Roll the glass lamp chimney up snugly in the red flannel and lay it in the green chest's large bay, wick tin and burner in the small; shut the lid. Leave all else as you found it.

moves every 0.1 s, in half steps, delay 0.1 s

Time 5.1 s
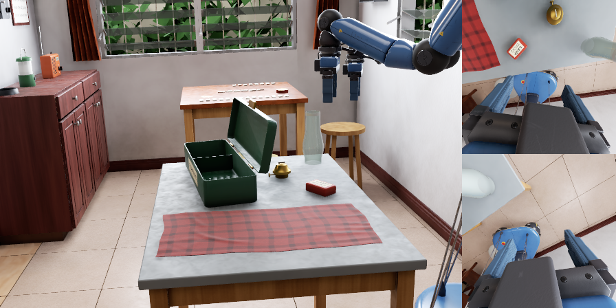C516 R612590743500600500529500596094e676548698 L573575657500600500529500596094e632540608

hold
R496494495501500502500 L505500502503504501500
R486484488502500506500 L512500508507510501500
R473470479502500510500 L524502516515518504500
R460454467504500515500 L539504525523528508500
R446438456507500521500 L553504532530538509500
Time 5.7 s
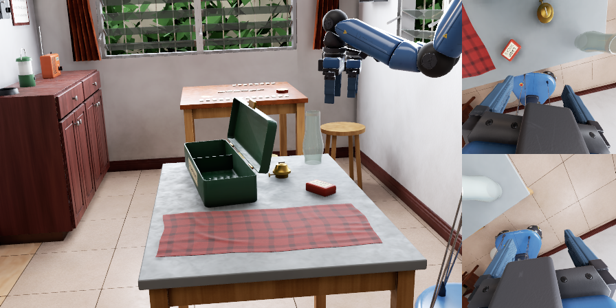C516 R606584738493600502529500596094e675548696 L578576660497599511542491590094e637543605

R436426447509500527500 L561504537536544508500
R429418441508500529500 L567504541541548509500
R427418440508500529500 L571504544541550511500
R431424447507500527500 L571502544540550511500
R442436455506500524500 L572502541540550511500
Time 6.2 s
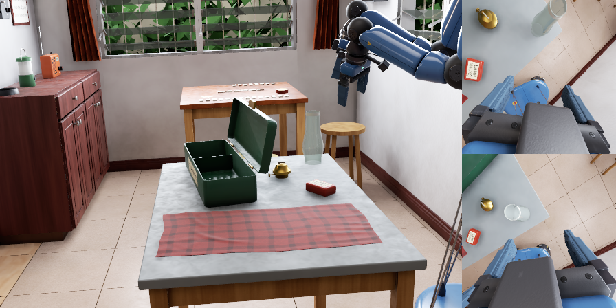C516 R587562723468594510529500596094e671548692 L596577672501589546578470555094e651550593

R457452466505500517500 L574502540541550511500
R471466478503500512500 L574502540541550511500
R485480489501500506500 L574500540541550511500
L575500538541552511500
R500500500 L577500537541552511500
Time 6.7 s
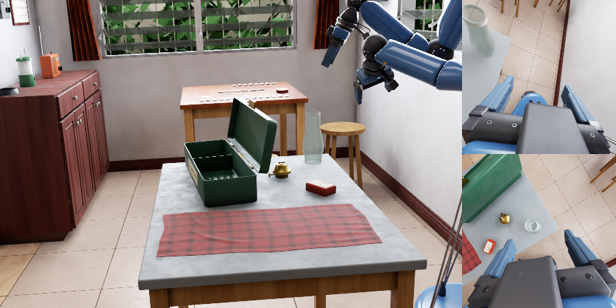C516 R580554718459590513530500596094e668547691 L617577683522566571595469499094e660552585

L576500535540550511500
L575502533540550511500
L577500532541550511500
L571500528539546509500
L560500524532540508500
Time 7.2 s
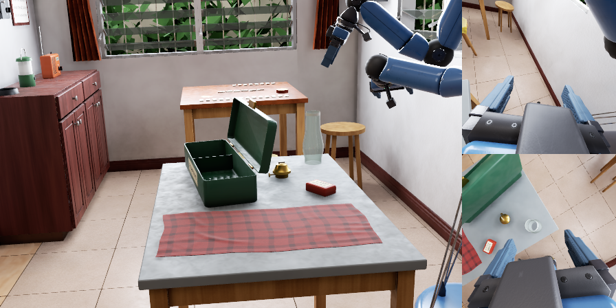C516 R580554718459590513529500596094e668547691 L637577692551542575585489448094e659552587

L546500517525532507500
L531500511515522504500
L516500506508512503500
hold
hold
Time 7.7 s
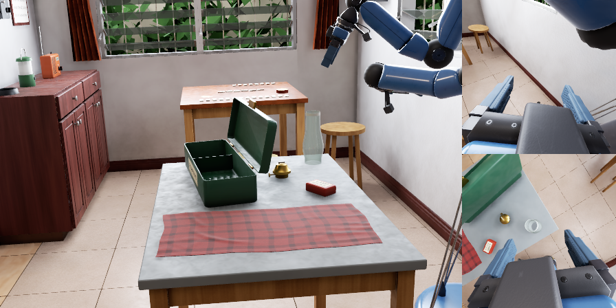C516 R580555718459590513529500596094e668547691 L645578695563534570574500433094e657551591

hold
B501499502
B505498507
L500500500 B511496514
L498500501 B516494522
R494504501500500500500 B521492528
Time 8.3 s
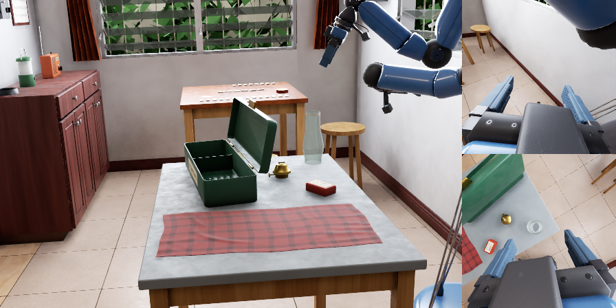C516 R576554716458590512527500596094e662547692 L641577695561535572576500435094e655551592

B525490534
B529489539
B531488544
B534487547
B536487549
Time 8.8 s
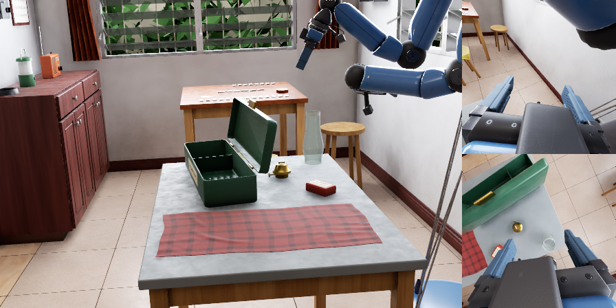C516 R550555706457590505512500599094e638547695 L617577695550534580585500447094e647551595

B537487550
B537487551
B536486551
B535487549
B533488546
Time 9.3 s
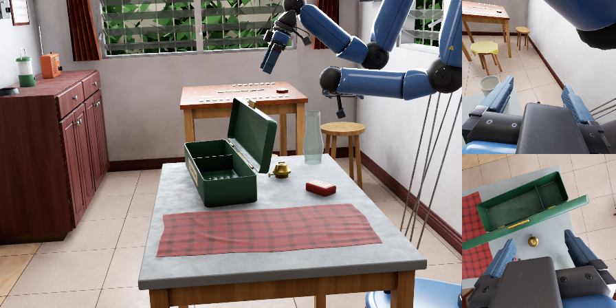C516 R519555688457590497493500600094e608547694 L587578689533534588593500465094e635551597

B530489542
R502498499 B527490537
B523491532
B519492526
B514494520
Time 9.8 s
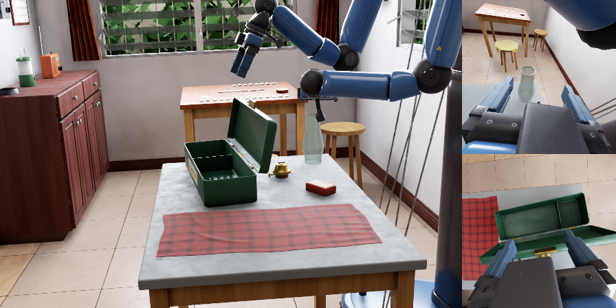C516 R499555670458590491479500598094e587547689 L566578681520534592598500478094e627551597

B509497512
B503499505
hold
hold
hold
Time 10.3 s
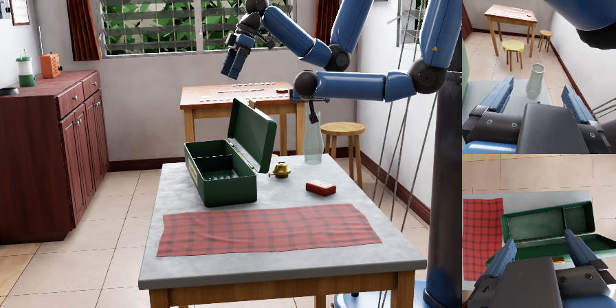C516 R495555666458590489476500597094e584547688 L562577679518534592598500481094e626551597

hold
hold
hold
hold
hold
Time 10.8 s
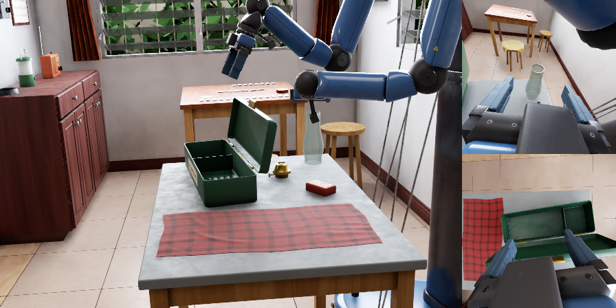C516 R495555666458590489476500597094e584547688 L562578679518534592598500481094e626551597

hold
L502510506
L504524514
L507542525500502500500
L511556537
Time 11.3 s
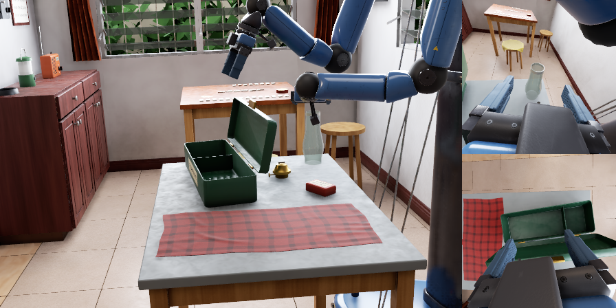C516 R495554666458590489476500597094e584547688 L563581681518534592598500481094e625551598

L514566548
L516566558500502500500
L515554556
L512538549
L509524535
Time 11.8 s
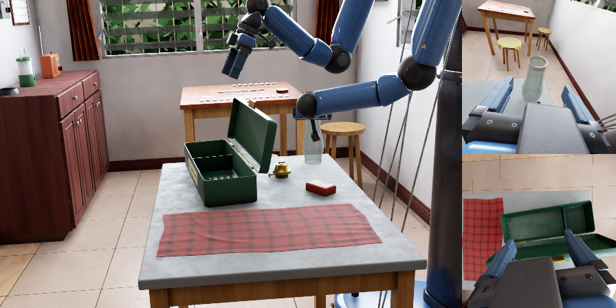C516 R495555666458590489476500597094e584547688 L566597695520534592598500479094e619549605

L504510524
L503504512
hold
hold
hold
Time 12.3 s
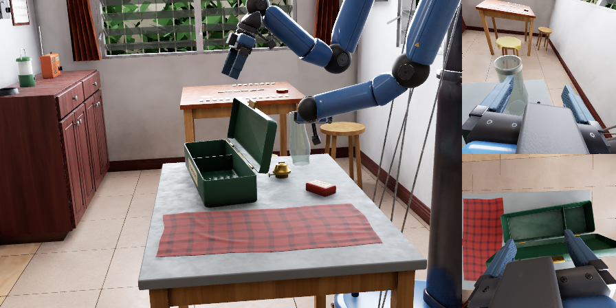C516 R495555666458590489476500597094e584547688 L567600700519534592598500479094e618548606

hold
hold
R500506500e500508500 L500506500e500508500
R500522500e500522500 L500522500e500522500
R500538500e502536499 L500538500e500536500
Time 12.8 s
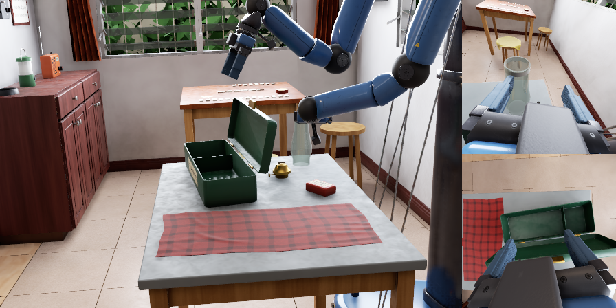C516 R495556666458590489476500597094e584549688 L567601700519534592598500480094e618550606

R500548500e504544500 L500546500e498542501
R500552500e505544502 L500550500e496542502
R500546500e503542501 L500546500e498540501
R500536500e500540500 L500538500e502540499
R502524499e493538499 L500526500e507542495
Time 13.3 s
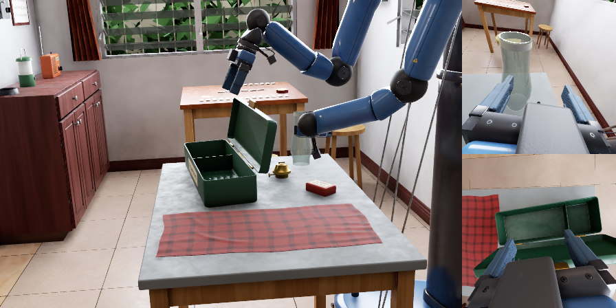C516 R495569666458590489476500597094e584561688 L567614700519534592598500480094e617562607

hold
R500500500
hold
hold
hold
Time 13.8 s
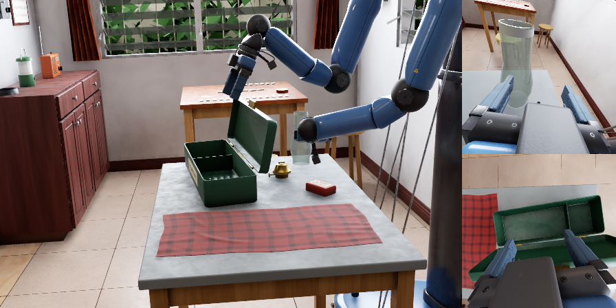C516 R495571666458590489476500597094e584563688 L567616700519534592598500480094e618565606

hold
L499500498
L499500494
L499500492
L497500488
L494500487
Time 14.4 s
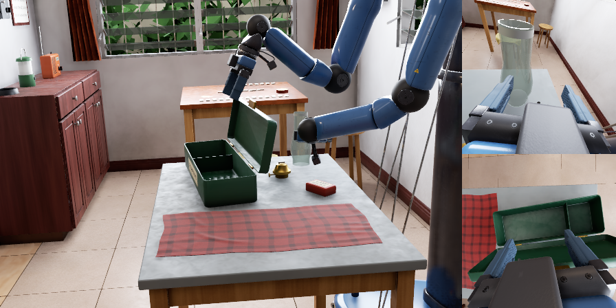C516 R495571666458590489476500597094e584563688 L567616698519534592598500479094e618565606

L491500484500496500500
L487500484500490500500
L480500484500480500500
L476500489500472500500
L475500493500466500500
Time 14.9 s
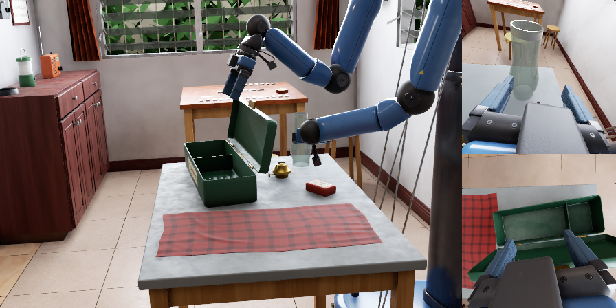C516 R495571666458590489476500597094e584563688 L562616694506534594600500493094e623566602

L477500497501466502500
L481500497501474502500
L488500498500484500500
L495500498500492500500
hold
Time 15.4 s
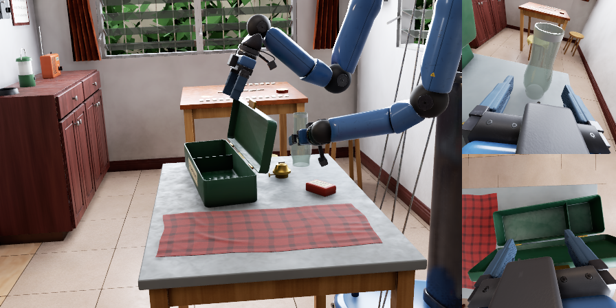C516 R495571666458590489476500597094e584563688 L558616693487534593599500514094e629568599

L500498500
hold
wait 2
L500504511
L500506520
L501510532
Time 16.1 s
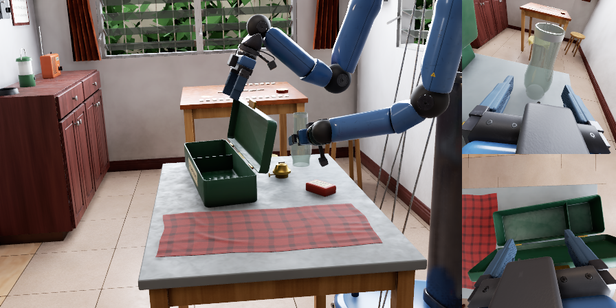C516 R495571666458590489476500597094e584563688 L558617695487534593599500514094e628568600

L498516542
L497518554
L494520557
L494518553
L496514541499498498497
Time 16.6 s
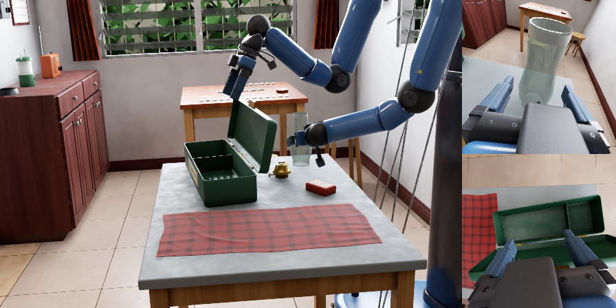C516 R495571666458590489476500597094e584563688 L557621708487534593599500514094e619564610

L497510528
L498506516500500500500
L499502509
L501500502500500500497
L500500500
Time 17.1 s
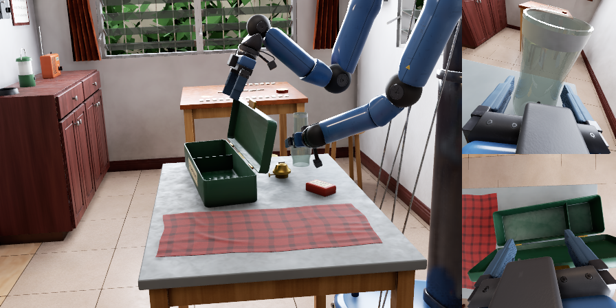C516 R495571666458590489476500597094e584563688 L556623714487534593599500514088e616563614

L500500500500500500497
hold
L500500500500500500497
hold
L502500499500500500497
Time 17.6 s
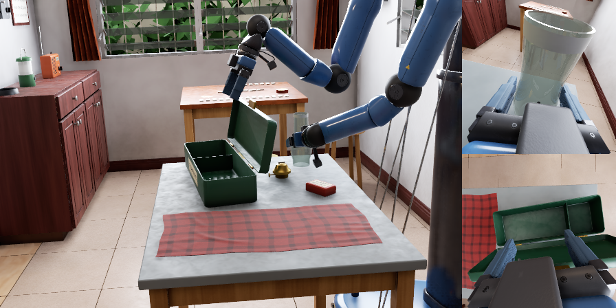C516 R495571666458590489476500597094e584563688 L556623714486534593599500514082e616562614

hold
L502500499500500500497
hold
L500500500500500500497
hold
hold
L500500500500500500497
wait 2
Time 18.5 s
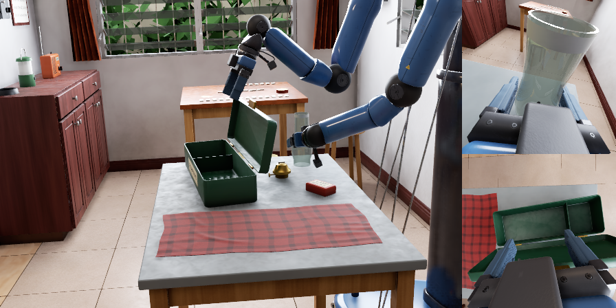C516 R495571666458590489476500597094e584563688 L556623713487534593599500514077e616563614

L501492497498500501500
L503484492496502502500
L505476476491502504500
L507474456484502503500
L509472429476504504500
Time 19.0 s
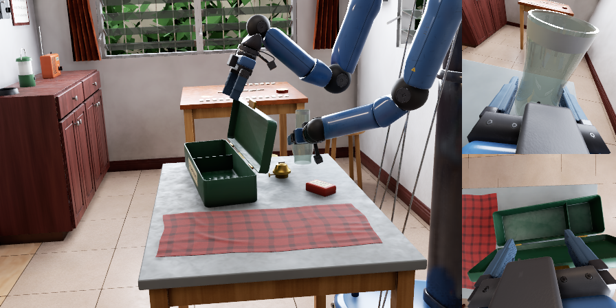C516 R495571666458590489476500597094e584563688 L557619708487541590599502513077e622565608

L510476407466506508500
L506484393460508508500
L500488387457508507500
L494492383457508505500
L490494380457508505500
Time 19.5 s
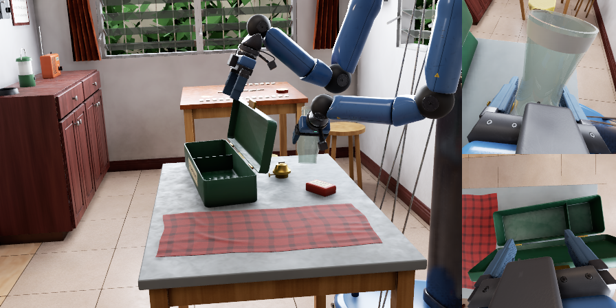C516 R495571666458590489476500597094e584563688 L558615679489570571599512504077e633568596

L488494381457508505500
L487492379457508505500
L485492378457510505500
L487492377455510506500
L487490379454510504500
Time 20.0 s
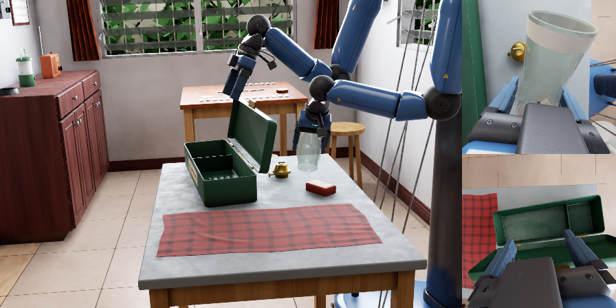C516 R495571666458590489476500597094e584563688 L554613646488592538598517491077e635569594

L486490382456508504500
L486490395461508506500
L491492413467508503500
L495494437477506501500
L494496461486504502500
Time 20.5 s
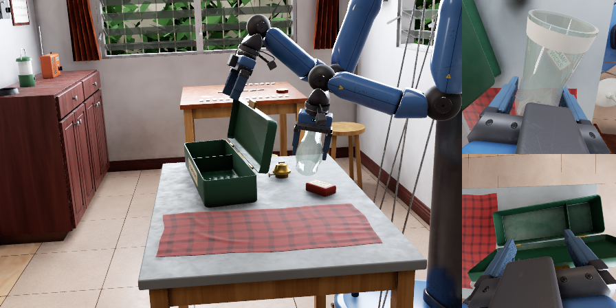C516 R495571666458590489476500597094e584563688 L551610620486599507597515480077e635569593

L497498482492502501500
hold
hold
hold
hold
B502502504
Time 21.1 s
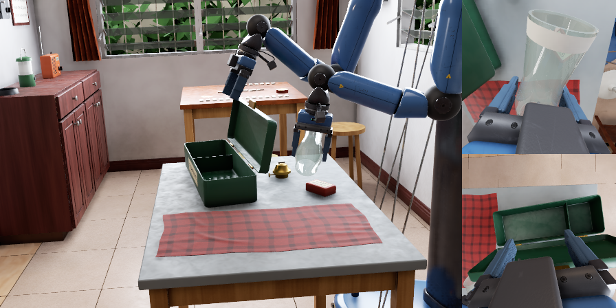C516 R495571666458590489476500597094e584563688 L551610617485599504596515479077e635569593

B508509515
B516519530
L499502492 B523528543
B527533552
B529536557
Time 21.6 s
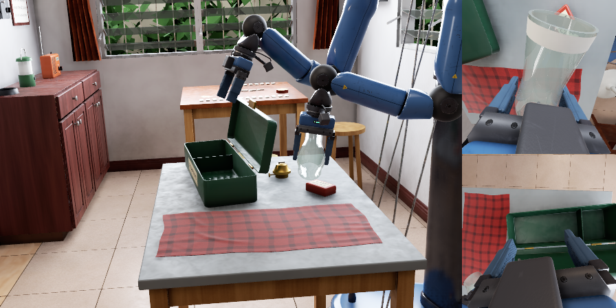C516 R489571641459590485466501594094e573563667 L550610598485599502598515488077e636569579

B529535556
B525531549
B519524539
B512515526
B505506511
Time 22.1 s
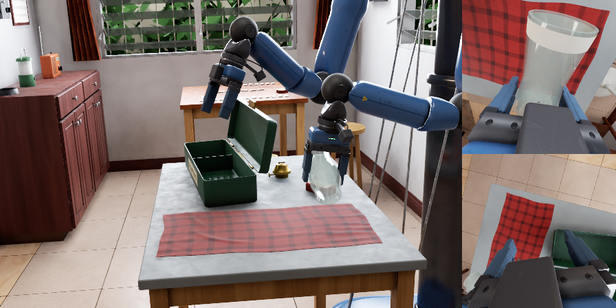C516 R485571590463590478449500586094e564563636 L553610559485599500599515507077e640569560

hold
hold
hold
hold
hold
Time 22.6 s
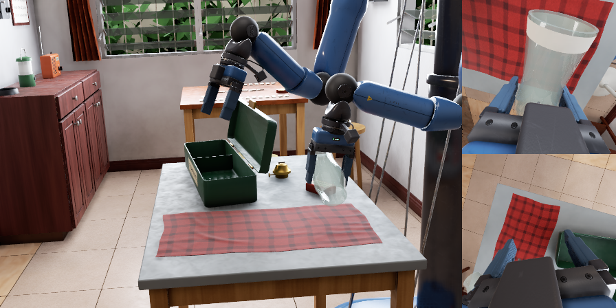C516 R486571590463590477449500586094e564563636 L553610559485599499599515507077e640569560

L488506498496500500500 B500500500
L471512504488500498500
L447520509481500495500
L428530514473500492500
L416538512468500492500
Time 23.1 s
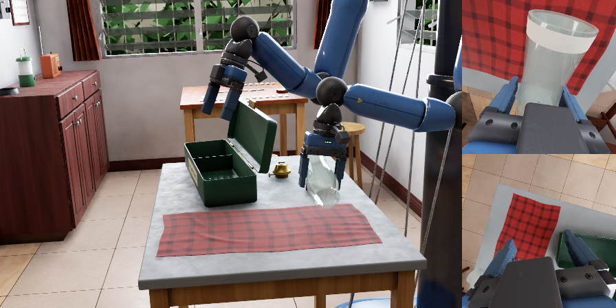C516 R486571589463590478449500586094e564563636 L545614560487599489599513506077e629567562

L411540510466500493500
L420544510469500494500
L435548510473500494500
L456552508483500496500
L474554505491500499500
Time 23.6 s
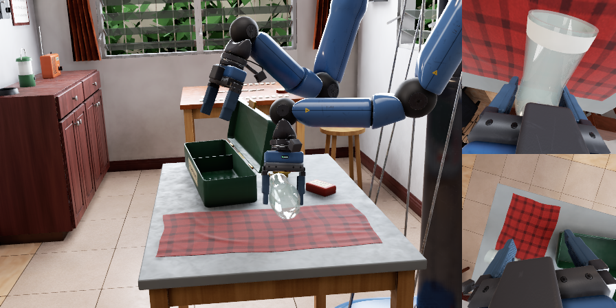C516 R485571589463590478449500586094e564563636 L524627562495592462600507503077e603557570

L490548502
L498538501
L502526499
L502516499500500500517
L500506500
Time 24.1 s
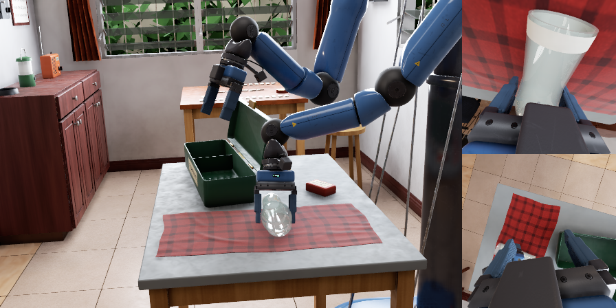C516 R486571589463590478449500586094e564563636 L522638563495591460600507503077e597553571

hold
hold
hold
hold
hold
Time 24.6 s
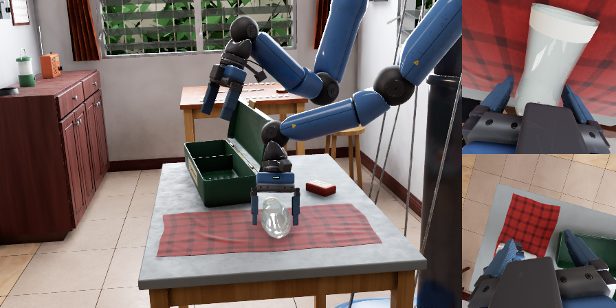C516 R486571589463590478449500586094e564563636 L522638563495591459600507503094e597553571

hold
hold
hold
L500488500
L500472500
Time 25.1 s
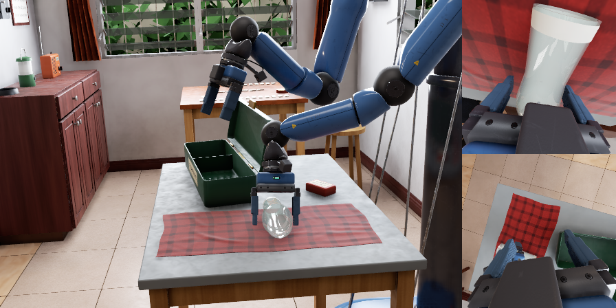C516 R486571589463590478449500586094e564563636 L522638563495591459600507503094e597553571

L502454499
R503500501500500500460 L507440497
R512506502502496499460 L524434494504500500500
R526514500504492498460 L542438491510500498500
R545528498506486498460 L565454485514500498500
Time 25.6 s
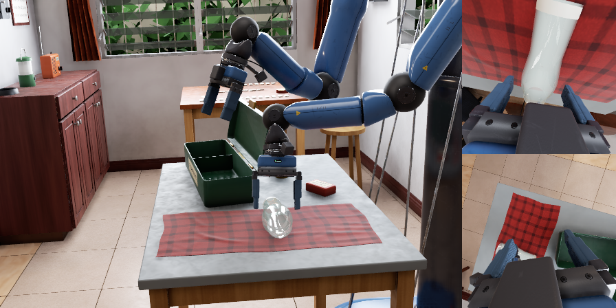C516 R487572589464590478447500585084e566564637 L525624562495592462600507503094e608560568

R563538499507480497473 L584474482518500497497
R581550500510474493500 L598496480520500496500
R593558499512472493500 L604510479522500495500
R596562500512470493500 L606524479520500496500
R597560502512468493500 L603532477521500498497
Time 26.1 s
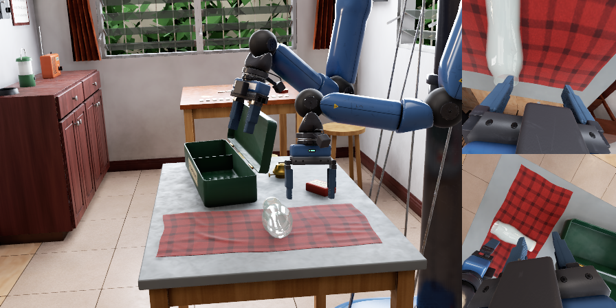C516 R507585589473594479430495571050e581568645 L550620557497598479600504504091e633568561

R596560500512468493500 L603534477521500498500
R596562500512470493500 L600534479518500497497
R597562502512470493500 L588532482514500498500
R597560502510470493500 L574528484512500497497
R594560501510470493500 L552518489510500498500
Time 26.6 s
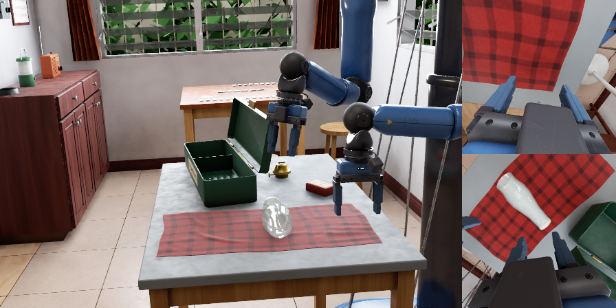C516 R534602589484597484412493547050e595569657 L576629552499600496600501504082e657568561

R594562501512468493500 L532510493506500498497
R595562503512468493500 L514506496502500499500
R595560503512470493500 L504502498502500499497
R594560501512470493500 L500500500
R592558502511470491500 L500500500500500500497
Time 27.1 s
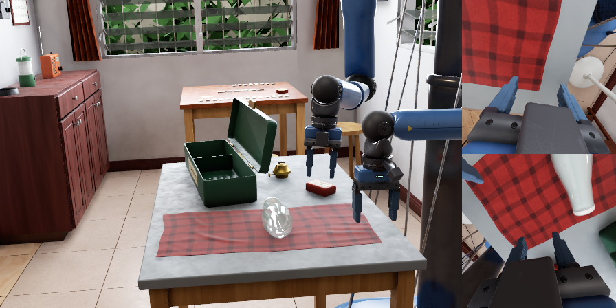C516 R560619590493599492402495518050e597568667 L582631550500600501600500504076e661568563

R583552501509474492500
R570544501508478494500 L500500500500500500497
R550532500507484495500
R530518500503490497500 L500500500500500500497
R515508500
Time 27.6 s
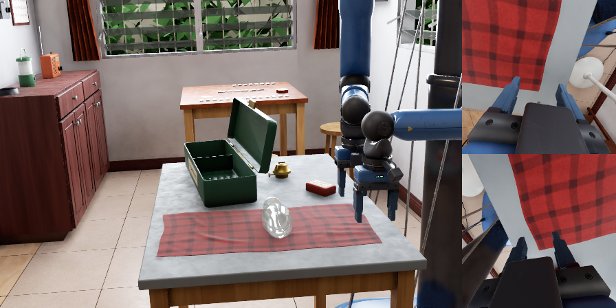C516 R579631591499600500400499497050e594567669 L582632550500600501600500504067e661568563

R504502500501498497500 L500498500500500500497
R500500500
R500500500500500500500 L500500500500500500497
hold
L500500500500500500497
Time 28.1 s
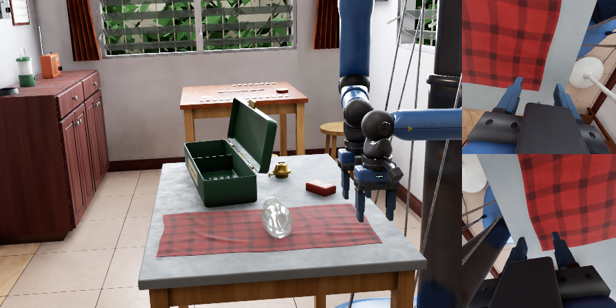C516 R580632591500600500400500496050e594567669 L582632550500600501600500504061e661568563

hold
L500500500500500500497
hold
R500502500500500500497 L500502500500500500492
R499508498500500500497 L500508500
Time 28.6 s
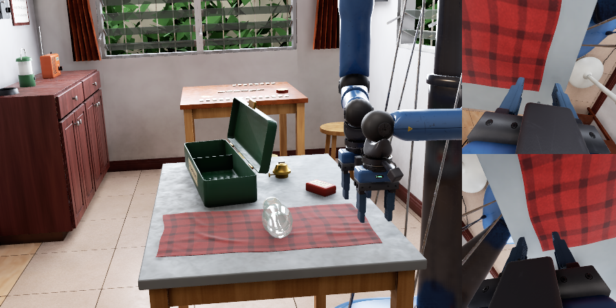C516 R580632591500600500400500496050e594567669 L582632550500600501600500504049e661568563

R497518499 L502518499
R496530500 L503530501
R496538500 L501538502
R497538499 L500538500
R498532501 L502532499
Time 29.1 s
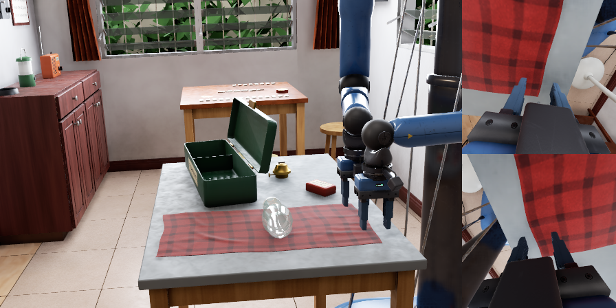C516 R579639590500600501400500496047e594568667 L582639550500600501600500504047e660568562

R498520501 L502520499
R500510500 L500510500
R500508500
L500508500499500498500
hold
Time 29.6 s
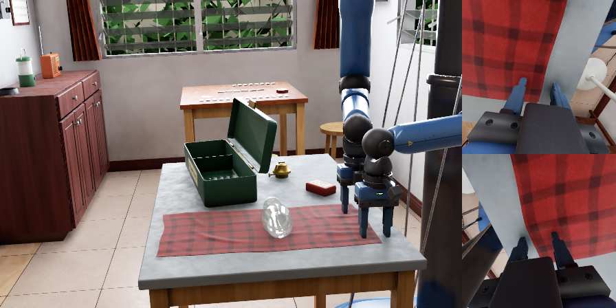C516 R579642590499600500400499496047e594568667 L582642550499600500600501504047e660568562

hold
R500508500501500497460 L503508501501500497460
R500508500501500497460 L503508501501500497460
R500508500501500497460 L500508500501500497460
L502508499501500497460
L504508500501500497490
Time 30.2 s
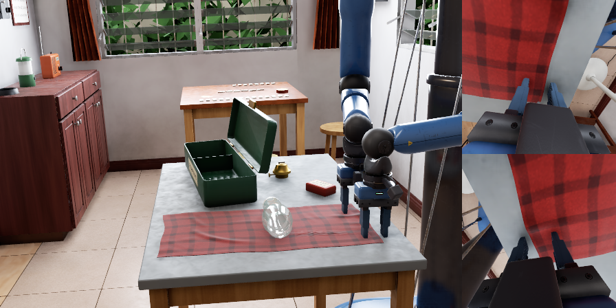C516 R579642590499600500400499496040e594568667 L581642550498600500600502504023e660568562

R503508503501500497490 L507508501500500496492
R503508503501500497491
R502508504501500497490 L504508500501500497493
R502508504501500497490 L500508500502500499490
R502508504501500497490 L504508498501500497495
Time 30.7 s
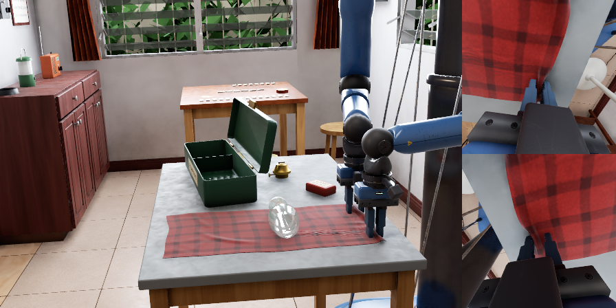C516 R579642590499600500400499496023e594568667 L582642550499600500600501504007e660568562

R502508504501500497491
R502508504502500499495 L502508499499500498495
R499508503502500499494
hold
R501508502502500499495
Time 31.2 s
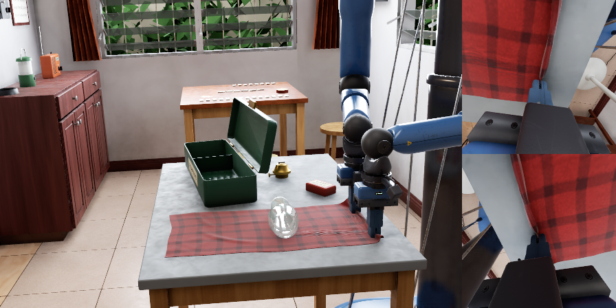C516 R579642590499600500400499496004e594568667 L582642550499600500600501504002e659568562

hold
hold
hold
hold
R499508503
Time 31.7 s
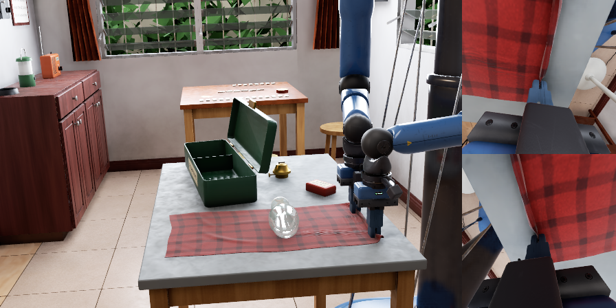C516 R579642590499600500400499496003e594568667 L582642550499600500600501504003e659568562

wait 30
R499504503 L503504501502500499500
R497492503501500502500 L500490500503500501500
R492472501502500506500 L496470500502500506500
R485442500503500512500 L487440499502500510500
R478418499504500515500 L476416499504500514500
R465402500506500519500 L462400499504500520500
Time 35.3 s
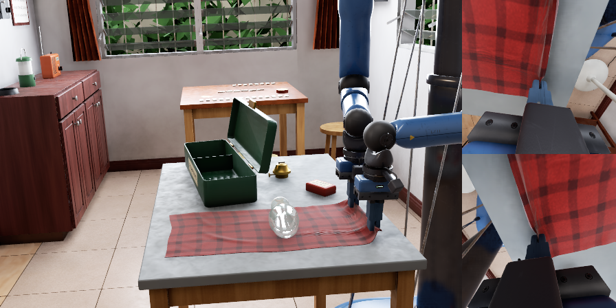C516 R576633590493600502400494496003e594568668 L580633550494600502600506504003e662568563

R449396498505500522500 L446394497503502523500
R431402497504500524500 L430398495503502523500
R416412497503502527500 L415408495502500525500
R403424496503502527500 L403424496502500525500
R394438497501500523500 L392438496501500522500
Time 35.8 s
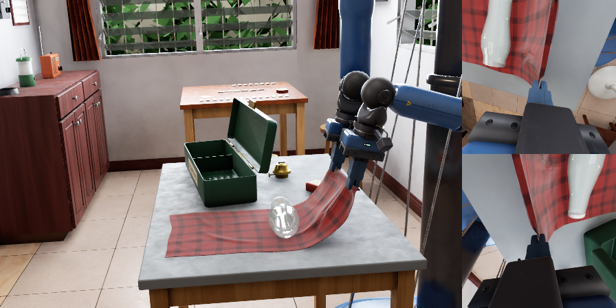C516 R559607589473596504404473496003e594568661 L562606549472596505596528504003e652569561

R387458496502500519500 L385458495499500518500
R383478496499500513500 L383478496498500512500
R381500496 L380498495501500506500
R385520495 L383520496
R392542496 L392542496500500500500
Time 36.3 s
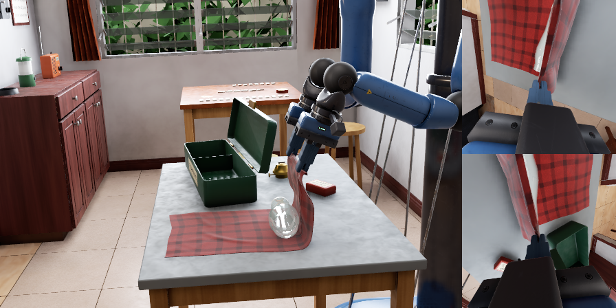C516 R528601588462593504407462496003e589569650 L530599548461592505592538504003e626566557

R405562497502500499500 L404562495498500496500
R425582497500500496500 L420582497500500496500
R445594498499500494500 L443594498499500494500
R473600498499500492500 L473596498499500492500
R501598502500500489500 L502592499500500489500
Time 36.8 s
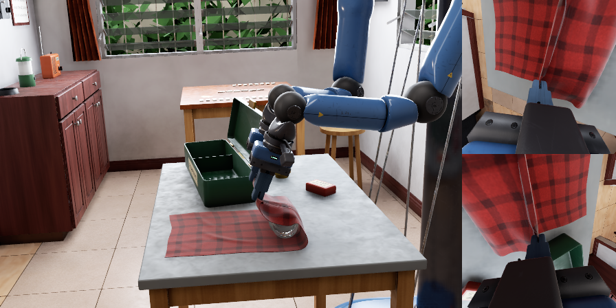C516 R507621587466594505406466496003e581568642 L508619547466594505594534504003e606559555

R529584501500500485500 L530576500500500485500
R549566498501500482500 L554556499501500482500
R567544495500500480500 L569536494501500482500
R580526490500500480500 L580524490500500480500
R588512486500500480500 L587512485500500480500
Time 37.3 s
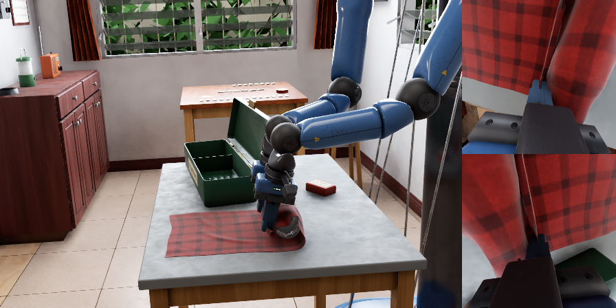C516 R519639586481598505402481496003e582568643 L519635547481598506598519504003e609561555

R590506481501500482500 L592506480499500483500
R592502480499500483500 L594502480498500486500
R592502480498500486500 L594502480498500486500
R592500480495500489500 L591502479495498489500
R588500482494500492500 L587500480494500492500
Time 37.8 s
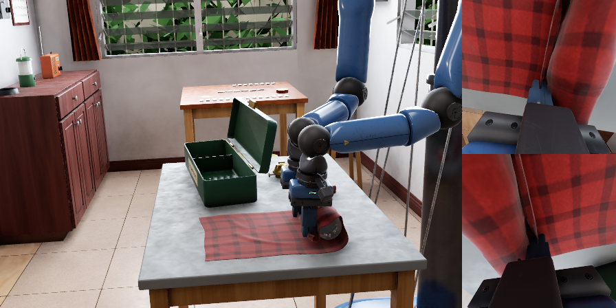C516 R543640581495600505400495496003e588569647 L544636541495600505600505504003e627567556

R578500484495500493500 L580500483495500493500
R564500488496500495500 L565500485496500495500
R545500489496500495500 L545502489496500495500
R525500493498500496520 L527502493497500497519
L509500496
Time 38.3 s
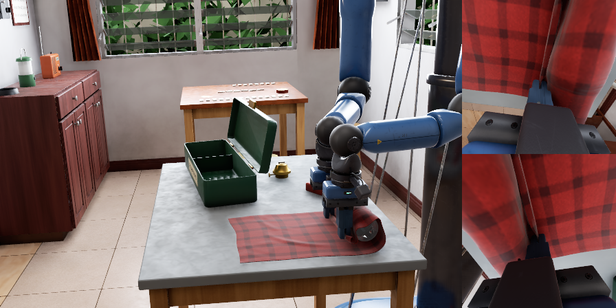C516 R560640578499600501400499496003e590569650 L562636538500600501600500504003e639569558

R497500499 L497500499
R493500499 L491500499
R490500498 L489500500
R491500499 L491500499
R496494500 L496496500
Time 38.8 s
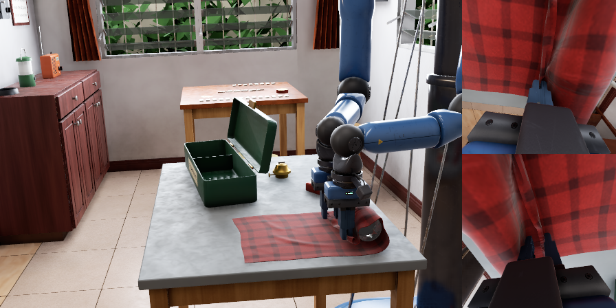C516 R559640577500600501400500496023e590569649 L561636537500600500600500504003e637568558

R498478501 L498480501
R500456500 L500458500
R503426501 L501432502
R507410501498500501511 L506418504500500500512
R522418501496500500500 L524424511497500499500
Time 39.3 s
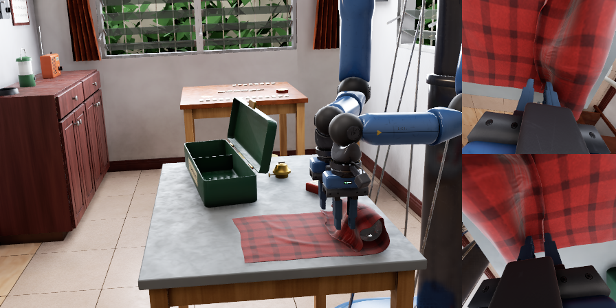C516 R559628577500600500400500496023e590569651 L561625537500600500600500504029e638568558

R547440504493500499500 L546444522496500500500
R577470506488500498500 L573474534493500499500
R597494508487498499500 L594496542491500499500
R602506511485500500500 L603506547491500499500
R595508509484500498500 L594508542491500499500
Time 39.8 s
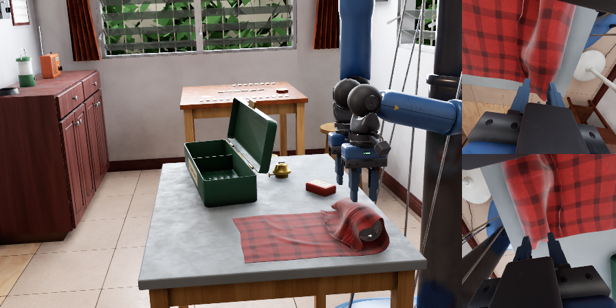C516 R577617579500600491400499495034e593568664 L578616545500600494600501504034e660568562

R570508505488500498500 L570508531495500498500
R542506502493500499500 L541506519497500499500
R517504499 L517502508
R504502500
hold
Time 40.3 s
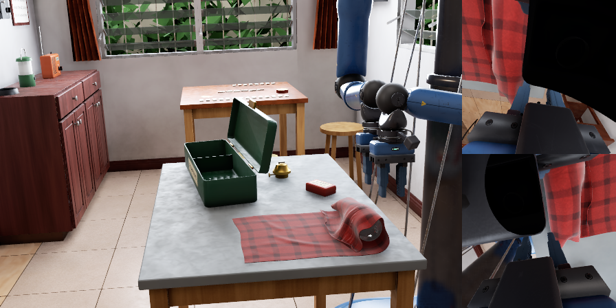C516 R590619580500599483400499496034e591567670 L592617552500599490600500504034e671566562

hold
R500516500 L500512500
R497536499 L498524501
R494552501 L494532501
R489556500 L488536498
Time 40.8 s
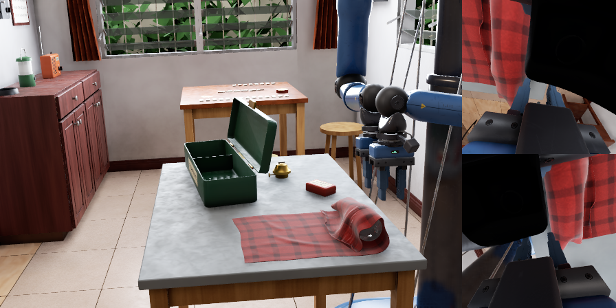C516 R590624580500599483400500496034e592567670 L592621552500600490600500504034e671566562

R480540500 L480526498
R471518499 L471510499
R462500499 L463498500
R455490497 L456492499
R451488497 L452492499
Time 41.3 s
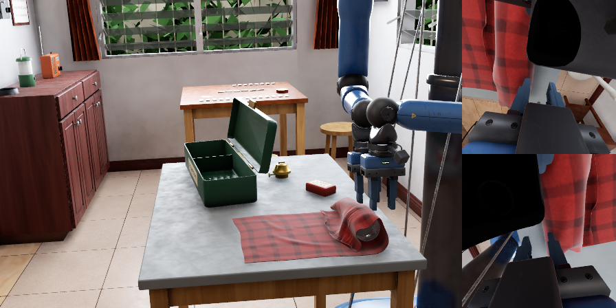C516 R583631580501599483400500496034e594568668 L584625551500600490600500504034e662568561

R452492499 L451494497
R452496499 L451496497
R451498497 L453500496
R451502497 L454504498
R451508497 L454508498
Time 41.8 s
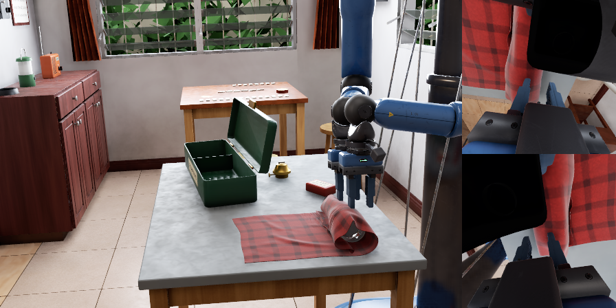C516 R569629579500599483400500496033e595568664 L571623551500600490600501504034e649569560

R451510497 L451508497
R452510499 L451512497
R450508500 L453510496
R449504498 L455506497
R451502497 L455504497
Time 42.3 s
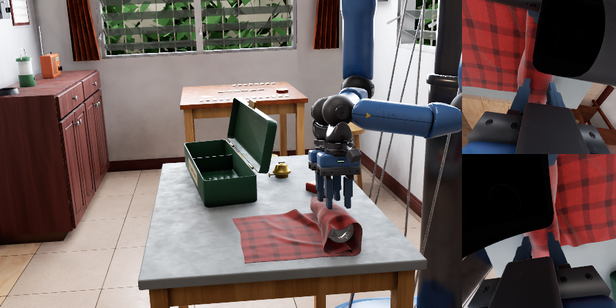C516 R556629579500599483400500496034e594569658 L557623550500600490600501504034e636568560

R453498496 L454502498
R454500498 L454504498
R452506499500500500500 L454508498
R455512497 L457512497
R462514497 L463512496
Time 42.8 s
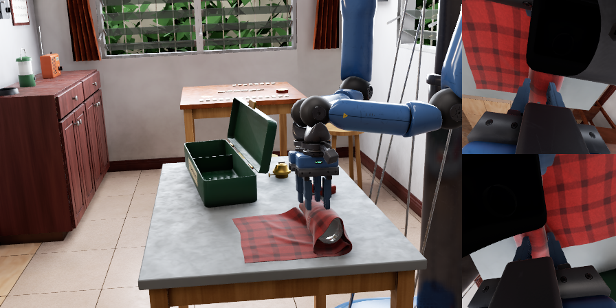C516 R543629578501599483400500496034e590569651 L544623550500599490600500504033e623566559

R471512497 L471510497
R476506499 L480504498
R484482498 L487488499500500500500
R492454497 L495470498
R511436500 L511458500
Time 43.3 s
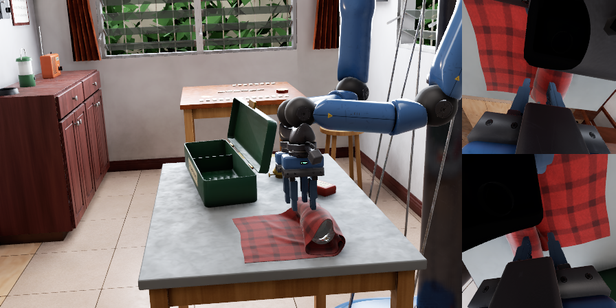C516 R536626578501599483400501496034e588569648 L538621550501599490600500504034e617564559

R534440503 L534460503
R562464504 L562476504
R584488503 L584492503
R588504503 L588506503
R581512502 L580512503
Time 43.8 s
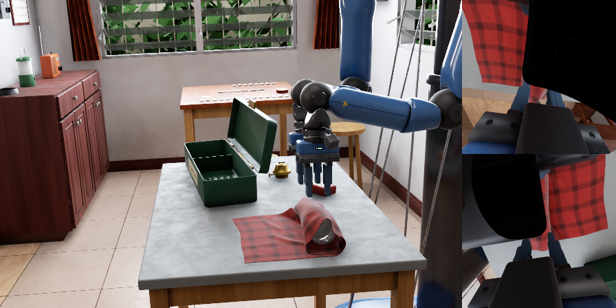C516 R551616578500599483400499496034e593569656 L552614550500599490600500504034e633568560

R562514502 L562514502
R540512502 L541512500
R520506502 L520508500
hold
hold
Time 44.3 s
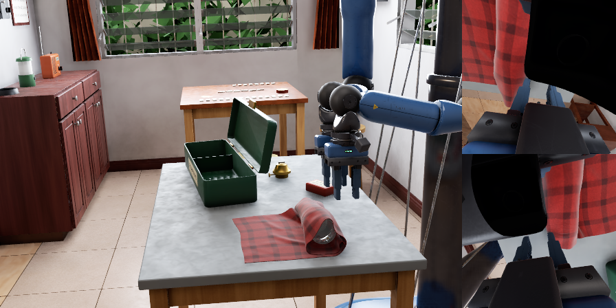C516 R563619579500599483400500496034e595568662 L565617551500599490600500504034e644569560

hold
R497520499503500501500 L500510500502500499500
R496540500506500499500 L498524501504500500500
R494552501509500501500 L494534501507500501500
R489556500509500501500 L488536498507500501500
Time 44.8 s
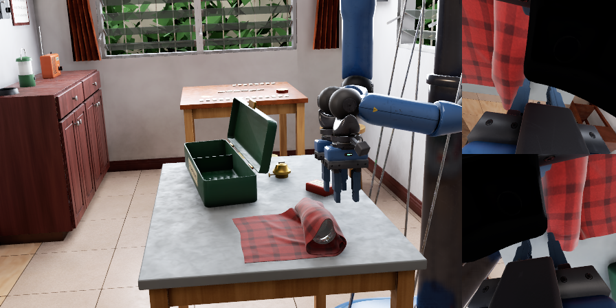C516 R562624579501599486400500496034e594569659 L564621551500600492600500504034e643569560

R480540500 L478524499504500500500
R469516498 L468508501
R458498498 L458496498
R452488499 L454492498
R452488499 L452492499
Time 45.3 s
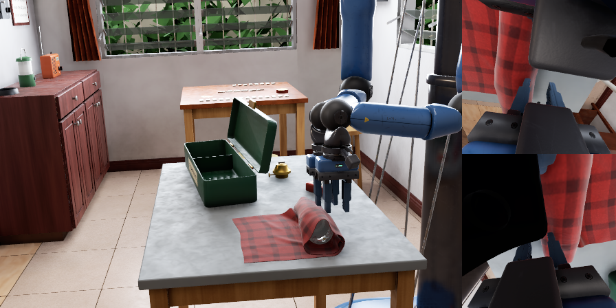C516 R555631578500599489400500496034e592569654 L556624550500600495600500504033e634568559

R452494499 L449496498
R449498498 L449500498
R449500498 L451504497
R450504495 L453506496
R451508497 L451510497
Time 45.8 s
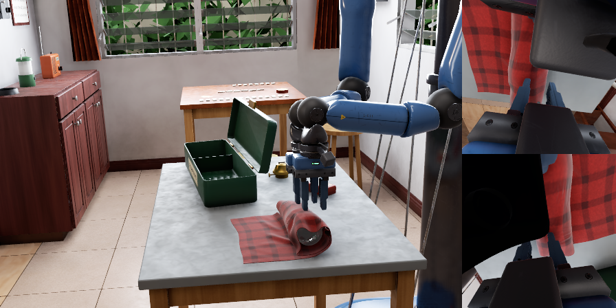C516 R541629578500599489400500495033e587569648 L542622550500600495600501504033e620565558

R449508498 L451512497
R450508500504500498500 L451508497
R450506500 L452506499
R450504500 L452502499502500499497
R449502498 L449500498500500500509
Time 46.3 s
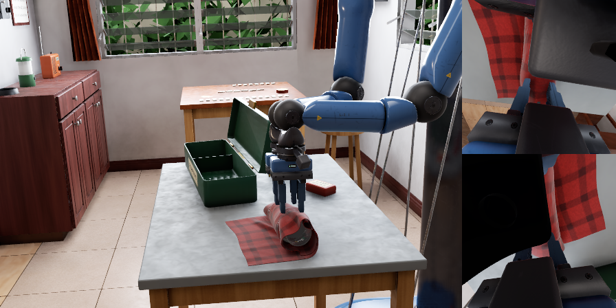C516 R527629577500599490400500495034e580568641 L529623549500600495600500504034e606559558

R449502498 L449504498
R449504498 L452508499
R449508498 L452512499
R454516498 L454516498
R459522500 L458520498503500501500
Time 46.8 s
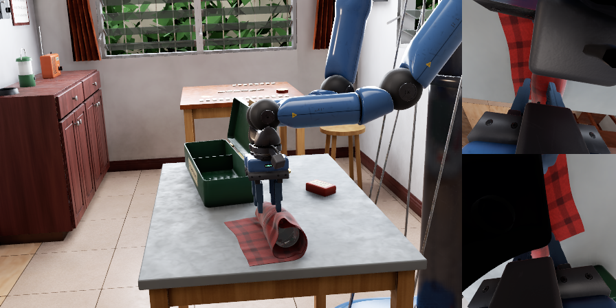C516 R514629577501599489400500495034e571565635 L515623549501600494600500504033e591550557

R463522500 L466520497
R470516500 L475516498
R483492501 L484494498
R492466501 L493470499
R509438501500500504500 L509452501
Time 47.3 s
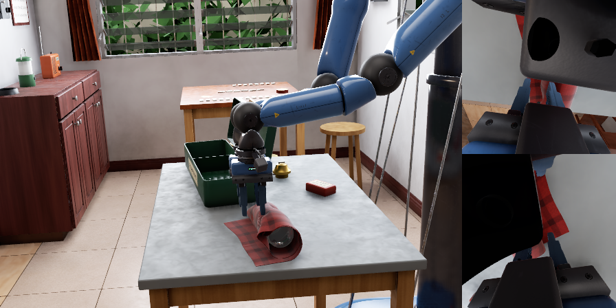C516 R506628576502599490400501495034e567564633 L507623548501600495600499504033e585545556

R531430502501500506500 L529450503500500504500
R562454504501502508500 L560470503499500507500
R587482504499502509500 L586490502499500509500
R595502503498500512500 L597504502500500511500
R590510503499500513500 L592510502499500513500
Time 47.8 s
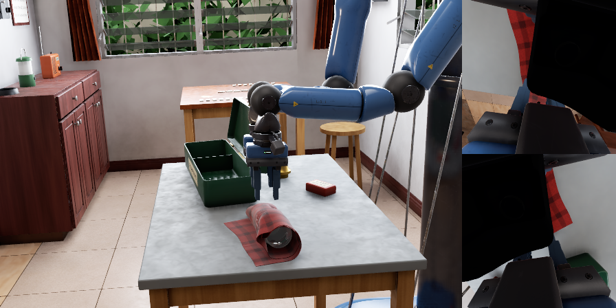C516 R520616577495599490400494496034e581568641 L521614549495600495600506504033e608560558

R571514502500502511500 L571514502498500512500
R546512502499502509500 L549514503499502509500
R522508501 L525508502
R507504501
hold
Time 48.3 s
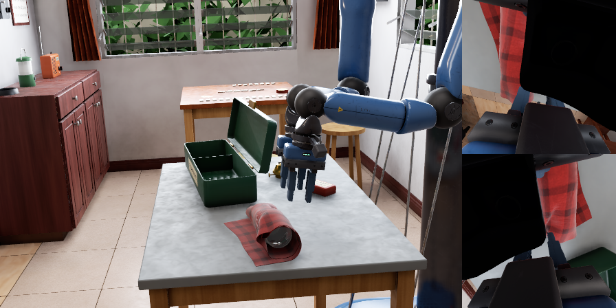C516 R534619578486598489401486497034e588569649 L536617549486599495599514503033e623566559

hold
R497518499 L497514499
R496536500 L496530500
R491548499 L491540499
R485552500 L485540500
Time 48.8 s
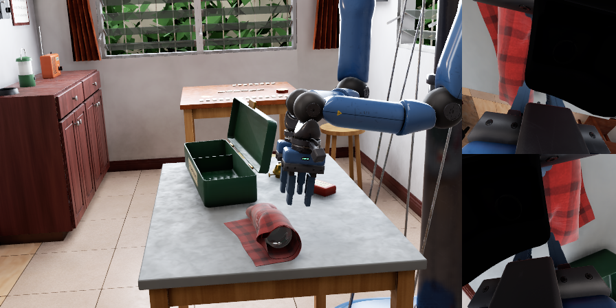C516 R533624578486599489401486497034e588569648 L535621549487599495599513503033e622565558

R476538499 L476526499
R467518499 L465508500
R461504499 L458494498
R454498500 L454492498
R452496499 L451494497
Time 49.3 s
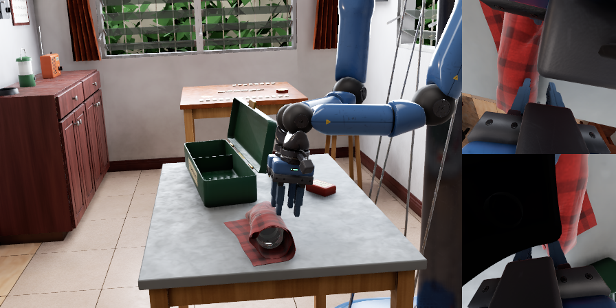C516 R525631577487599489401486497034e584568644 L526625549487599494599514503033e612562558

R451494497 L451498497
R451496497 L449500498
R451500497 L451502497500498500500
R451502497501500502500 L453504496501498502500
R451504497500500504500 L454504498500500504500
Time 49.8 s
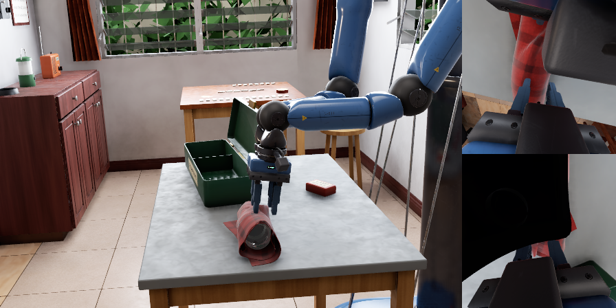C516 R512630577486598489401486497034e576566638 L512623549486599494599515504033e598555557

R451500497500500511500 L451500497500502511500
R452496499500502515500 L451494497501502517500
R452490499500502520500 L451490497501500522500
R454486498501502522500 L454490498499500522500
R454488498499502522500 L452494499499502522500
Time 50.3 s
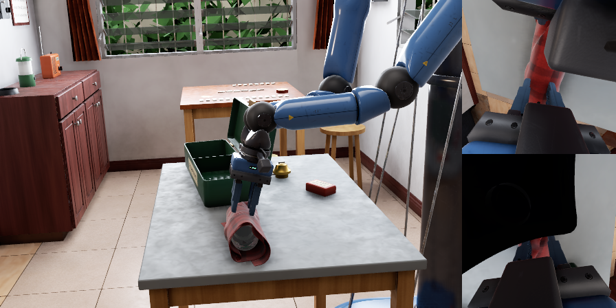C516 R498628576473596489404473498034e573565636 L499622548472596494596528503033e593551557

R451492497499502522500 L451496497499502522500
R451498497501502522500 L451502497499502522500
R453502496500502520500 L454506498501500522500
R458510498499502518500 L462510499501500517500
R462516499499502513500 L469512498500500511500
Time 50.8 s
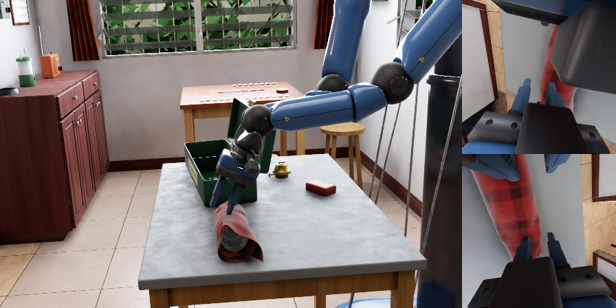C516 R485626575455589489411455500033e571565634 L486620548453588493588547502032e589548556

R470514500501502506500 L475504498
R474506500 L481492497
R486476502 L487468495
R496444502503500501540 L498448490
R509430501501500502540 L516446467
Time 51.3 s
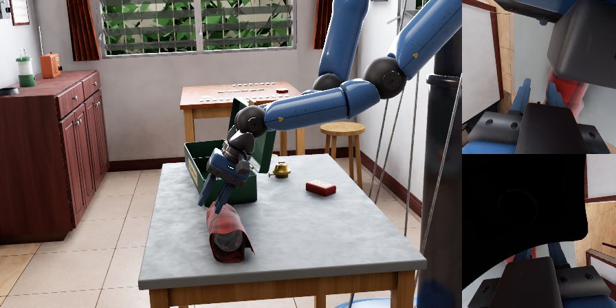C516 R479622575451587489413451501034e569564633 L480616546451587493587549501033e588547556

R524438501500500500540 L534454442503502501500
R535462491500500500540 L560464433506504499500
R542484476501498497540 L585470435512504497500
R543504449501498493534 L603474441515504496500
R545516427502496490500 L614474447517506495500
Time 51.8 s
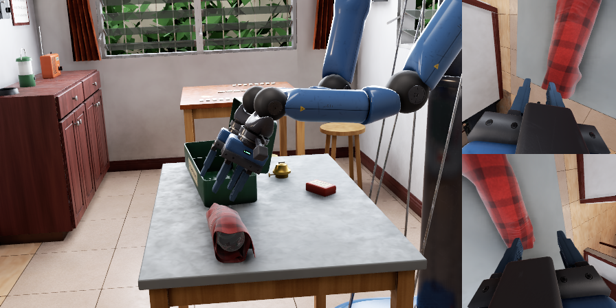C516 R487611571452587489412452500074e572565633 L496604531451587500587549502033e604558549

R544522416502494488500 L618474460515504496500
R545522418500496489500 L621474477509500496540
R537516434501496491500 L623476502498494494540
R526510454501496493500 L624476525489486494540
R514504477 L624476536485482496540
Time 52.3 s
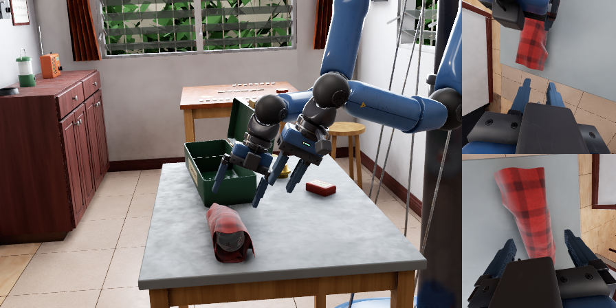C516 R498616551461591489408460496094e568560621 L529597525455589505589545506033e630567553

L621476538483484496540
L598482532487486495540
R500500500 L570488520489490496500
L534494509495494498500
L510500502499498498500
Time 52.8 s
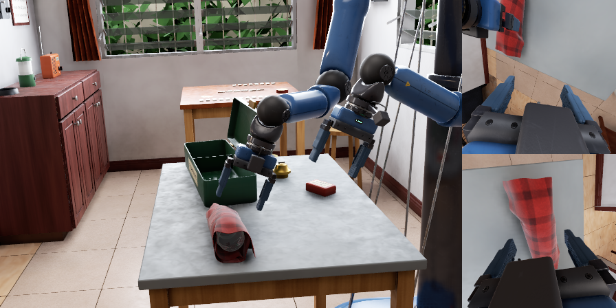C516 R499617549461592488408461496094e568560621 L555592533458590488589544512094e651569562

hold
hold
R494508501 L501500502
R487516499
R478528494
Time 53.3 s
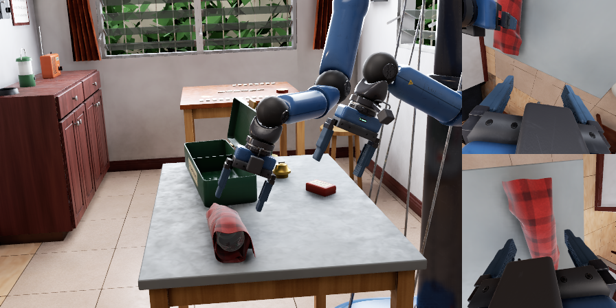C516 R498618549462592488408461496094e567560620 L555592533458590488589543512094e650569561

R469542494
R466550493
R468554492
R473548494
R481538497498500501496
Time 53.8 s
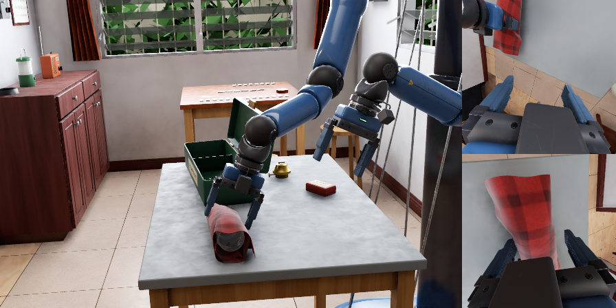C516 R490631547462592489408461496094e559554613 L555592533458590488589543512094e650569561

R488526498
R495516498500500500500
R497506497500500500496
R500502500
R501502502500500500496
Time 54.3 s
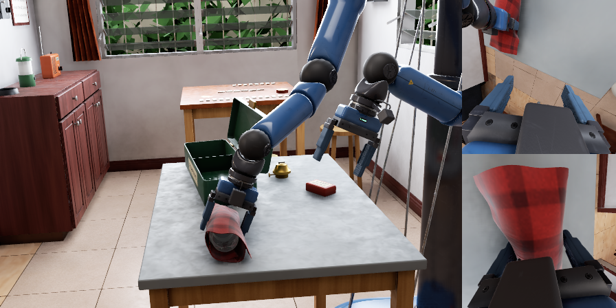C516 R487636547462592488408461496086e557551611 L555592533458590488589543512094e650569561

hold
R500498500500500500496
hold
R500500500500500500496
hold
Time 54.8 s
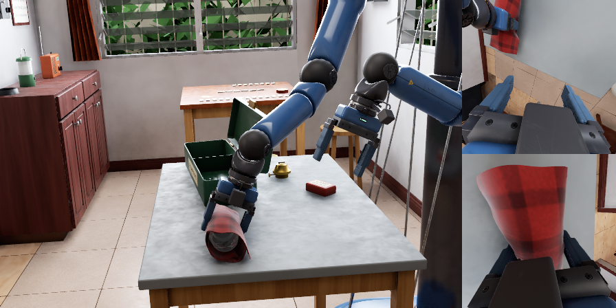C516 R488636547462592488408461496080e557551611 L555592533458590488589543512094e650569561

R500500500500500500496
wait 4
R500494500 L500494500
R500482500e500484500 L500482500e500482500
R500466500e499464498 L500466500e500464500
R500450500500500500505e501458502 L500454500e500456500
R503444501e505464507 L501448502e496458500
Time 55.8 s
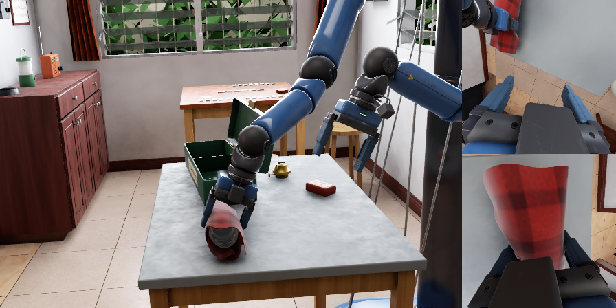C516 R487631547462592488408461496080e557545611 L555587533458590488589543512094e650563561

R503450501e503462503 L501452502e497460499
R500458500e500460500 L500458500e500460500
R499464498e499458498 L502464499e503460501
R500474500e495456493 L500476500e505462502
hold
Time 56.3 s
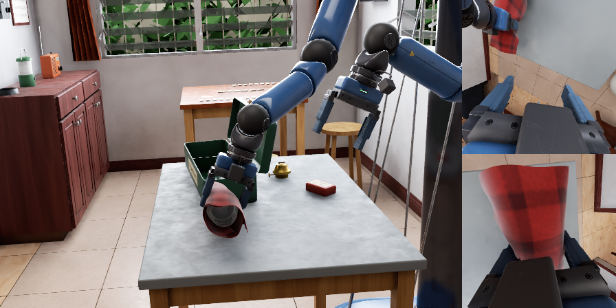C516 R488619547462592488408461496080e557534611 L555575533458590488589543512094e650552561

hold
R500500500
hold
hold
hold
hold
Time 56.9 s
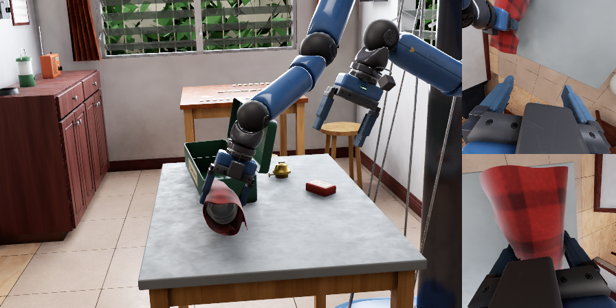C516 R488619547462592488408461496080e556533610 L555575533458590488589543512094e650551561

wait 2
R500488511
R499478524501498497500
R499464544503496492500
R499448559503496488500
R499434574504494485500
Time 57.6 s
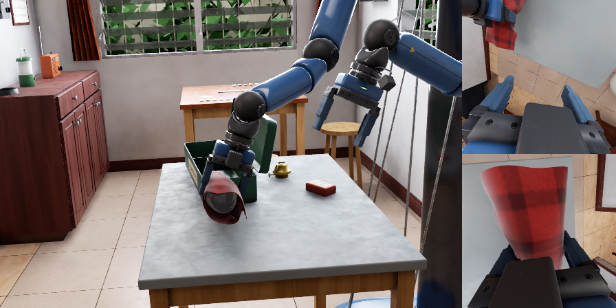C516 R487611555467594489406466493079e560539619 L555575533458590489589543512094e650551561

R499428585506494484500
R498424588506494484500
R500424587506494484500
R499426590506494484500
R497434590506494484500
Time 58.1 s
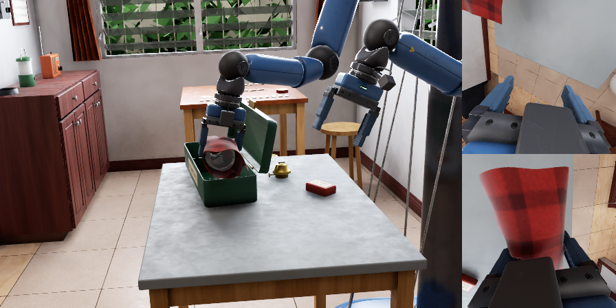C516 R487591579482598492403481486079e562544631 L555575533458590488589543512094e650551561

R496456593505494487500
R494478598504496489500
R492504603
R493526605501500497500
R491536606
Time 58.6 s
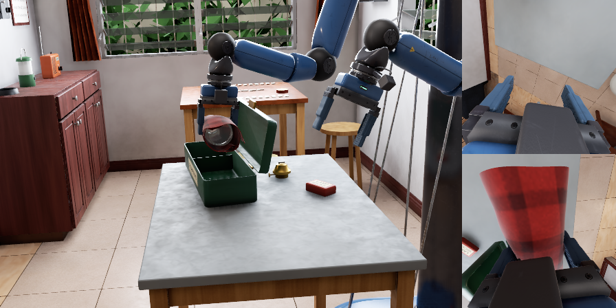C516 R485588606490599493402489482079e563546641 L555575533458590488589543512094e650551561

R492540608502500499500
R492540608
R492540603500498500500
R493536595
R493530581500500500500
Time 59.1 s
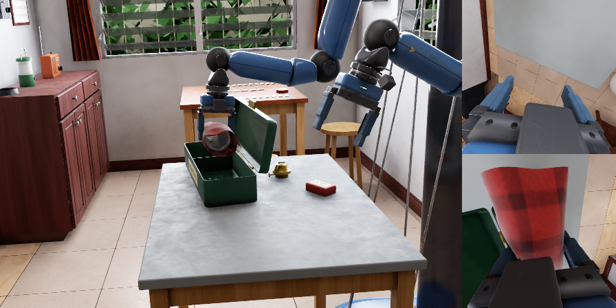C516 R483599634491599493402489481079e567548649 L555574533458590488589543512094e650551561

R497520558
R498512536
R499504518
R500500504
hold
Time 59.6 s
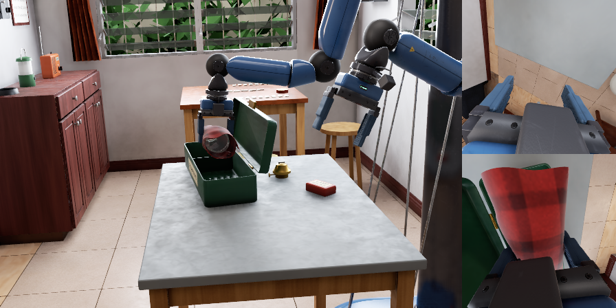C516 R482603644491599493402490481079e568548652 L555575533458590488589543512094e650551561

hold
hold
hold
R499506503
R499514507
R498528512501498497500
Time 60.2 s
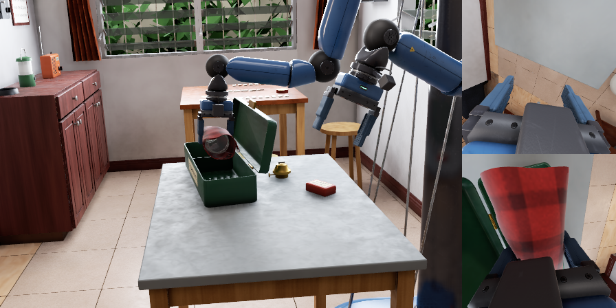C516 R482604644491599493402489482079e567548652 L555574533458590488589543512094e650551561

R499540513501498493500
R504552514502498490500
R511560515503498488500
R518564512504500483500
R518562507505500481500
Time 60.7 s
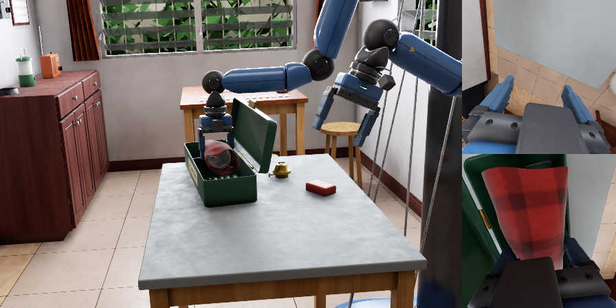C516 R484619648502600495402501480079e562546652 L555574533458590488589543512094e650551561

R518556506505500481500
R514548503504500483500
R510538502502500488500
R507526501502500495500
R504514500
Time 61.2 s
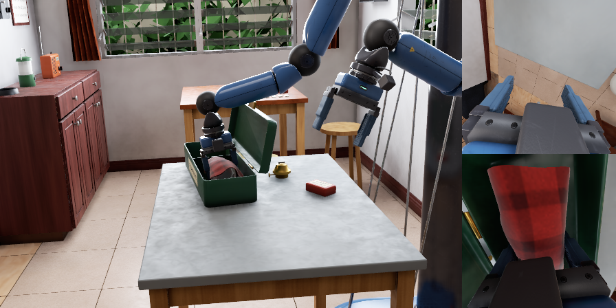C516 R487632649515599498403514480079e552543652 L555575533458590488589543512094e650551561

R502508499500500500515
hold
hold
hold
hold
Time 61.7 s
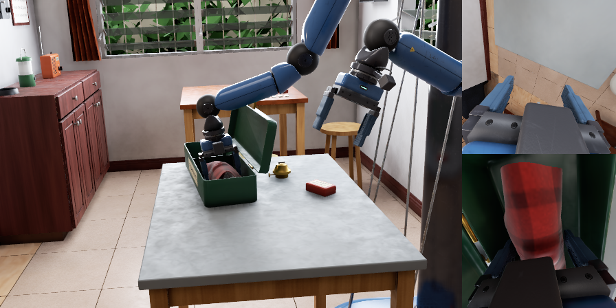C516 R487633648515599498403514480094e552542652 L555574533458590488589543512094e650551561

hold
hold
hold
R500488500
R500474500
R503456501499500503500
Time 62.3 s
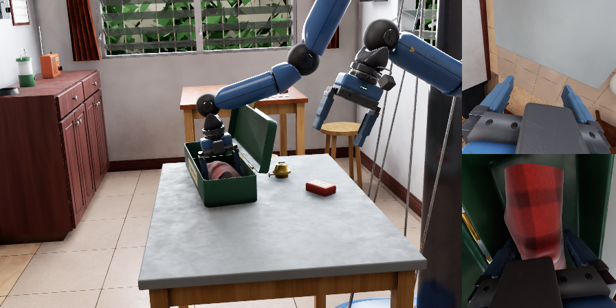C516 R487630648515599498403514480094e553543652 L555575533458590488589543512094e650551561

R501438497498502505500
R505430487499508507500
R507430471501518506500
R515442448502532506500
R519456429502546506500
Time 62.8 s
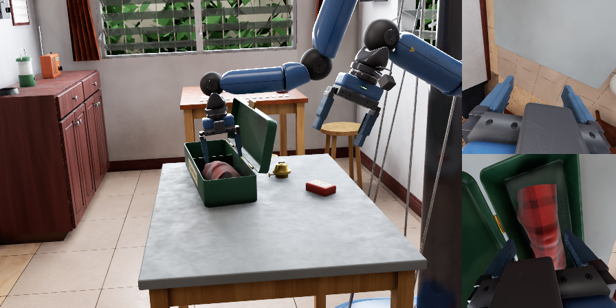C516 R489613642508600497401508494094e563547650 L555574533458590488589543512094e650551561

R525472411502556504500
R527482401502564504500
R528484397502566504500
R530484398502566504500
R532484402502568504500
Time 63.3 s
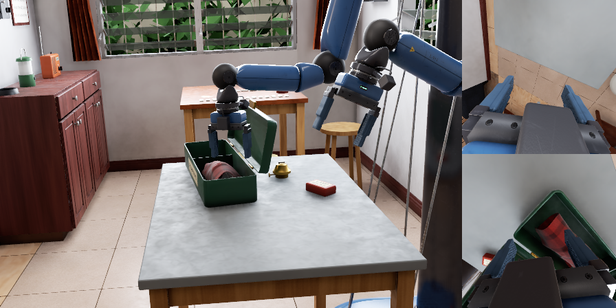C516 R497607616502600496413503550094e571549645 L555574533458590488589543512094e650551561

R537486408502568504500
R551492422502566504500
R566494437502566504500
R584498458500568504500
R597502472499568503500
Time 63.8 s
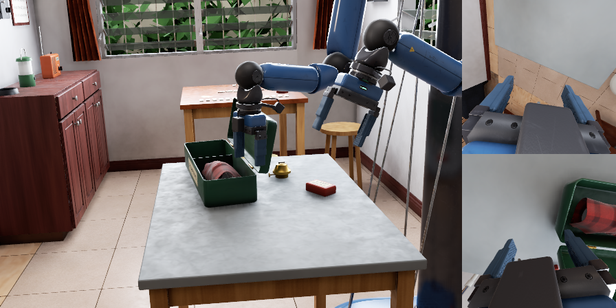C516 R513605597496600499460499592094e580550644 L555575533458590488589543513094e650551561

R602504480499568503500
R605504481499568503500
R606504483499568503500
R606506483499566503500
R608506482499566503500
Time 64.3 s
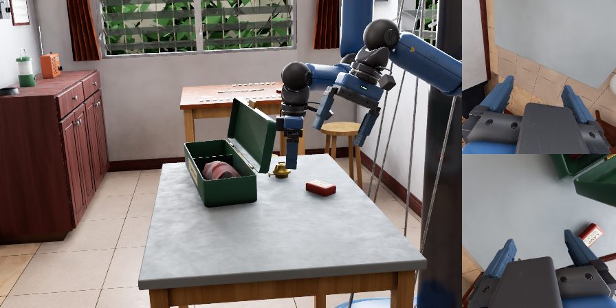C516 R541606592492600503523499597094e593551655 L555574533458590488589543512094e650551561

R605504481499566503500
R593504484501560502500
R580504488500550500500
R557502491500536500500
R536502493500524500500
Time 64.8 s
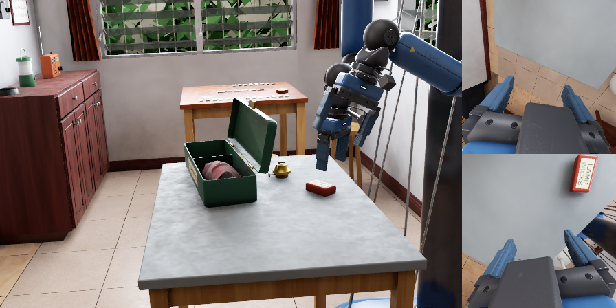C516 R564607588492599507567500575094e593551660 L555574533458590488589543512094e650551561

R515502496
R504500498
hold
hold
hold
B497495496
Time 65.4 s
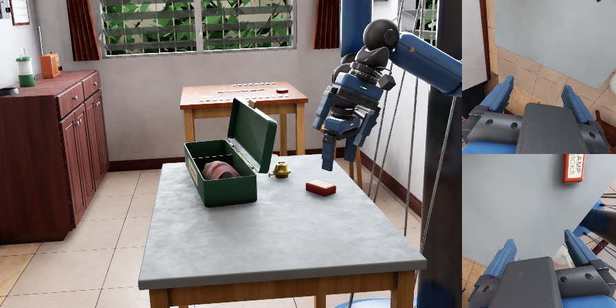C516 R567607587493599507570500571094e593551660 L555574533458590488589543512094e650551561

B492486490
B487477484
B483470479
B480465476
B478462474
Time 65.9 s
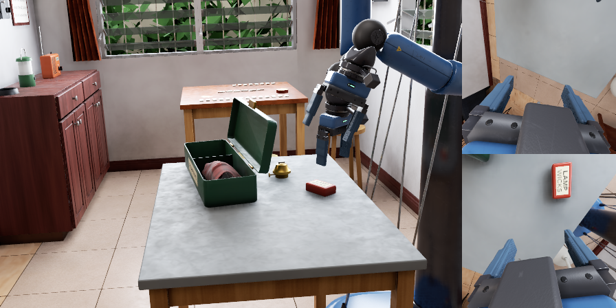C516 R565607607493599508574500567094e596551677 L549575553458590491590543507094e647551575

B479464475
B481469477
R502500495 B486476482
B491483488
B496492494
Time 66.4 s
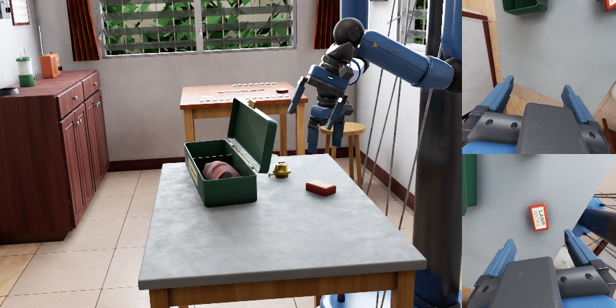C516 R564607631494599508579500561094e601551699 L545574579457590494590543500094e643551593

hold
hold
hold
hold
hold
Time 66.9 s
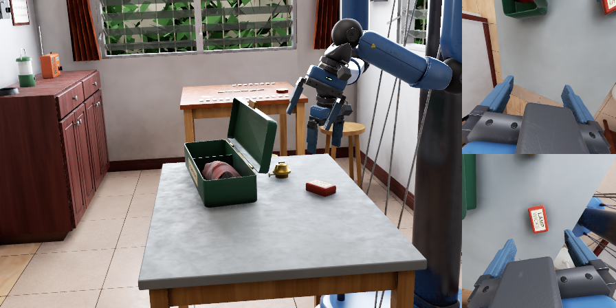C516 R564607630494599509580500561094e601551699 L545575578457590495590543500094e643551593

hold
hold
hold
hold
hold
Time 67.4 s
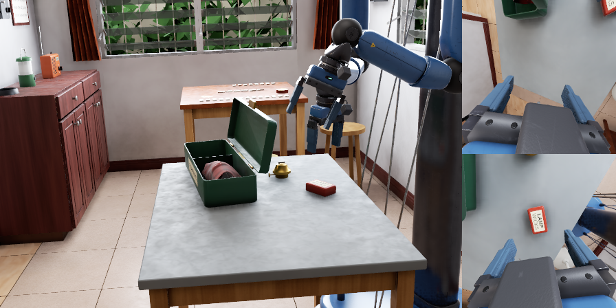C516 R564607631494599508580500561094e601551699 L545574579457590495590543500094e643551593

R500508500e500508500 L500508500e500508500
R501522502e500524500 L501522502e500524500
R501536502e500538500 L501536502e500538500
R500544500e500542500 L500544500e500542500
R499544498e500542500 L499544498e500542500
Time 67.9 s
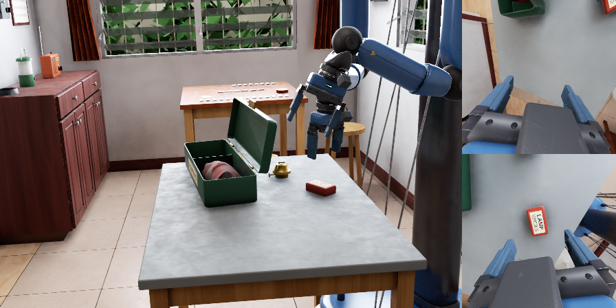C516 R564615631494599508580500561094e601558699 L545582579457590494590543499094e644558593

R499536498e500540500 L500536500e498540501
R500520500e500526500 L500520500e497526499
hold
hold
hold
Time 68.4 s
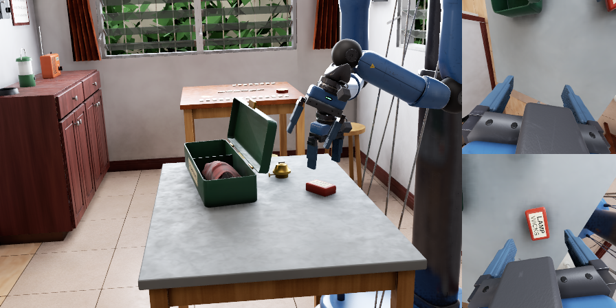C516 R564620631494599508580500561094e601564699 L545587579457590495590543500094e643564593

hold
R498508501500500500496
R497518503
R496532506
R494544507500500500496
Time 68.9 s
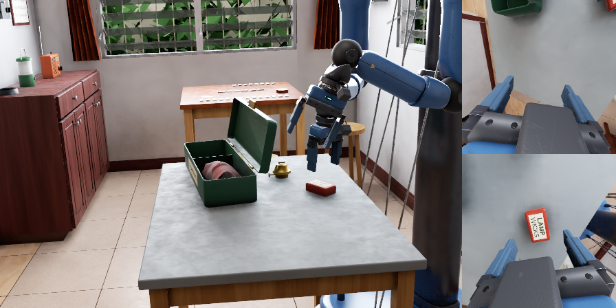C516 R564624632494599508580500561090e601564699 L545587579457590495590543500094e643564593

R492554508
R492556508498498501496
R494550507
R496540506500500500496
R497526503
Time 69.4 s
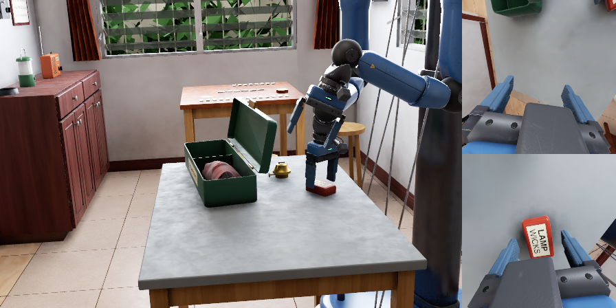C516 R562638634494599508579500561078e601564699 L545587579457590495590543500094e643564593

R498516501500500500496
hold
R500500500500500500496
hold
R500500500500500500496
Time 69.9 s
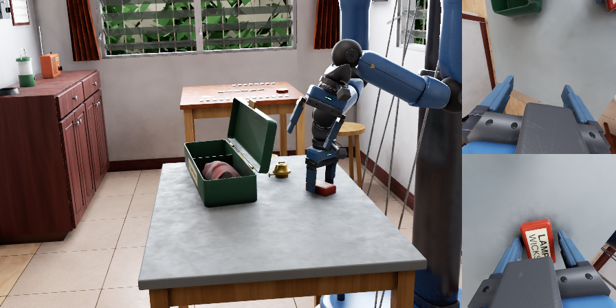C516 R562640634494599508579500561070e601564698 L545587579457590495590543500094e643564593

hold
R500500500500500500496
hold
R500498500500500500496
hold
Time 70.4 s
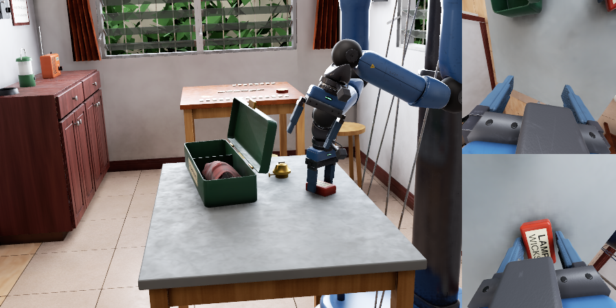C516 R561640634494599508579500561058e601564698 L545587579457590495590543500094e643564593

R502500499500500500496
hold
R500500500500500500496
hold
R500500500500500500496
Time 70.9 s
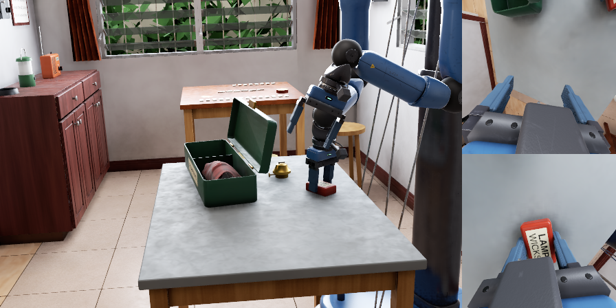C516 R562640634494599508579500561052e601564698 L545587579457590495590543500094e643564593

hold
R500500500500500500496
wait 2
R500488500
R498474501498500501500
R491452504498502505500
R482430510500504511500
R470408517501506517500
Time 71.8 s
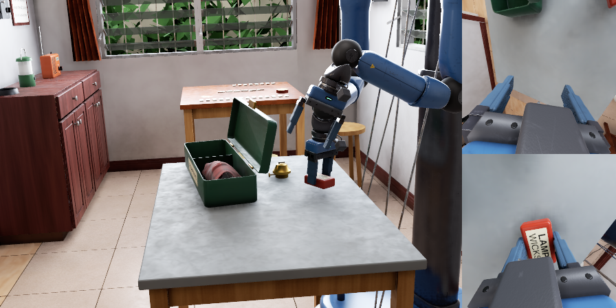C516 R560630635490599507580504560052e602563701 L545587579457590495590543500094e643564593

R458392524501506522500
R451382532499508524500
R447380534500510526500
R445380534501510528500
R443380535500508530500
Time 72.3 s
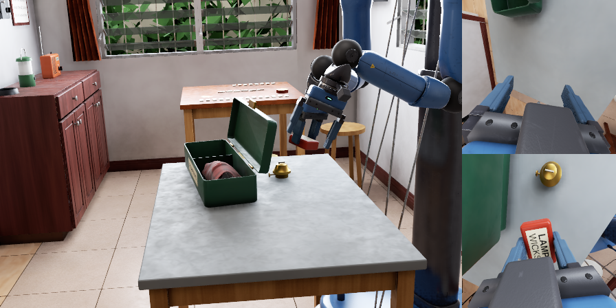C516 R546598643468595508581523554052e605563704 L545587579457590495590543500094e643564593

R440384537499508529500
R435390541502510525500
R425408543502508519500
R412428544501506513500
R398448550502506506500
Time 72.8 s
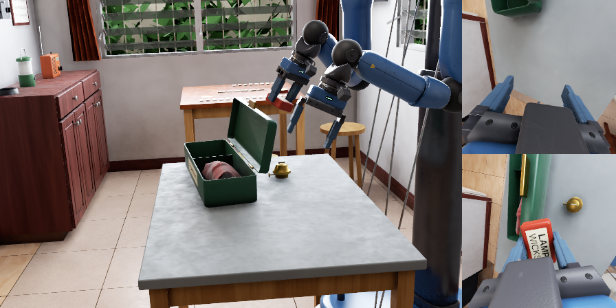C516 R527571654451587510579539548052e602564697 L545587579457590495590543500094e643564593

R389466556502506499500
R391490560502506495500
R399512565501508491500
R412538570499510487500
R423558574497510484500
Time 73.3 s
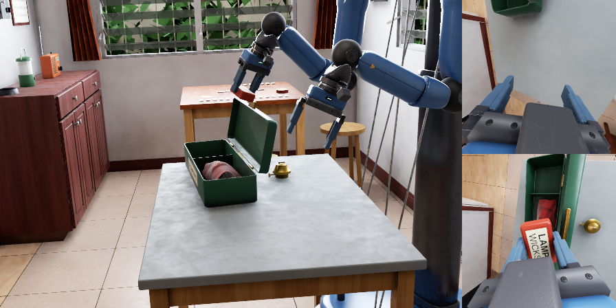C516 R500571670458590513585533542052e586563688 L545587579457590495590543500094e643564593

R430574576496510480500
R434582578495512478500
R435586578495514478500
R435586578495512478500
R437586577495512478500
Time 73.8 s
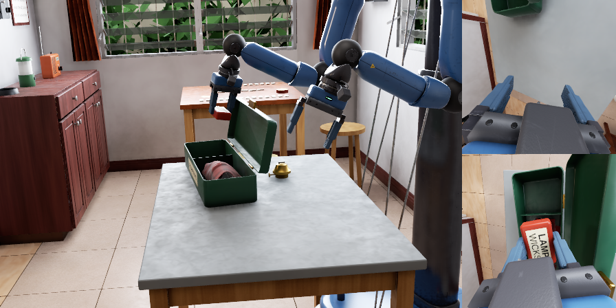C516 R482593691479597513594516531052e570560690 L545587579457590495590543500094e643564593

R439584576496512480500
R445574569495512483500
R453562559496510485500
R466544543497506488500
R479528527499504494500
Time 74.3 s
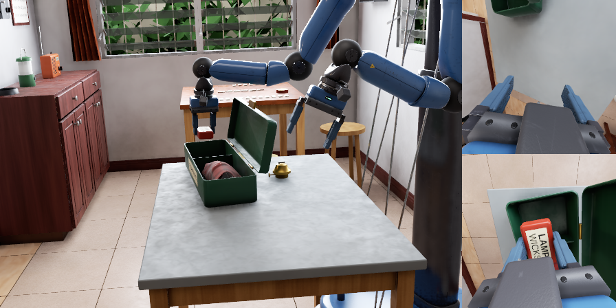C516 R468612708497599510598501522052e550550696 L545587579457590495590543499094e643564593

R490514513499502498500
hold
hold
hold
R499510498
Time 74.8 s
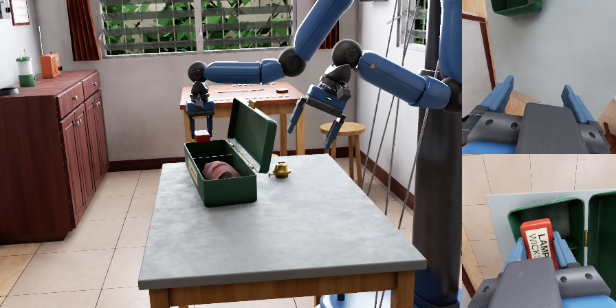C516 R467613710498600510598500521052e548549697 L545587579457590495590543500094e643564593

R498524496
R498544496
R498560496
R498570496
R499572498
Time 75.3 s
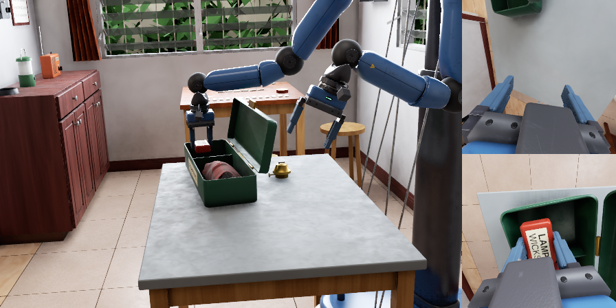C516 R467627709498600510598500521052e545547697 L545587579457590495590543500094e643564593

R500562500
R502548499
R500528500
R500512500500500500510
R500502500500500500508
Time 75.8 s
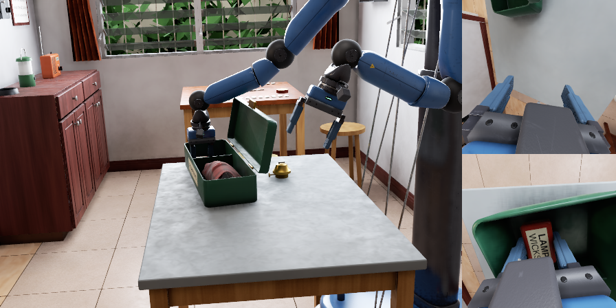C516 R467638709498600510598500521052e538541697 L545587579457590495590543500094e643564593

hold
hold
hold
hold
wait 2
R500490500
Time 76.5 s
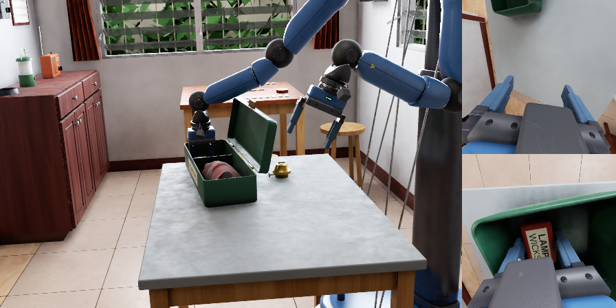C516 R467638709498600510598500521060e538541697 L545587579457590495590543500094e643564593

R500476500
R500454500
R504436498
R504418489500496500500
R507408475499492503500
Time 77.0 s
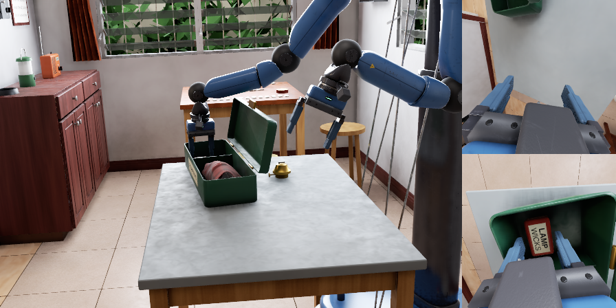C516 R467627709497600510598500521060e546548696 L545587579457590495590543500094e643564593

R513410453498486505500
R520418430497480508500
R524424409496474511500
R529430394496470511500
R533434388494468511500
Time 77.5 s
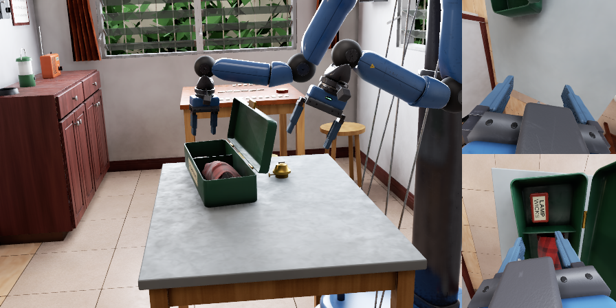C516 R472604691488599506592509538060e559555690 L545587579457590494590543500094e643564593

R532434386494466511500
R530434387495466513500
R529434385495466513500
R532434386494466511500
R532434386494466511500
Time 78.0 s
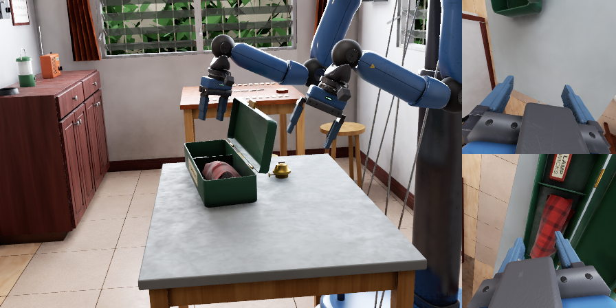C516 R480586661476597496574521564060e566558683 L545587579457590494590543500094e643564593

R531434384495466513500
R531432384493466514500
R532432386492468512500
R533434390494468511500
R529440400496470511500
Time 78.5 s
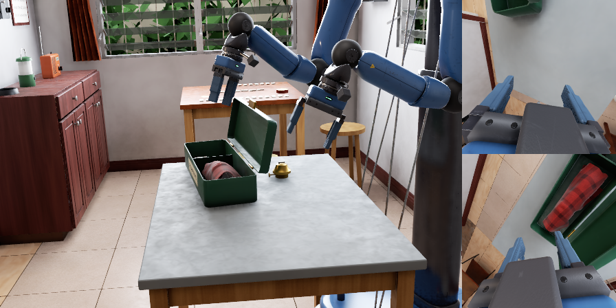C516 R489567630468593482548532582060e566556673 L545587579457590494590543500094e643564593

R525450415495476509500
R517464438496482506500
R512478462498488505500
R506490482
hold
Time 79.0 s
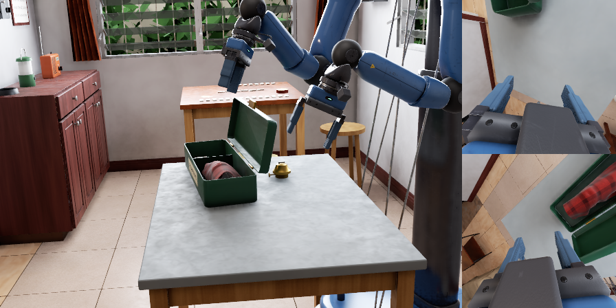C516 R495557612465590474530537588060e564553666 L545587579457590495590543500094e643564593

hold
hold
hold
hold
B496498504
B488495510
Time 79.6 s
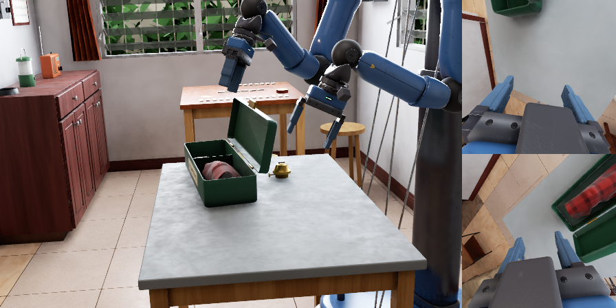C516 R495557612465590474530537588060e565553666 L545587579457590495590543500094e644564594

B479492518
R507494506 B471488524
B464485531
B457482537
B452479542
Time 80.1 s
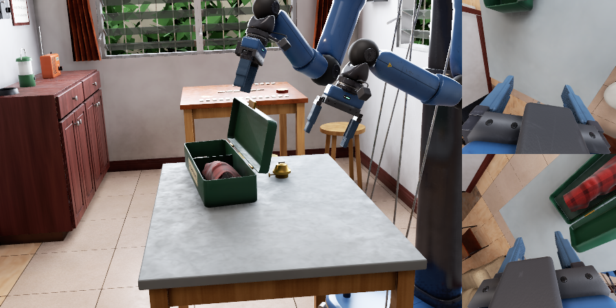C516 R509557611468590471522537590060e576553672 L562587582458590491590543508094e662564608

B447477546
B444475550
B441474553
B439473554
B438473554
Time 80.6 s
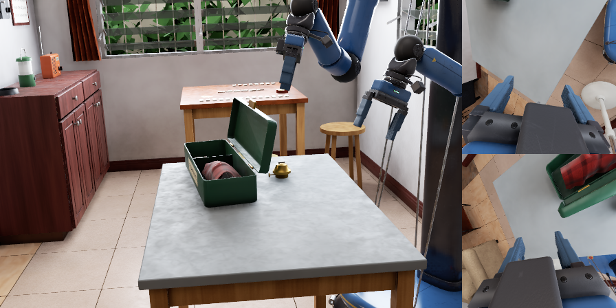C516 R541557613474590465505537593060e595553686 L598587595460590483587543524094e692564639

B439473554
B441473553
B443475550
B447477547
B452479542
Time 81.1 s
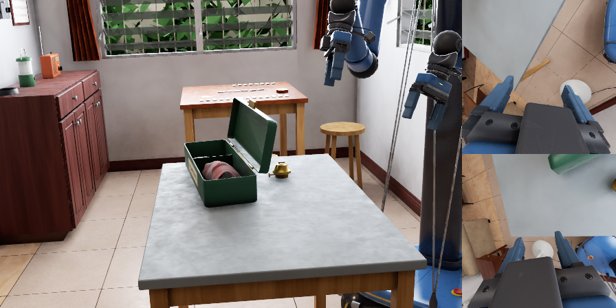C516 R573557622481590461486537592060e612553704 L633587616464590475580543541094e716564677

B458482537
B465485531
B472488525
B479492519
B487496512
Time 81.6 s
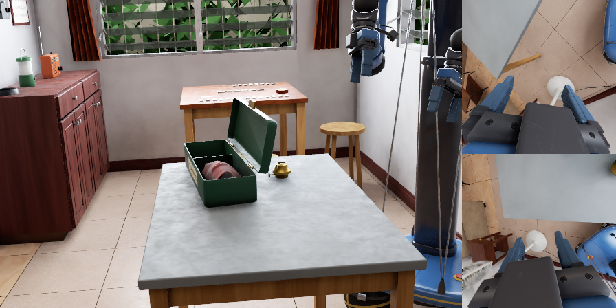C516 R592556631486590458475538589060e619553715 L652587632467590471575543550094e726564700

B495498504
B499495498
B497489495
B494481493
B491474491
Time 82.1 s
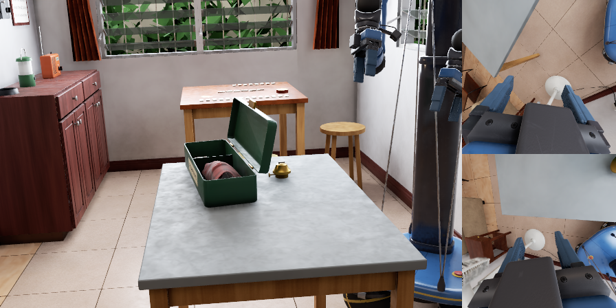C516 R591557633486590459475537590060e616553720 L651588635467590472574543551094e723564705

B488467489
B486461487
B485457485
B484455483
B484453483
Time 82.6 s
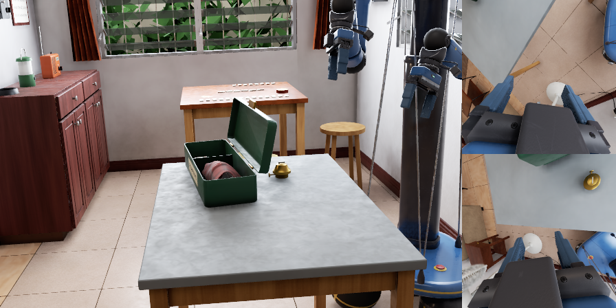C516 R572557656484590459479537590060e601553742 L632587655466590473577543547094e706564721

B484451483
B483450482
B483452482
B484454483
B485458485
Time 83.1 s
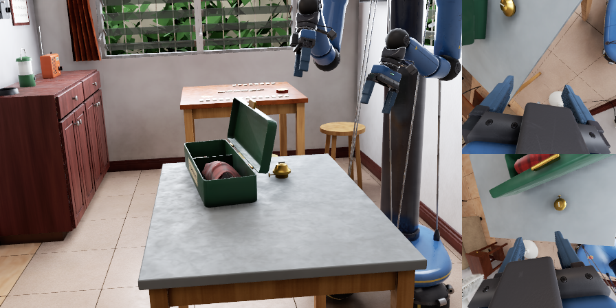C516 R549557687482590460485537592060e584553770 L609587681465590475580543542094e687564742

B487462486
B489467488
B491473490
B493480493
B496488495
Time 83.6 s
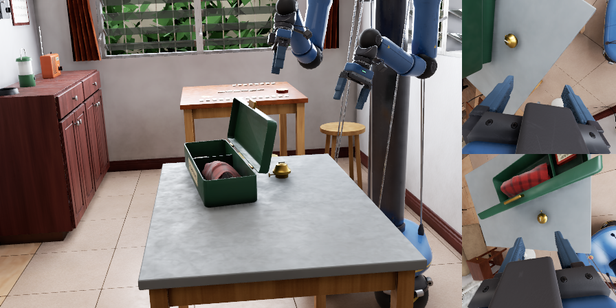C516 R534557709480590461490538592060e574553788 L593587700464590476582543538094e676564756

B499495498
B501495505
B502489515
B503479527
B505470538
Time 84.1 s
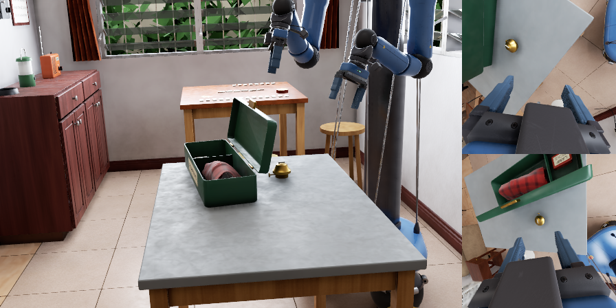C516 R534557708481590461487537592060e570553789 L593587701464590476581543540094e674564760

B507461547
B508454556
B510449564
B512446570
B513443574
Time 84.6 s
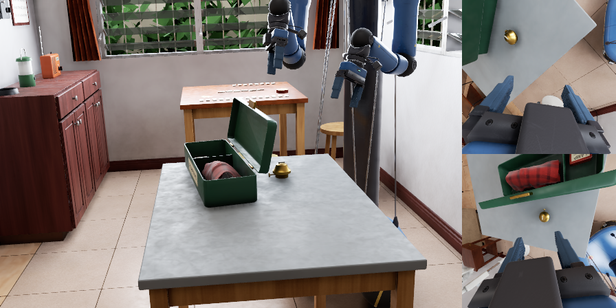C516 R534556700489590458469537587060e553553784 L594587705470590469571543556094e660564780

B513441577
B513440578
B513441576
B512442573
B511446569
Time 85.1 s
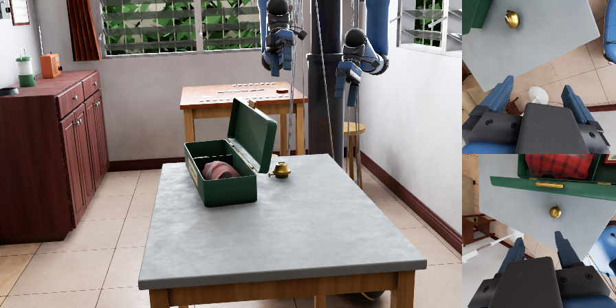C516 R539557686502590456445537575060e533553773 L595587709480590461552543574094e637564799

B510451564
B509457557
B507464547
B505471537
B503479526
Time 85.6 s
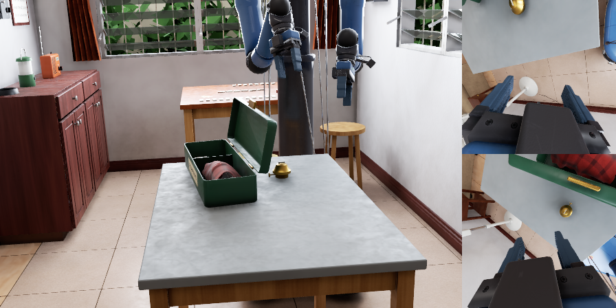C516 R546557677512590458430537561060e522553762 L595587711489590458535543583094e618564809

B502488515
hold
hold
hold
hold
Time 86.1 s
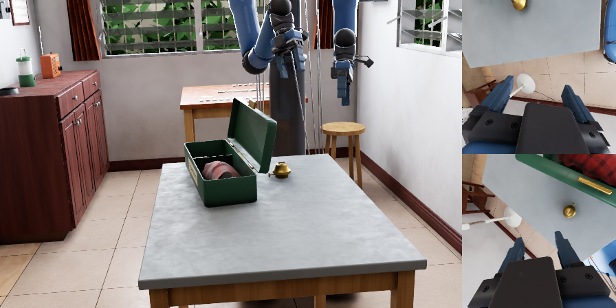C516 R547557676513590458428537558060e520553760 L595587712490590458531543585094e616564809

hold
hold
R494514501503500501529 B500500500
R494530502503500503500
R491554504507502506500
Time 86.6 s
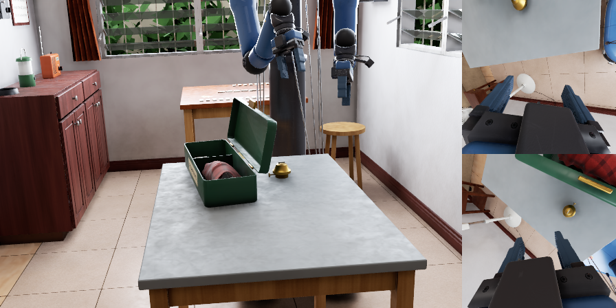C516 R546559676512591460428536559060e520554761 L595587712491590458531543585094e616564809

R486574504510502509500
R478596505515504509500
R473614507515504511500
R472620505516504513500
R473620507518502512500
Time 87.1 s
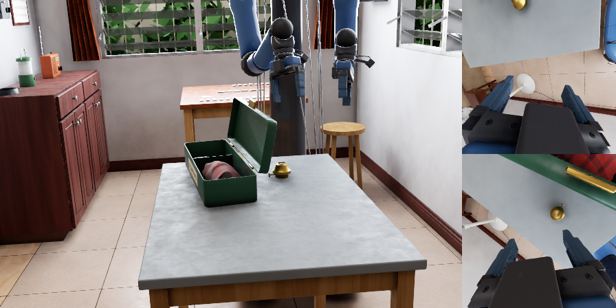C516 R541584677503596471427522564089e518557766 L595587712490590458531543585094e616564809

R475618508517502510500
R475614507515504511500
R476600506514504512500
R481582506510502509500
R486558504507502506500
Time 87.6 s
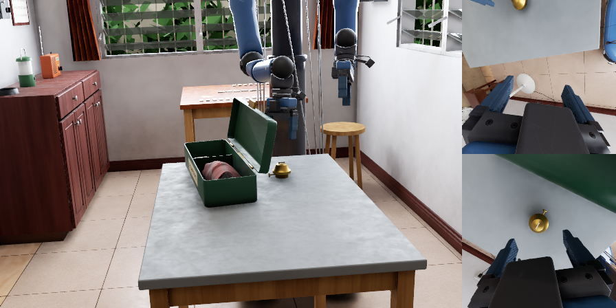C516 R535615679492599486427504569089e518556764 L596587712490590458531543585094e616564809

R492536501506502504500
R498516501
hold
R501498502
hold
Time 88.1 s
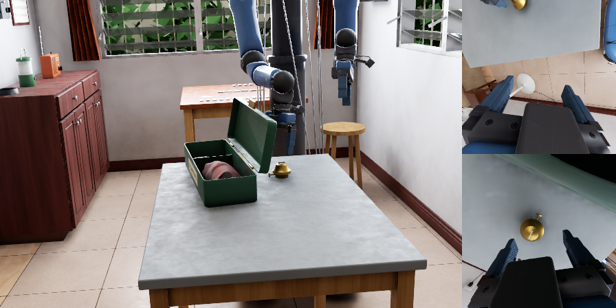C516 R533622679490599489428500569089e518555762 L596587712490590458531543585094e616564809

hold
hold
R503508497500496500500
R505518491500492500500
R505530487500490500500
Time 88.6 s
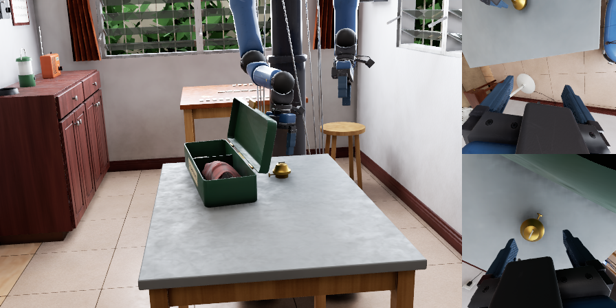C516 R534624679490599489426500567089e518554761 L595587712490590458531543585094e616564809

R506542484500488500500
R504552485500490500500
R503554486500492500500
R501548491
R498538494497498499496
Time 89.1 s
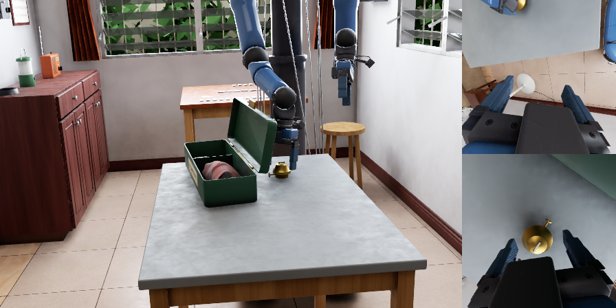C516 R535637675491599489421500561089e520550753 L595587712490590458531543585094e616564809

R497526497
R497516499
R499508498
R500502500500500500496
hold
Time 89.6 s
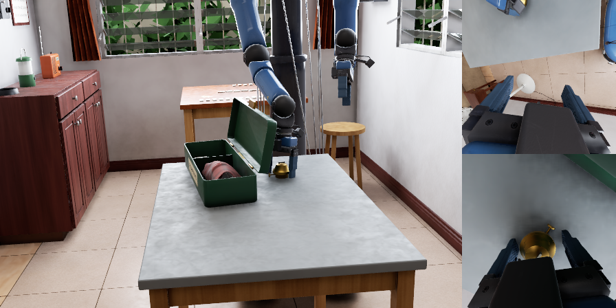C516 R534641674491599488420501561081e521548751 L595587712490590458531543585094e616564809

R500498500500500500496
hold
R500500500500500500496
hold
R500500500500500500496
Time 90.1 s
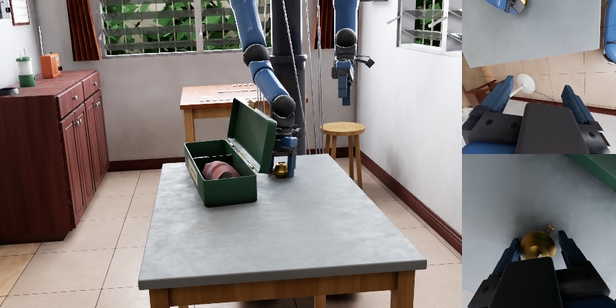C516 R534641674491599488420500561073e521548751 L595587712490590458531543585094e616564809

hold
R501498502500500500496
hold
R500500500500500500496
R500500500
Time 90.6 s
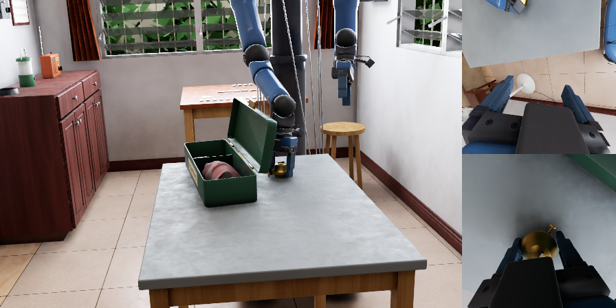C516 R534641674491599488420500561061e521548751 L595587712490590458531543585094e616564809

R500500500500500500496
hold
R500500500500500500496
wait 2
R501490502
R502476504500498500500
R501452508498492501500
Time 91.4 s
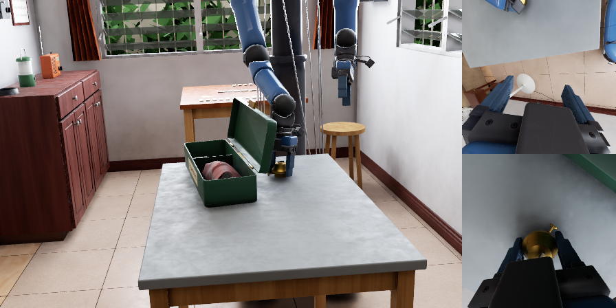C516 R534639675491599488420501560061e520550753 L596587712490590458531543585094e616564809

R503430516496484502500
R502412525495476504500
R501402528493470505500
R500392530492462506500
R502384534490456507500
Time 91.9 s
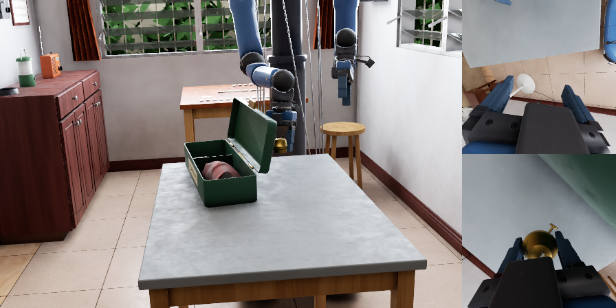C516 R535615681492598480408501539061e517558770 L595587712490590458531543585094e616564809

R500378537490452507500
R501376539490452507500
R494382537490452507500
R482394534490452507500
R457414527491450508500
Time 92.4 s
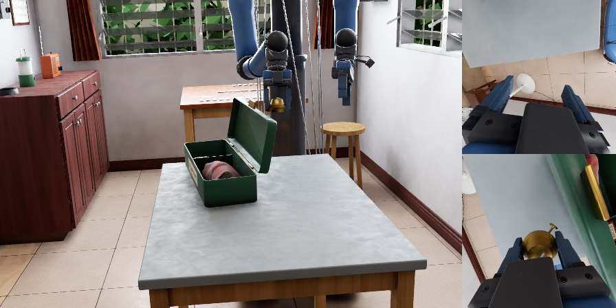C516 R533583691499594467400497495061e513561780 L596587712490590458531543585094e616564809

R431436521491450510500
R405460517493450509500
R385476512494450511500
R377486511494450511500
R377492511494448511500
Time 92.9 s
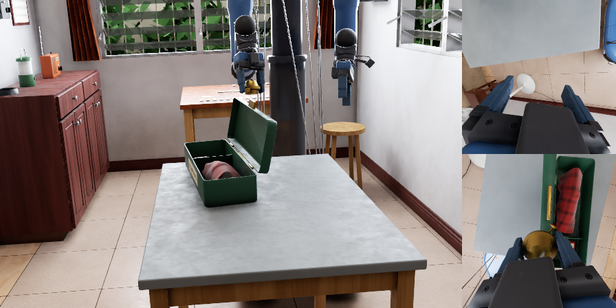C516 R507572696508592462414487450061e506562784 L595587712490590458531543585094e616564809

R388508513497448512500
R408528518501450513500
R433558522508452509500
R457586527515452509500
R475606533519452509500
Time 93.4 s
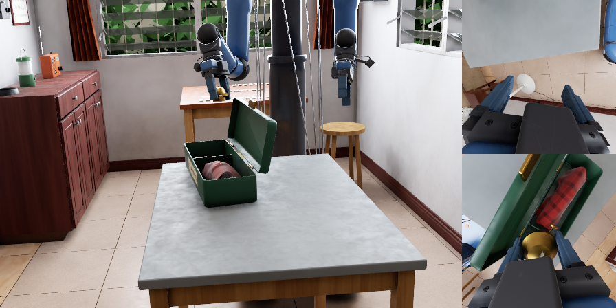C516 R485584701517595472448484416061e501562785 L595587712490590458531543585094e616564809

R484618535522452510500
R488612533519456509500
R491598530518462507500
R492572523513472505500
R496548515509482505500
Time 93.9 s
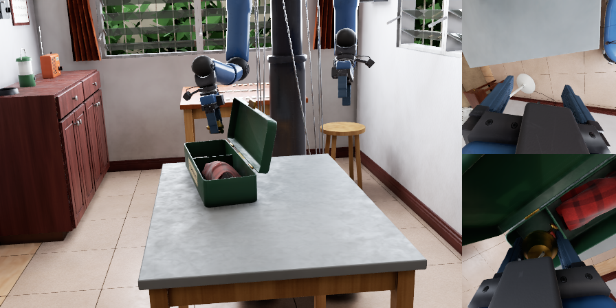C516 R482612709516599495484498401061e502563786 L595587712490590458531543585094e616564809

R497524508503490503500
R499506503
R500498500500500500500
R500498500
hold
R501508502
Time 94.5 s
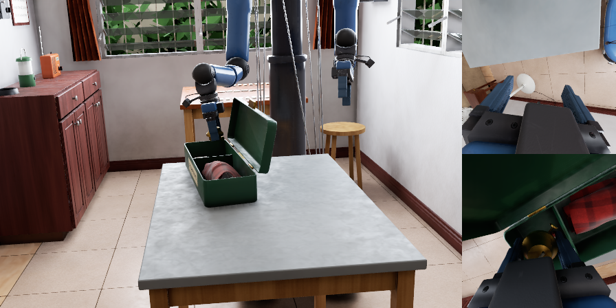C516 R481615710515599498489500401061e502562786 L595587712490590458531543585094e616564809

R501518502
R501536502
R503554501
R503568501
R500574500
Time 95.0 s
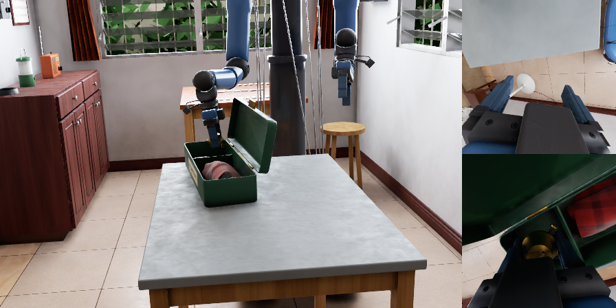C516 R482625711515599498489500401061e502563786 L595587712490590458531543585094e616564809

R500566500
R500552500
R500532500
R501518502500500500510
R500506500500500500508
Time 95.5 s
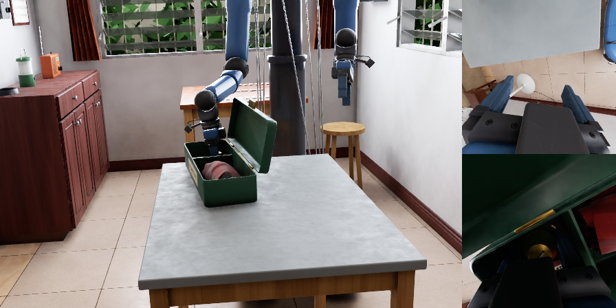C516 R482640711515599498489500401061e501562784 L595587712490590458531543585094e616564809

hold
hold
hold
R501500502
hold
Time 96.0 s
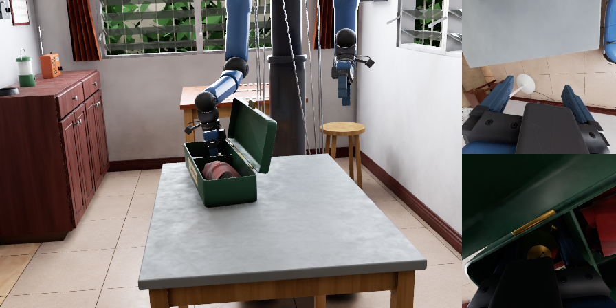C516 R482640710515599498489500401069e501562784 L595587712490590458531543585094e616564809

hold
hold
hold
R500490500
R500476500
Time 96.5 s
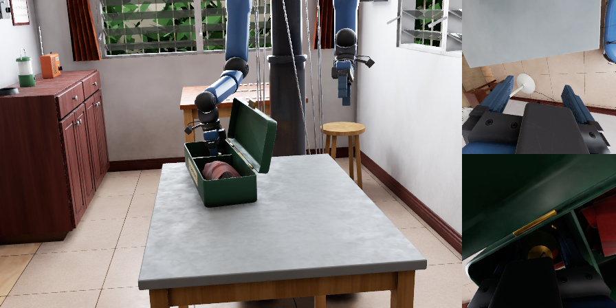C516 R482639711515599498489500401069e501562784 L595587712490590458531543585094e616564809

R500458500
R500440500
R500420496500498504500
R502404488498496510525
R506396478496492517500
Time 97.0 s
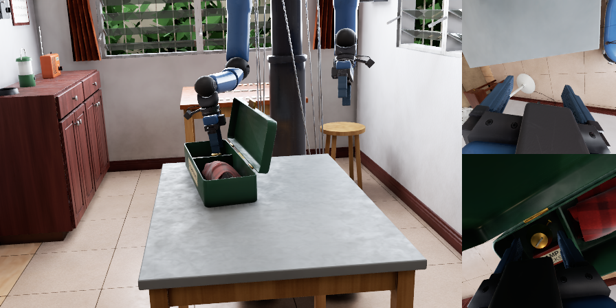C516 R482621709512599497490498401069e502563786 L595587712490590458531543585094e616564809

R511394465493488525500
R516394450492484536500
R521394441490482543500
R532396438489482546500
R544402440488482549500
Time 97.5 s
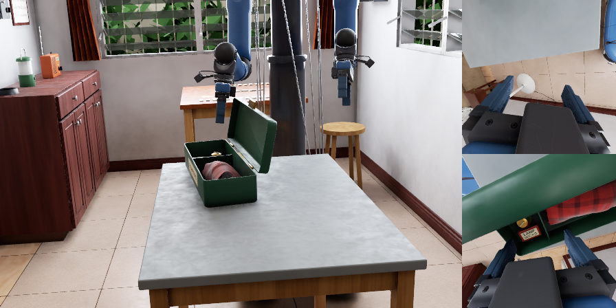C516 R487592696479597488507489401094e506561779 L595587712490590458531543585094e616564809

R556410443488484549500
R568418445488486549500
R578436449493488549500
R582454454496492547500
R580474464498494542500
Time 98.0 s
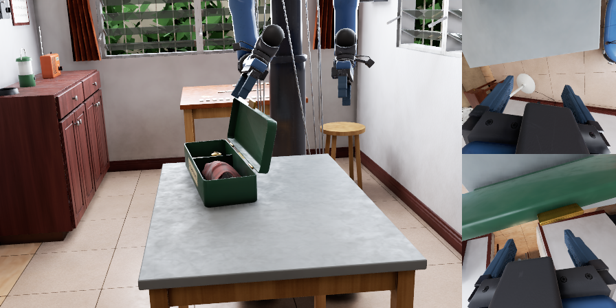C516 R506572682440576476525489404094e518557767 L595587712491590458531543585094e616564809

R571490472500496535500
R551500482499498524500
R533504490500500515500
R515504496
R504500500501500502500
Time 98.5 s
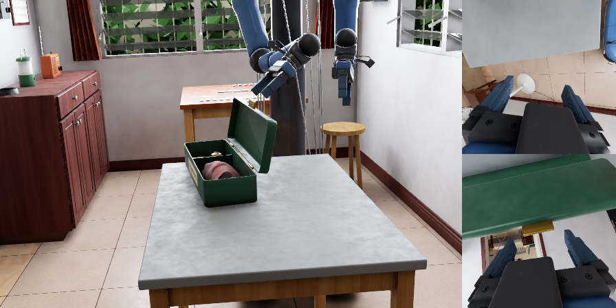C516 R519572677426562475528495404094e527553762 L596587712490590458531543585094e616564809

hold
hold
R495504498
R489510496
R481516495
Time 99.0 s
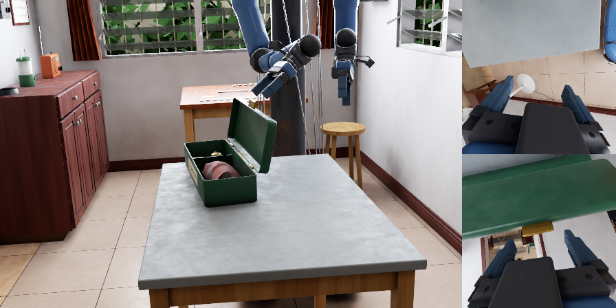C516 R518573677425562475528495404094e527553762 L596587712490590458531543585094e616564809

R475520493
R473522492
R473520492500500500497
R480516493
R488510497
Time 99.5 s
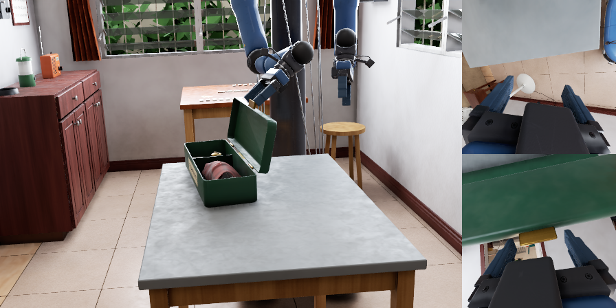C516 R511578675425562475528495404094e524554762 L595587712490590458531543585094e616564809

R494506501
R498502501500500500497
hold
R499502498499500498497
hold
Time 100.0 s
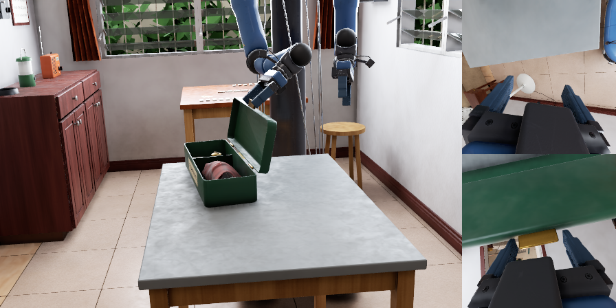C516 R511579675425562475527495404085e524554762 L596587712490590458531543585094e616564809

R499500498500500500497
hold
R500500500500500500497
R500500500
R500500500497498499497
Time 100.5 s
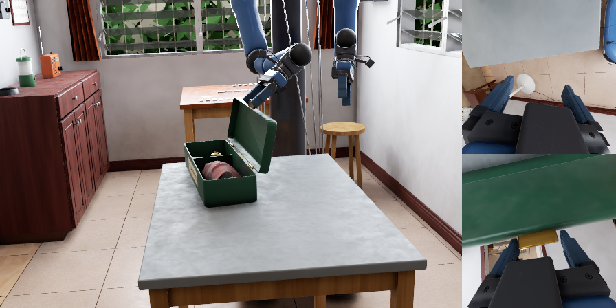C516 R510579675425562476527495404079e524554762 L596587712490590458531543585094e616564809

hold
R500500500500500500497
hold
R500500500500500500497
hold
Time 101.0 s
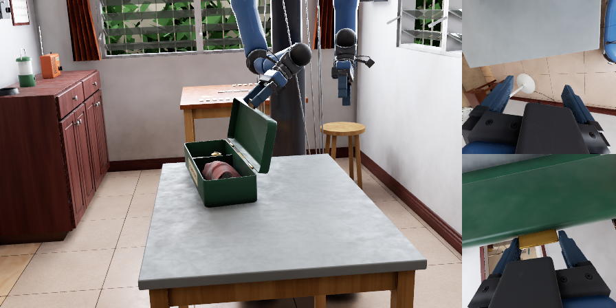C516 R510579675426562476528495404072e523554762 L595587712490590458531543585094e616564809

R499500498500500500497
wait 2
R487498495500500496500
R470496491501500491500
R446496486503498486500
R425500482505498481500
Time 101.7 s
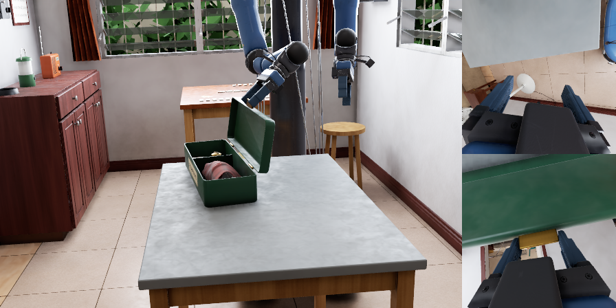C516 R506578674428566477527495404072e521554761 L596587712490590458531543585094e616564809

R411508479505498476500
R405518477504498474500
R408530478502498475500
R413538479502496475500
R420548480504496474500
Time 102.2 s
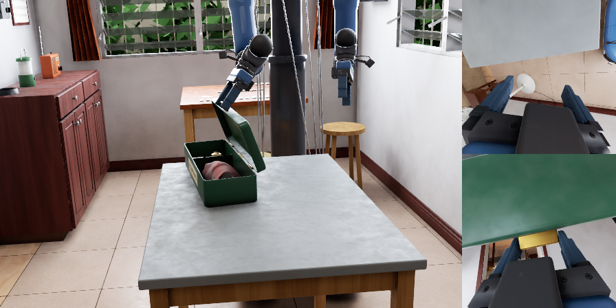C516 R483582669446582481525494403072e509553757 L595587712490590458531543585094e616564809

R425556482504498474500
R432564483504498474500
R439570485502498475500
R449576487502498475500
R458578488502500475500
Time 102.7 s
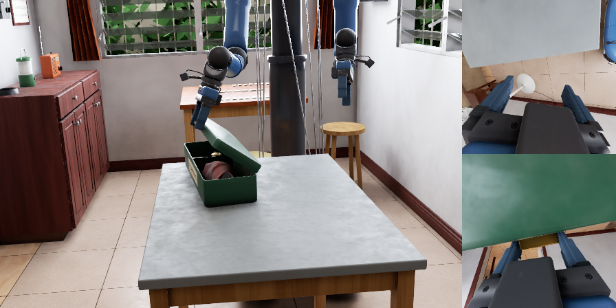C516 R464599665468594485524493403071e497548751 L595587712490590458531543585094e616564809

R467574490503500477500
R477566492501500482500
R484548494501500487500
R489534496501498491500
R494520496500498496500
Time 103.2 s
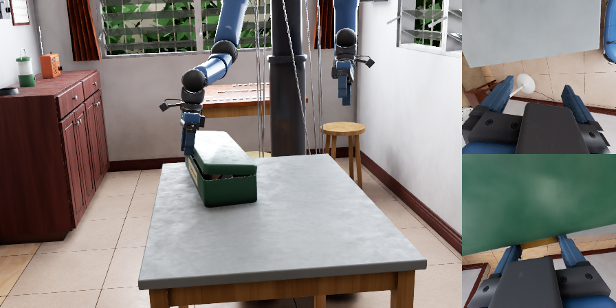C516 R458617663487598489522492403071e489542744 L596587712490590458531543585094e616564809

R495512498
R495506498500500500500
R497504497
R497502497
R497502497500498500500
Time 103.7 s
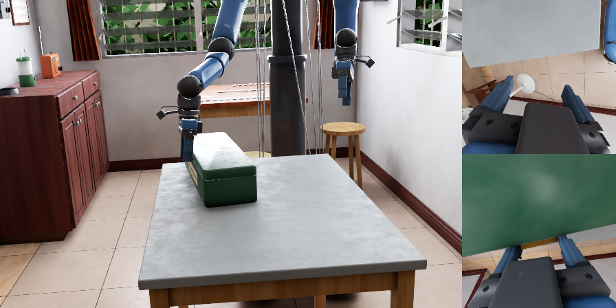C516 R457621663489599489522491403071e488540742 L596587712490590458531543585094e616564809

R497504497
R495506498
hold
R497506497502498499518
hold
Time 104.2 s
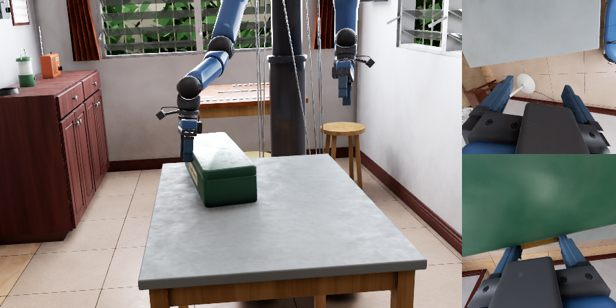C516 R457621663490599489522491403071e487539741 L596587712490590458531543585094e616564809

R497506499
hold
hold
hold
hold
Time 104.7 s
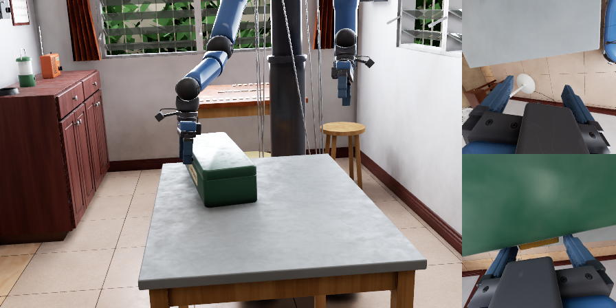C516 R456622663491599490523492403089e487538741 L595587712490590458531543585094e616564809

R501498502
hold
hold
hold
R500490500
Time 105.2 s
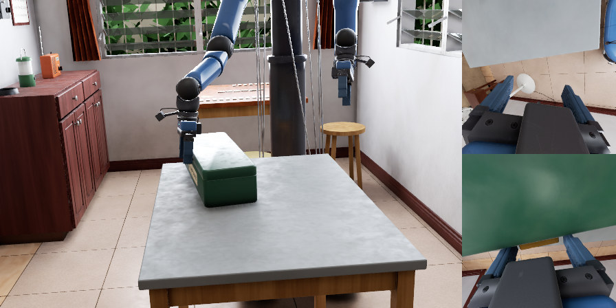C516 R457622663490599490523492403089e487538741 L595587712490590458531543585094e616564809

R503478503
R505464511
R503450518
R501438528
R501434539
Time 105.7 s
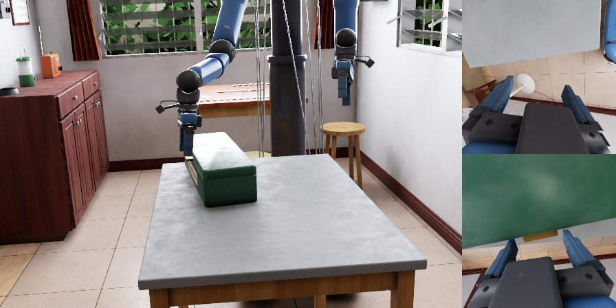C516 R457612665490599489523492403089e489545748 L596587712490590458531543585094e616564809

R500440546
R499452544
R497466534
R499478522
R498490510
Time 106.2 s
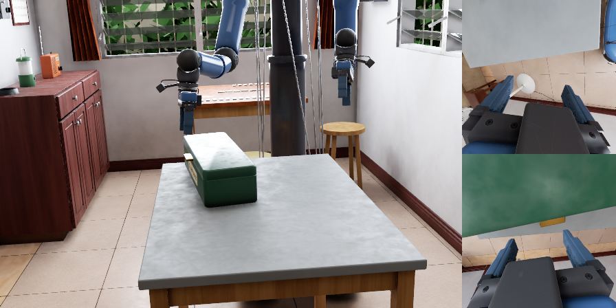C516 R457599676490599489523492403089e491551757 L595587712490590458531543585094e616564809

R499498503
hold
hold
hold
hold
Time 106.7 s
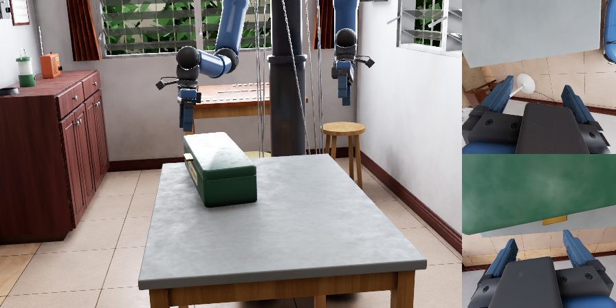C516 R457598676490599490523492403089e491551757 L595587712490590458531543585094e616564809

hold
hold
hold
hold
hold
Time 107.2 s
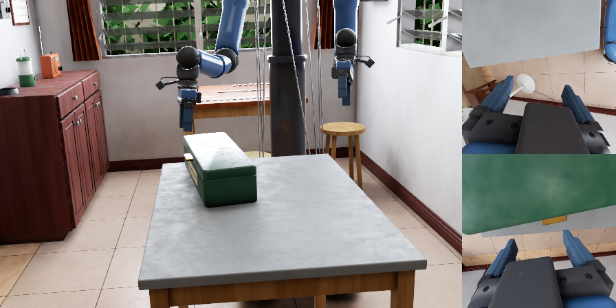C516 R457598676490599490523492403089e491551757 L595587712490590458531543585094e616564809

done
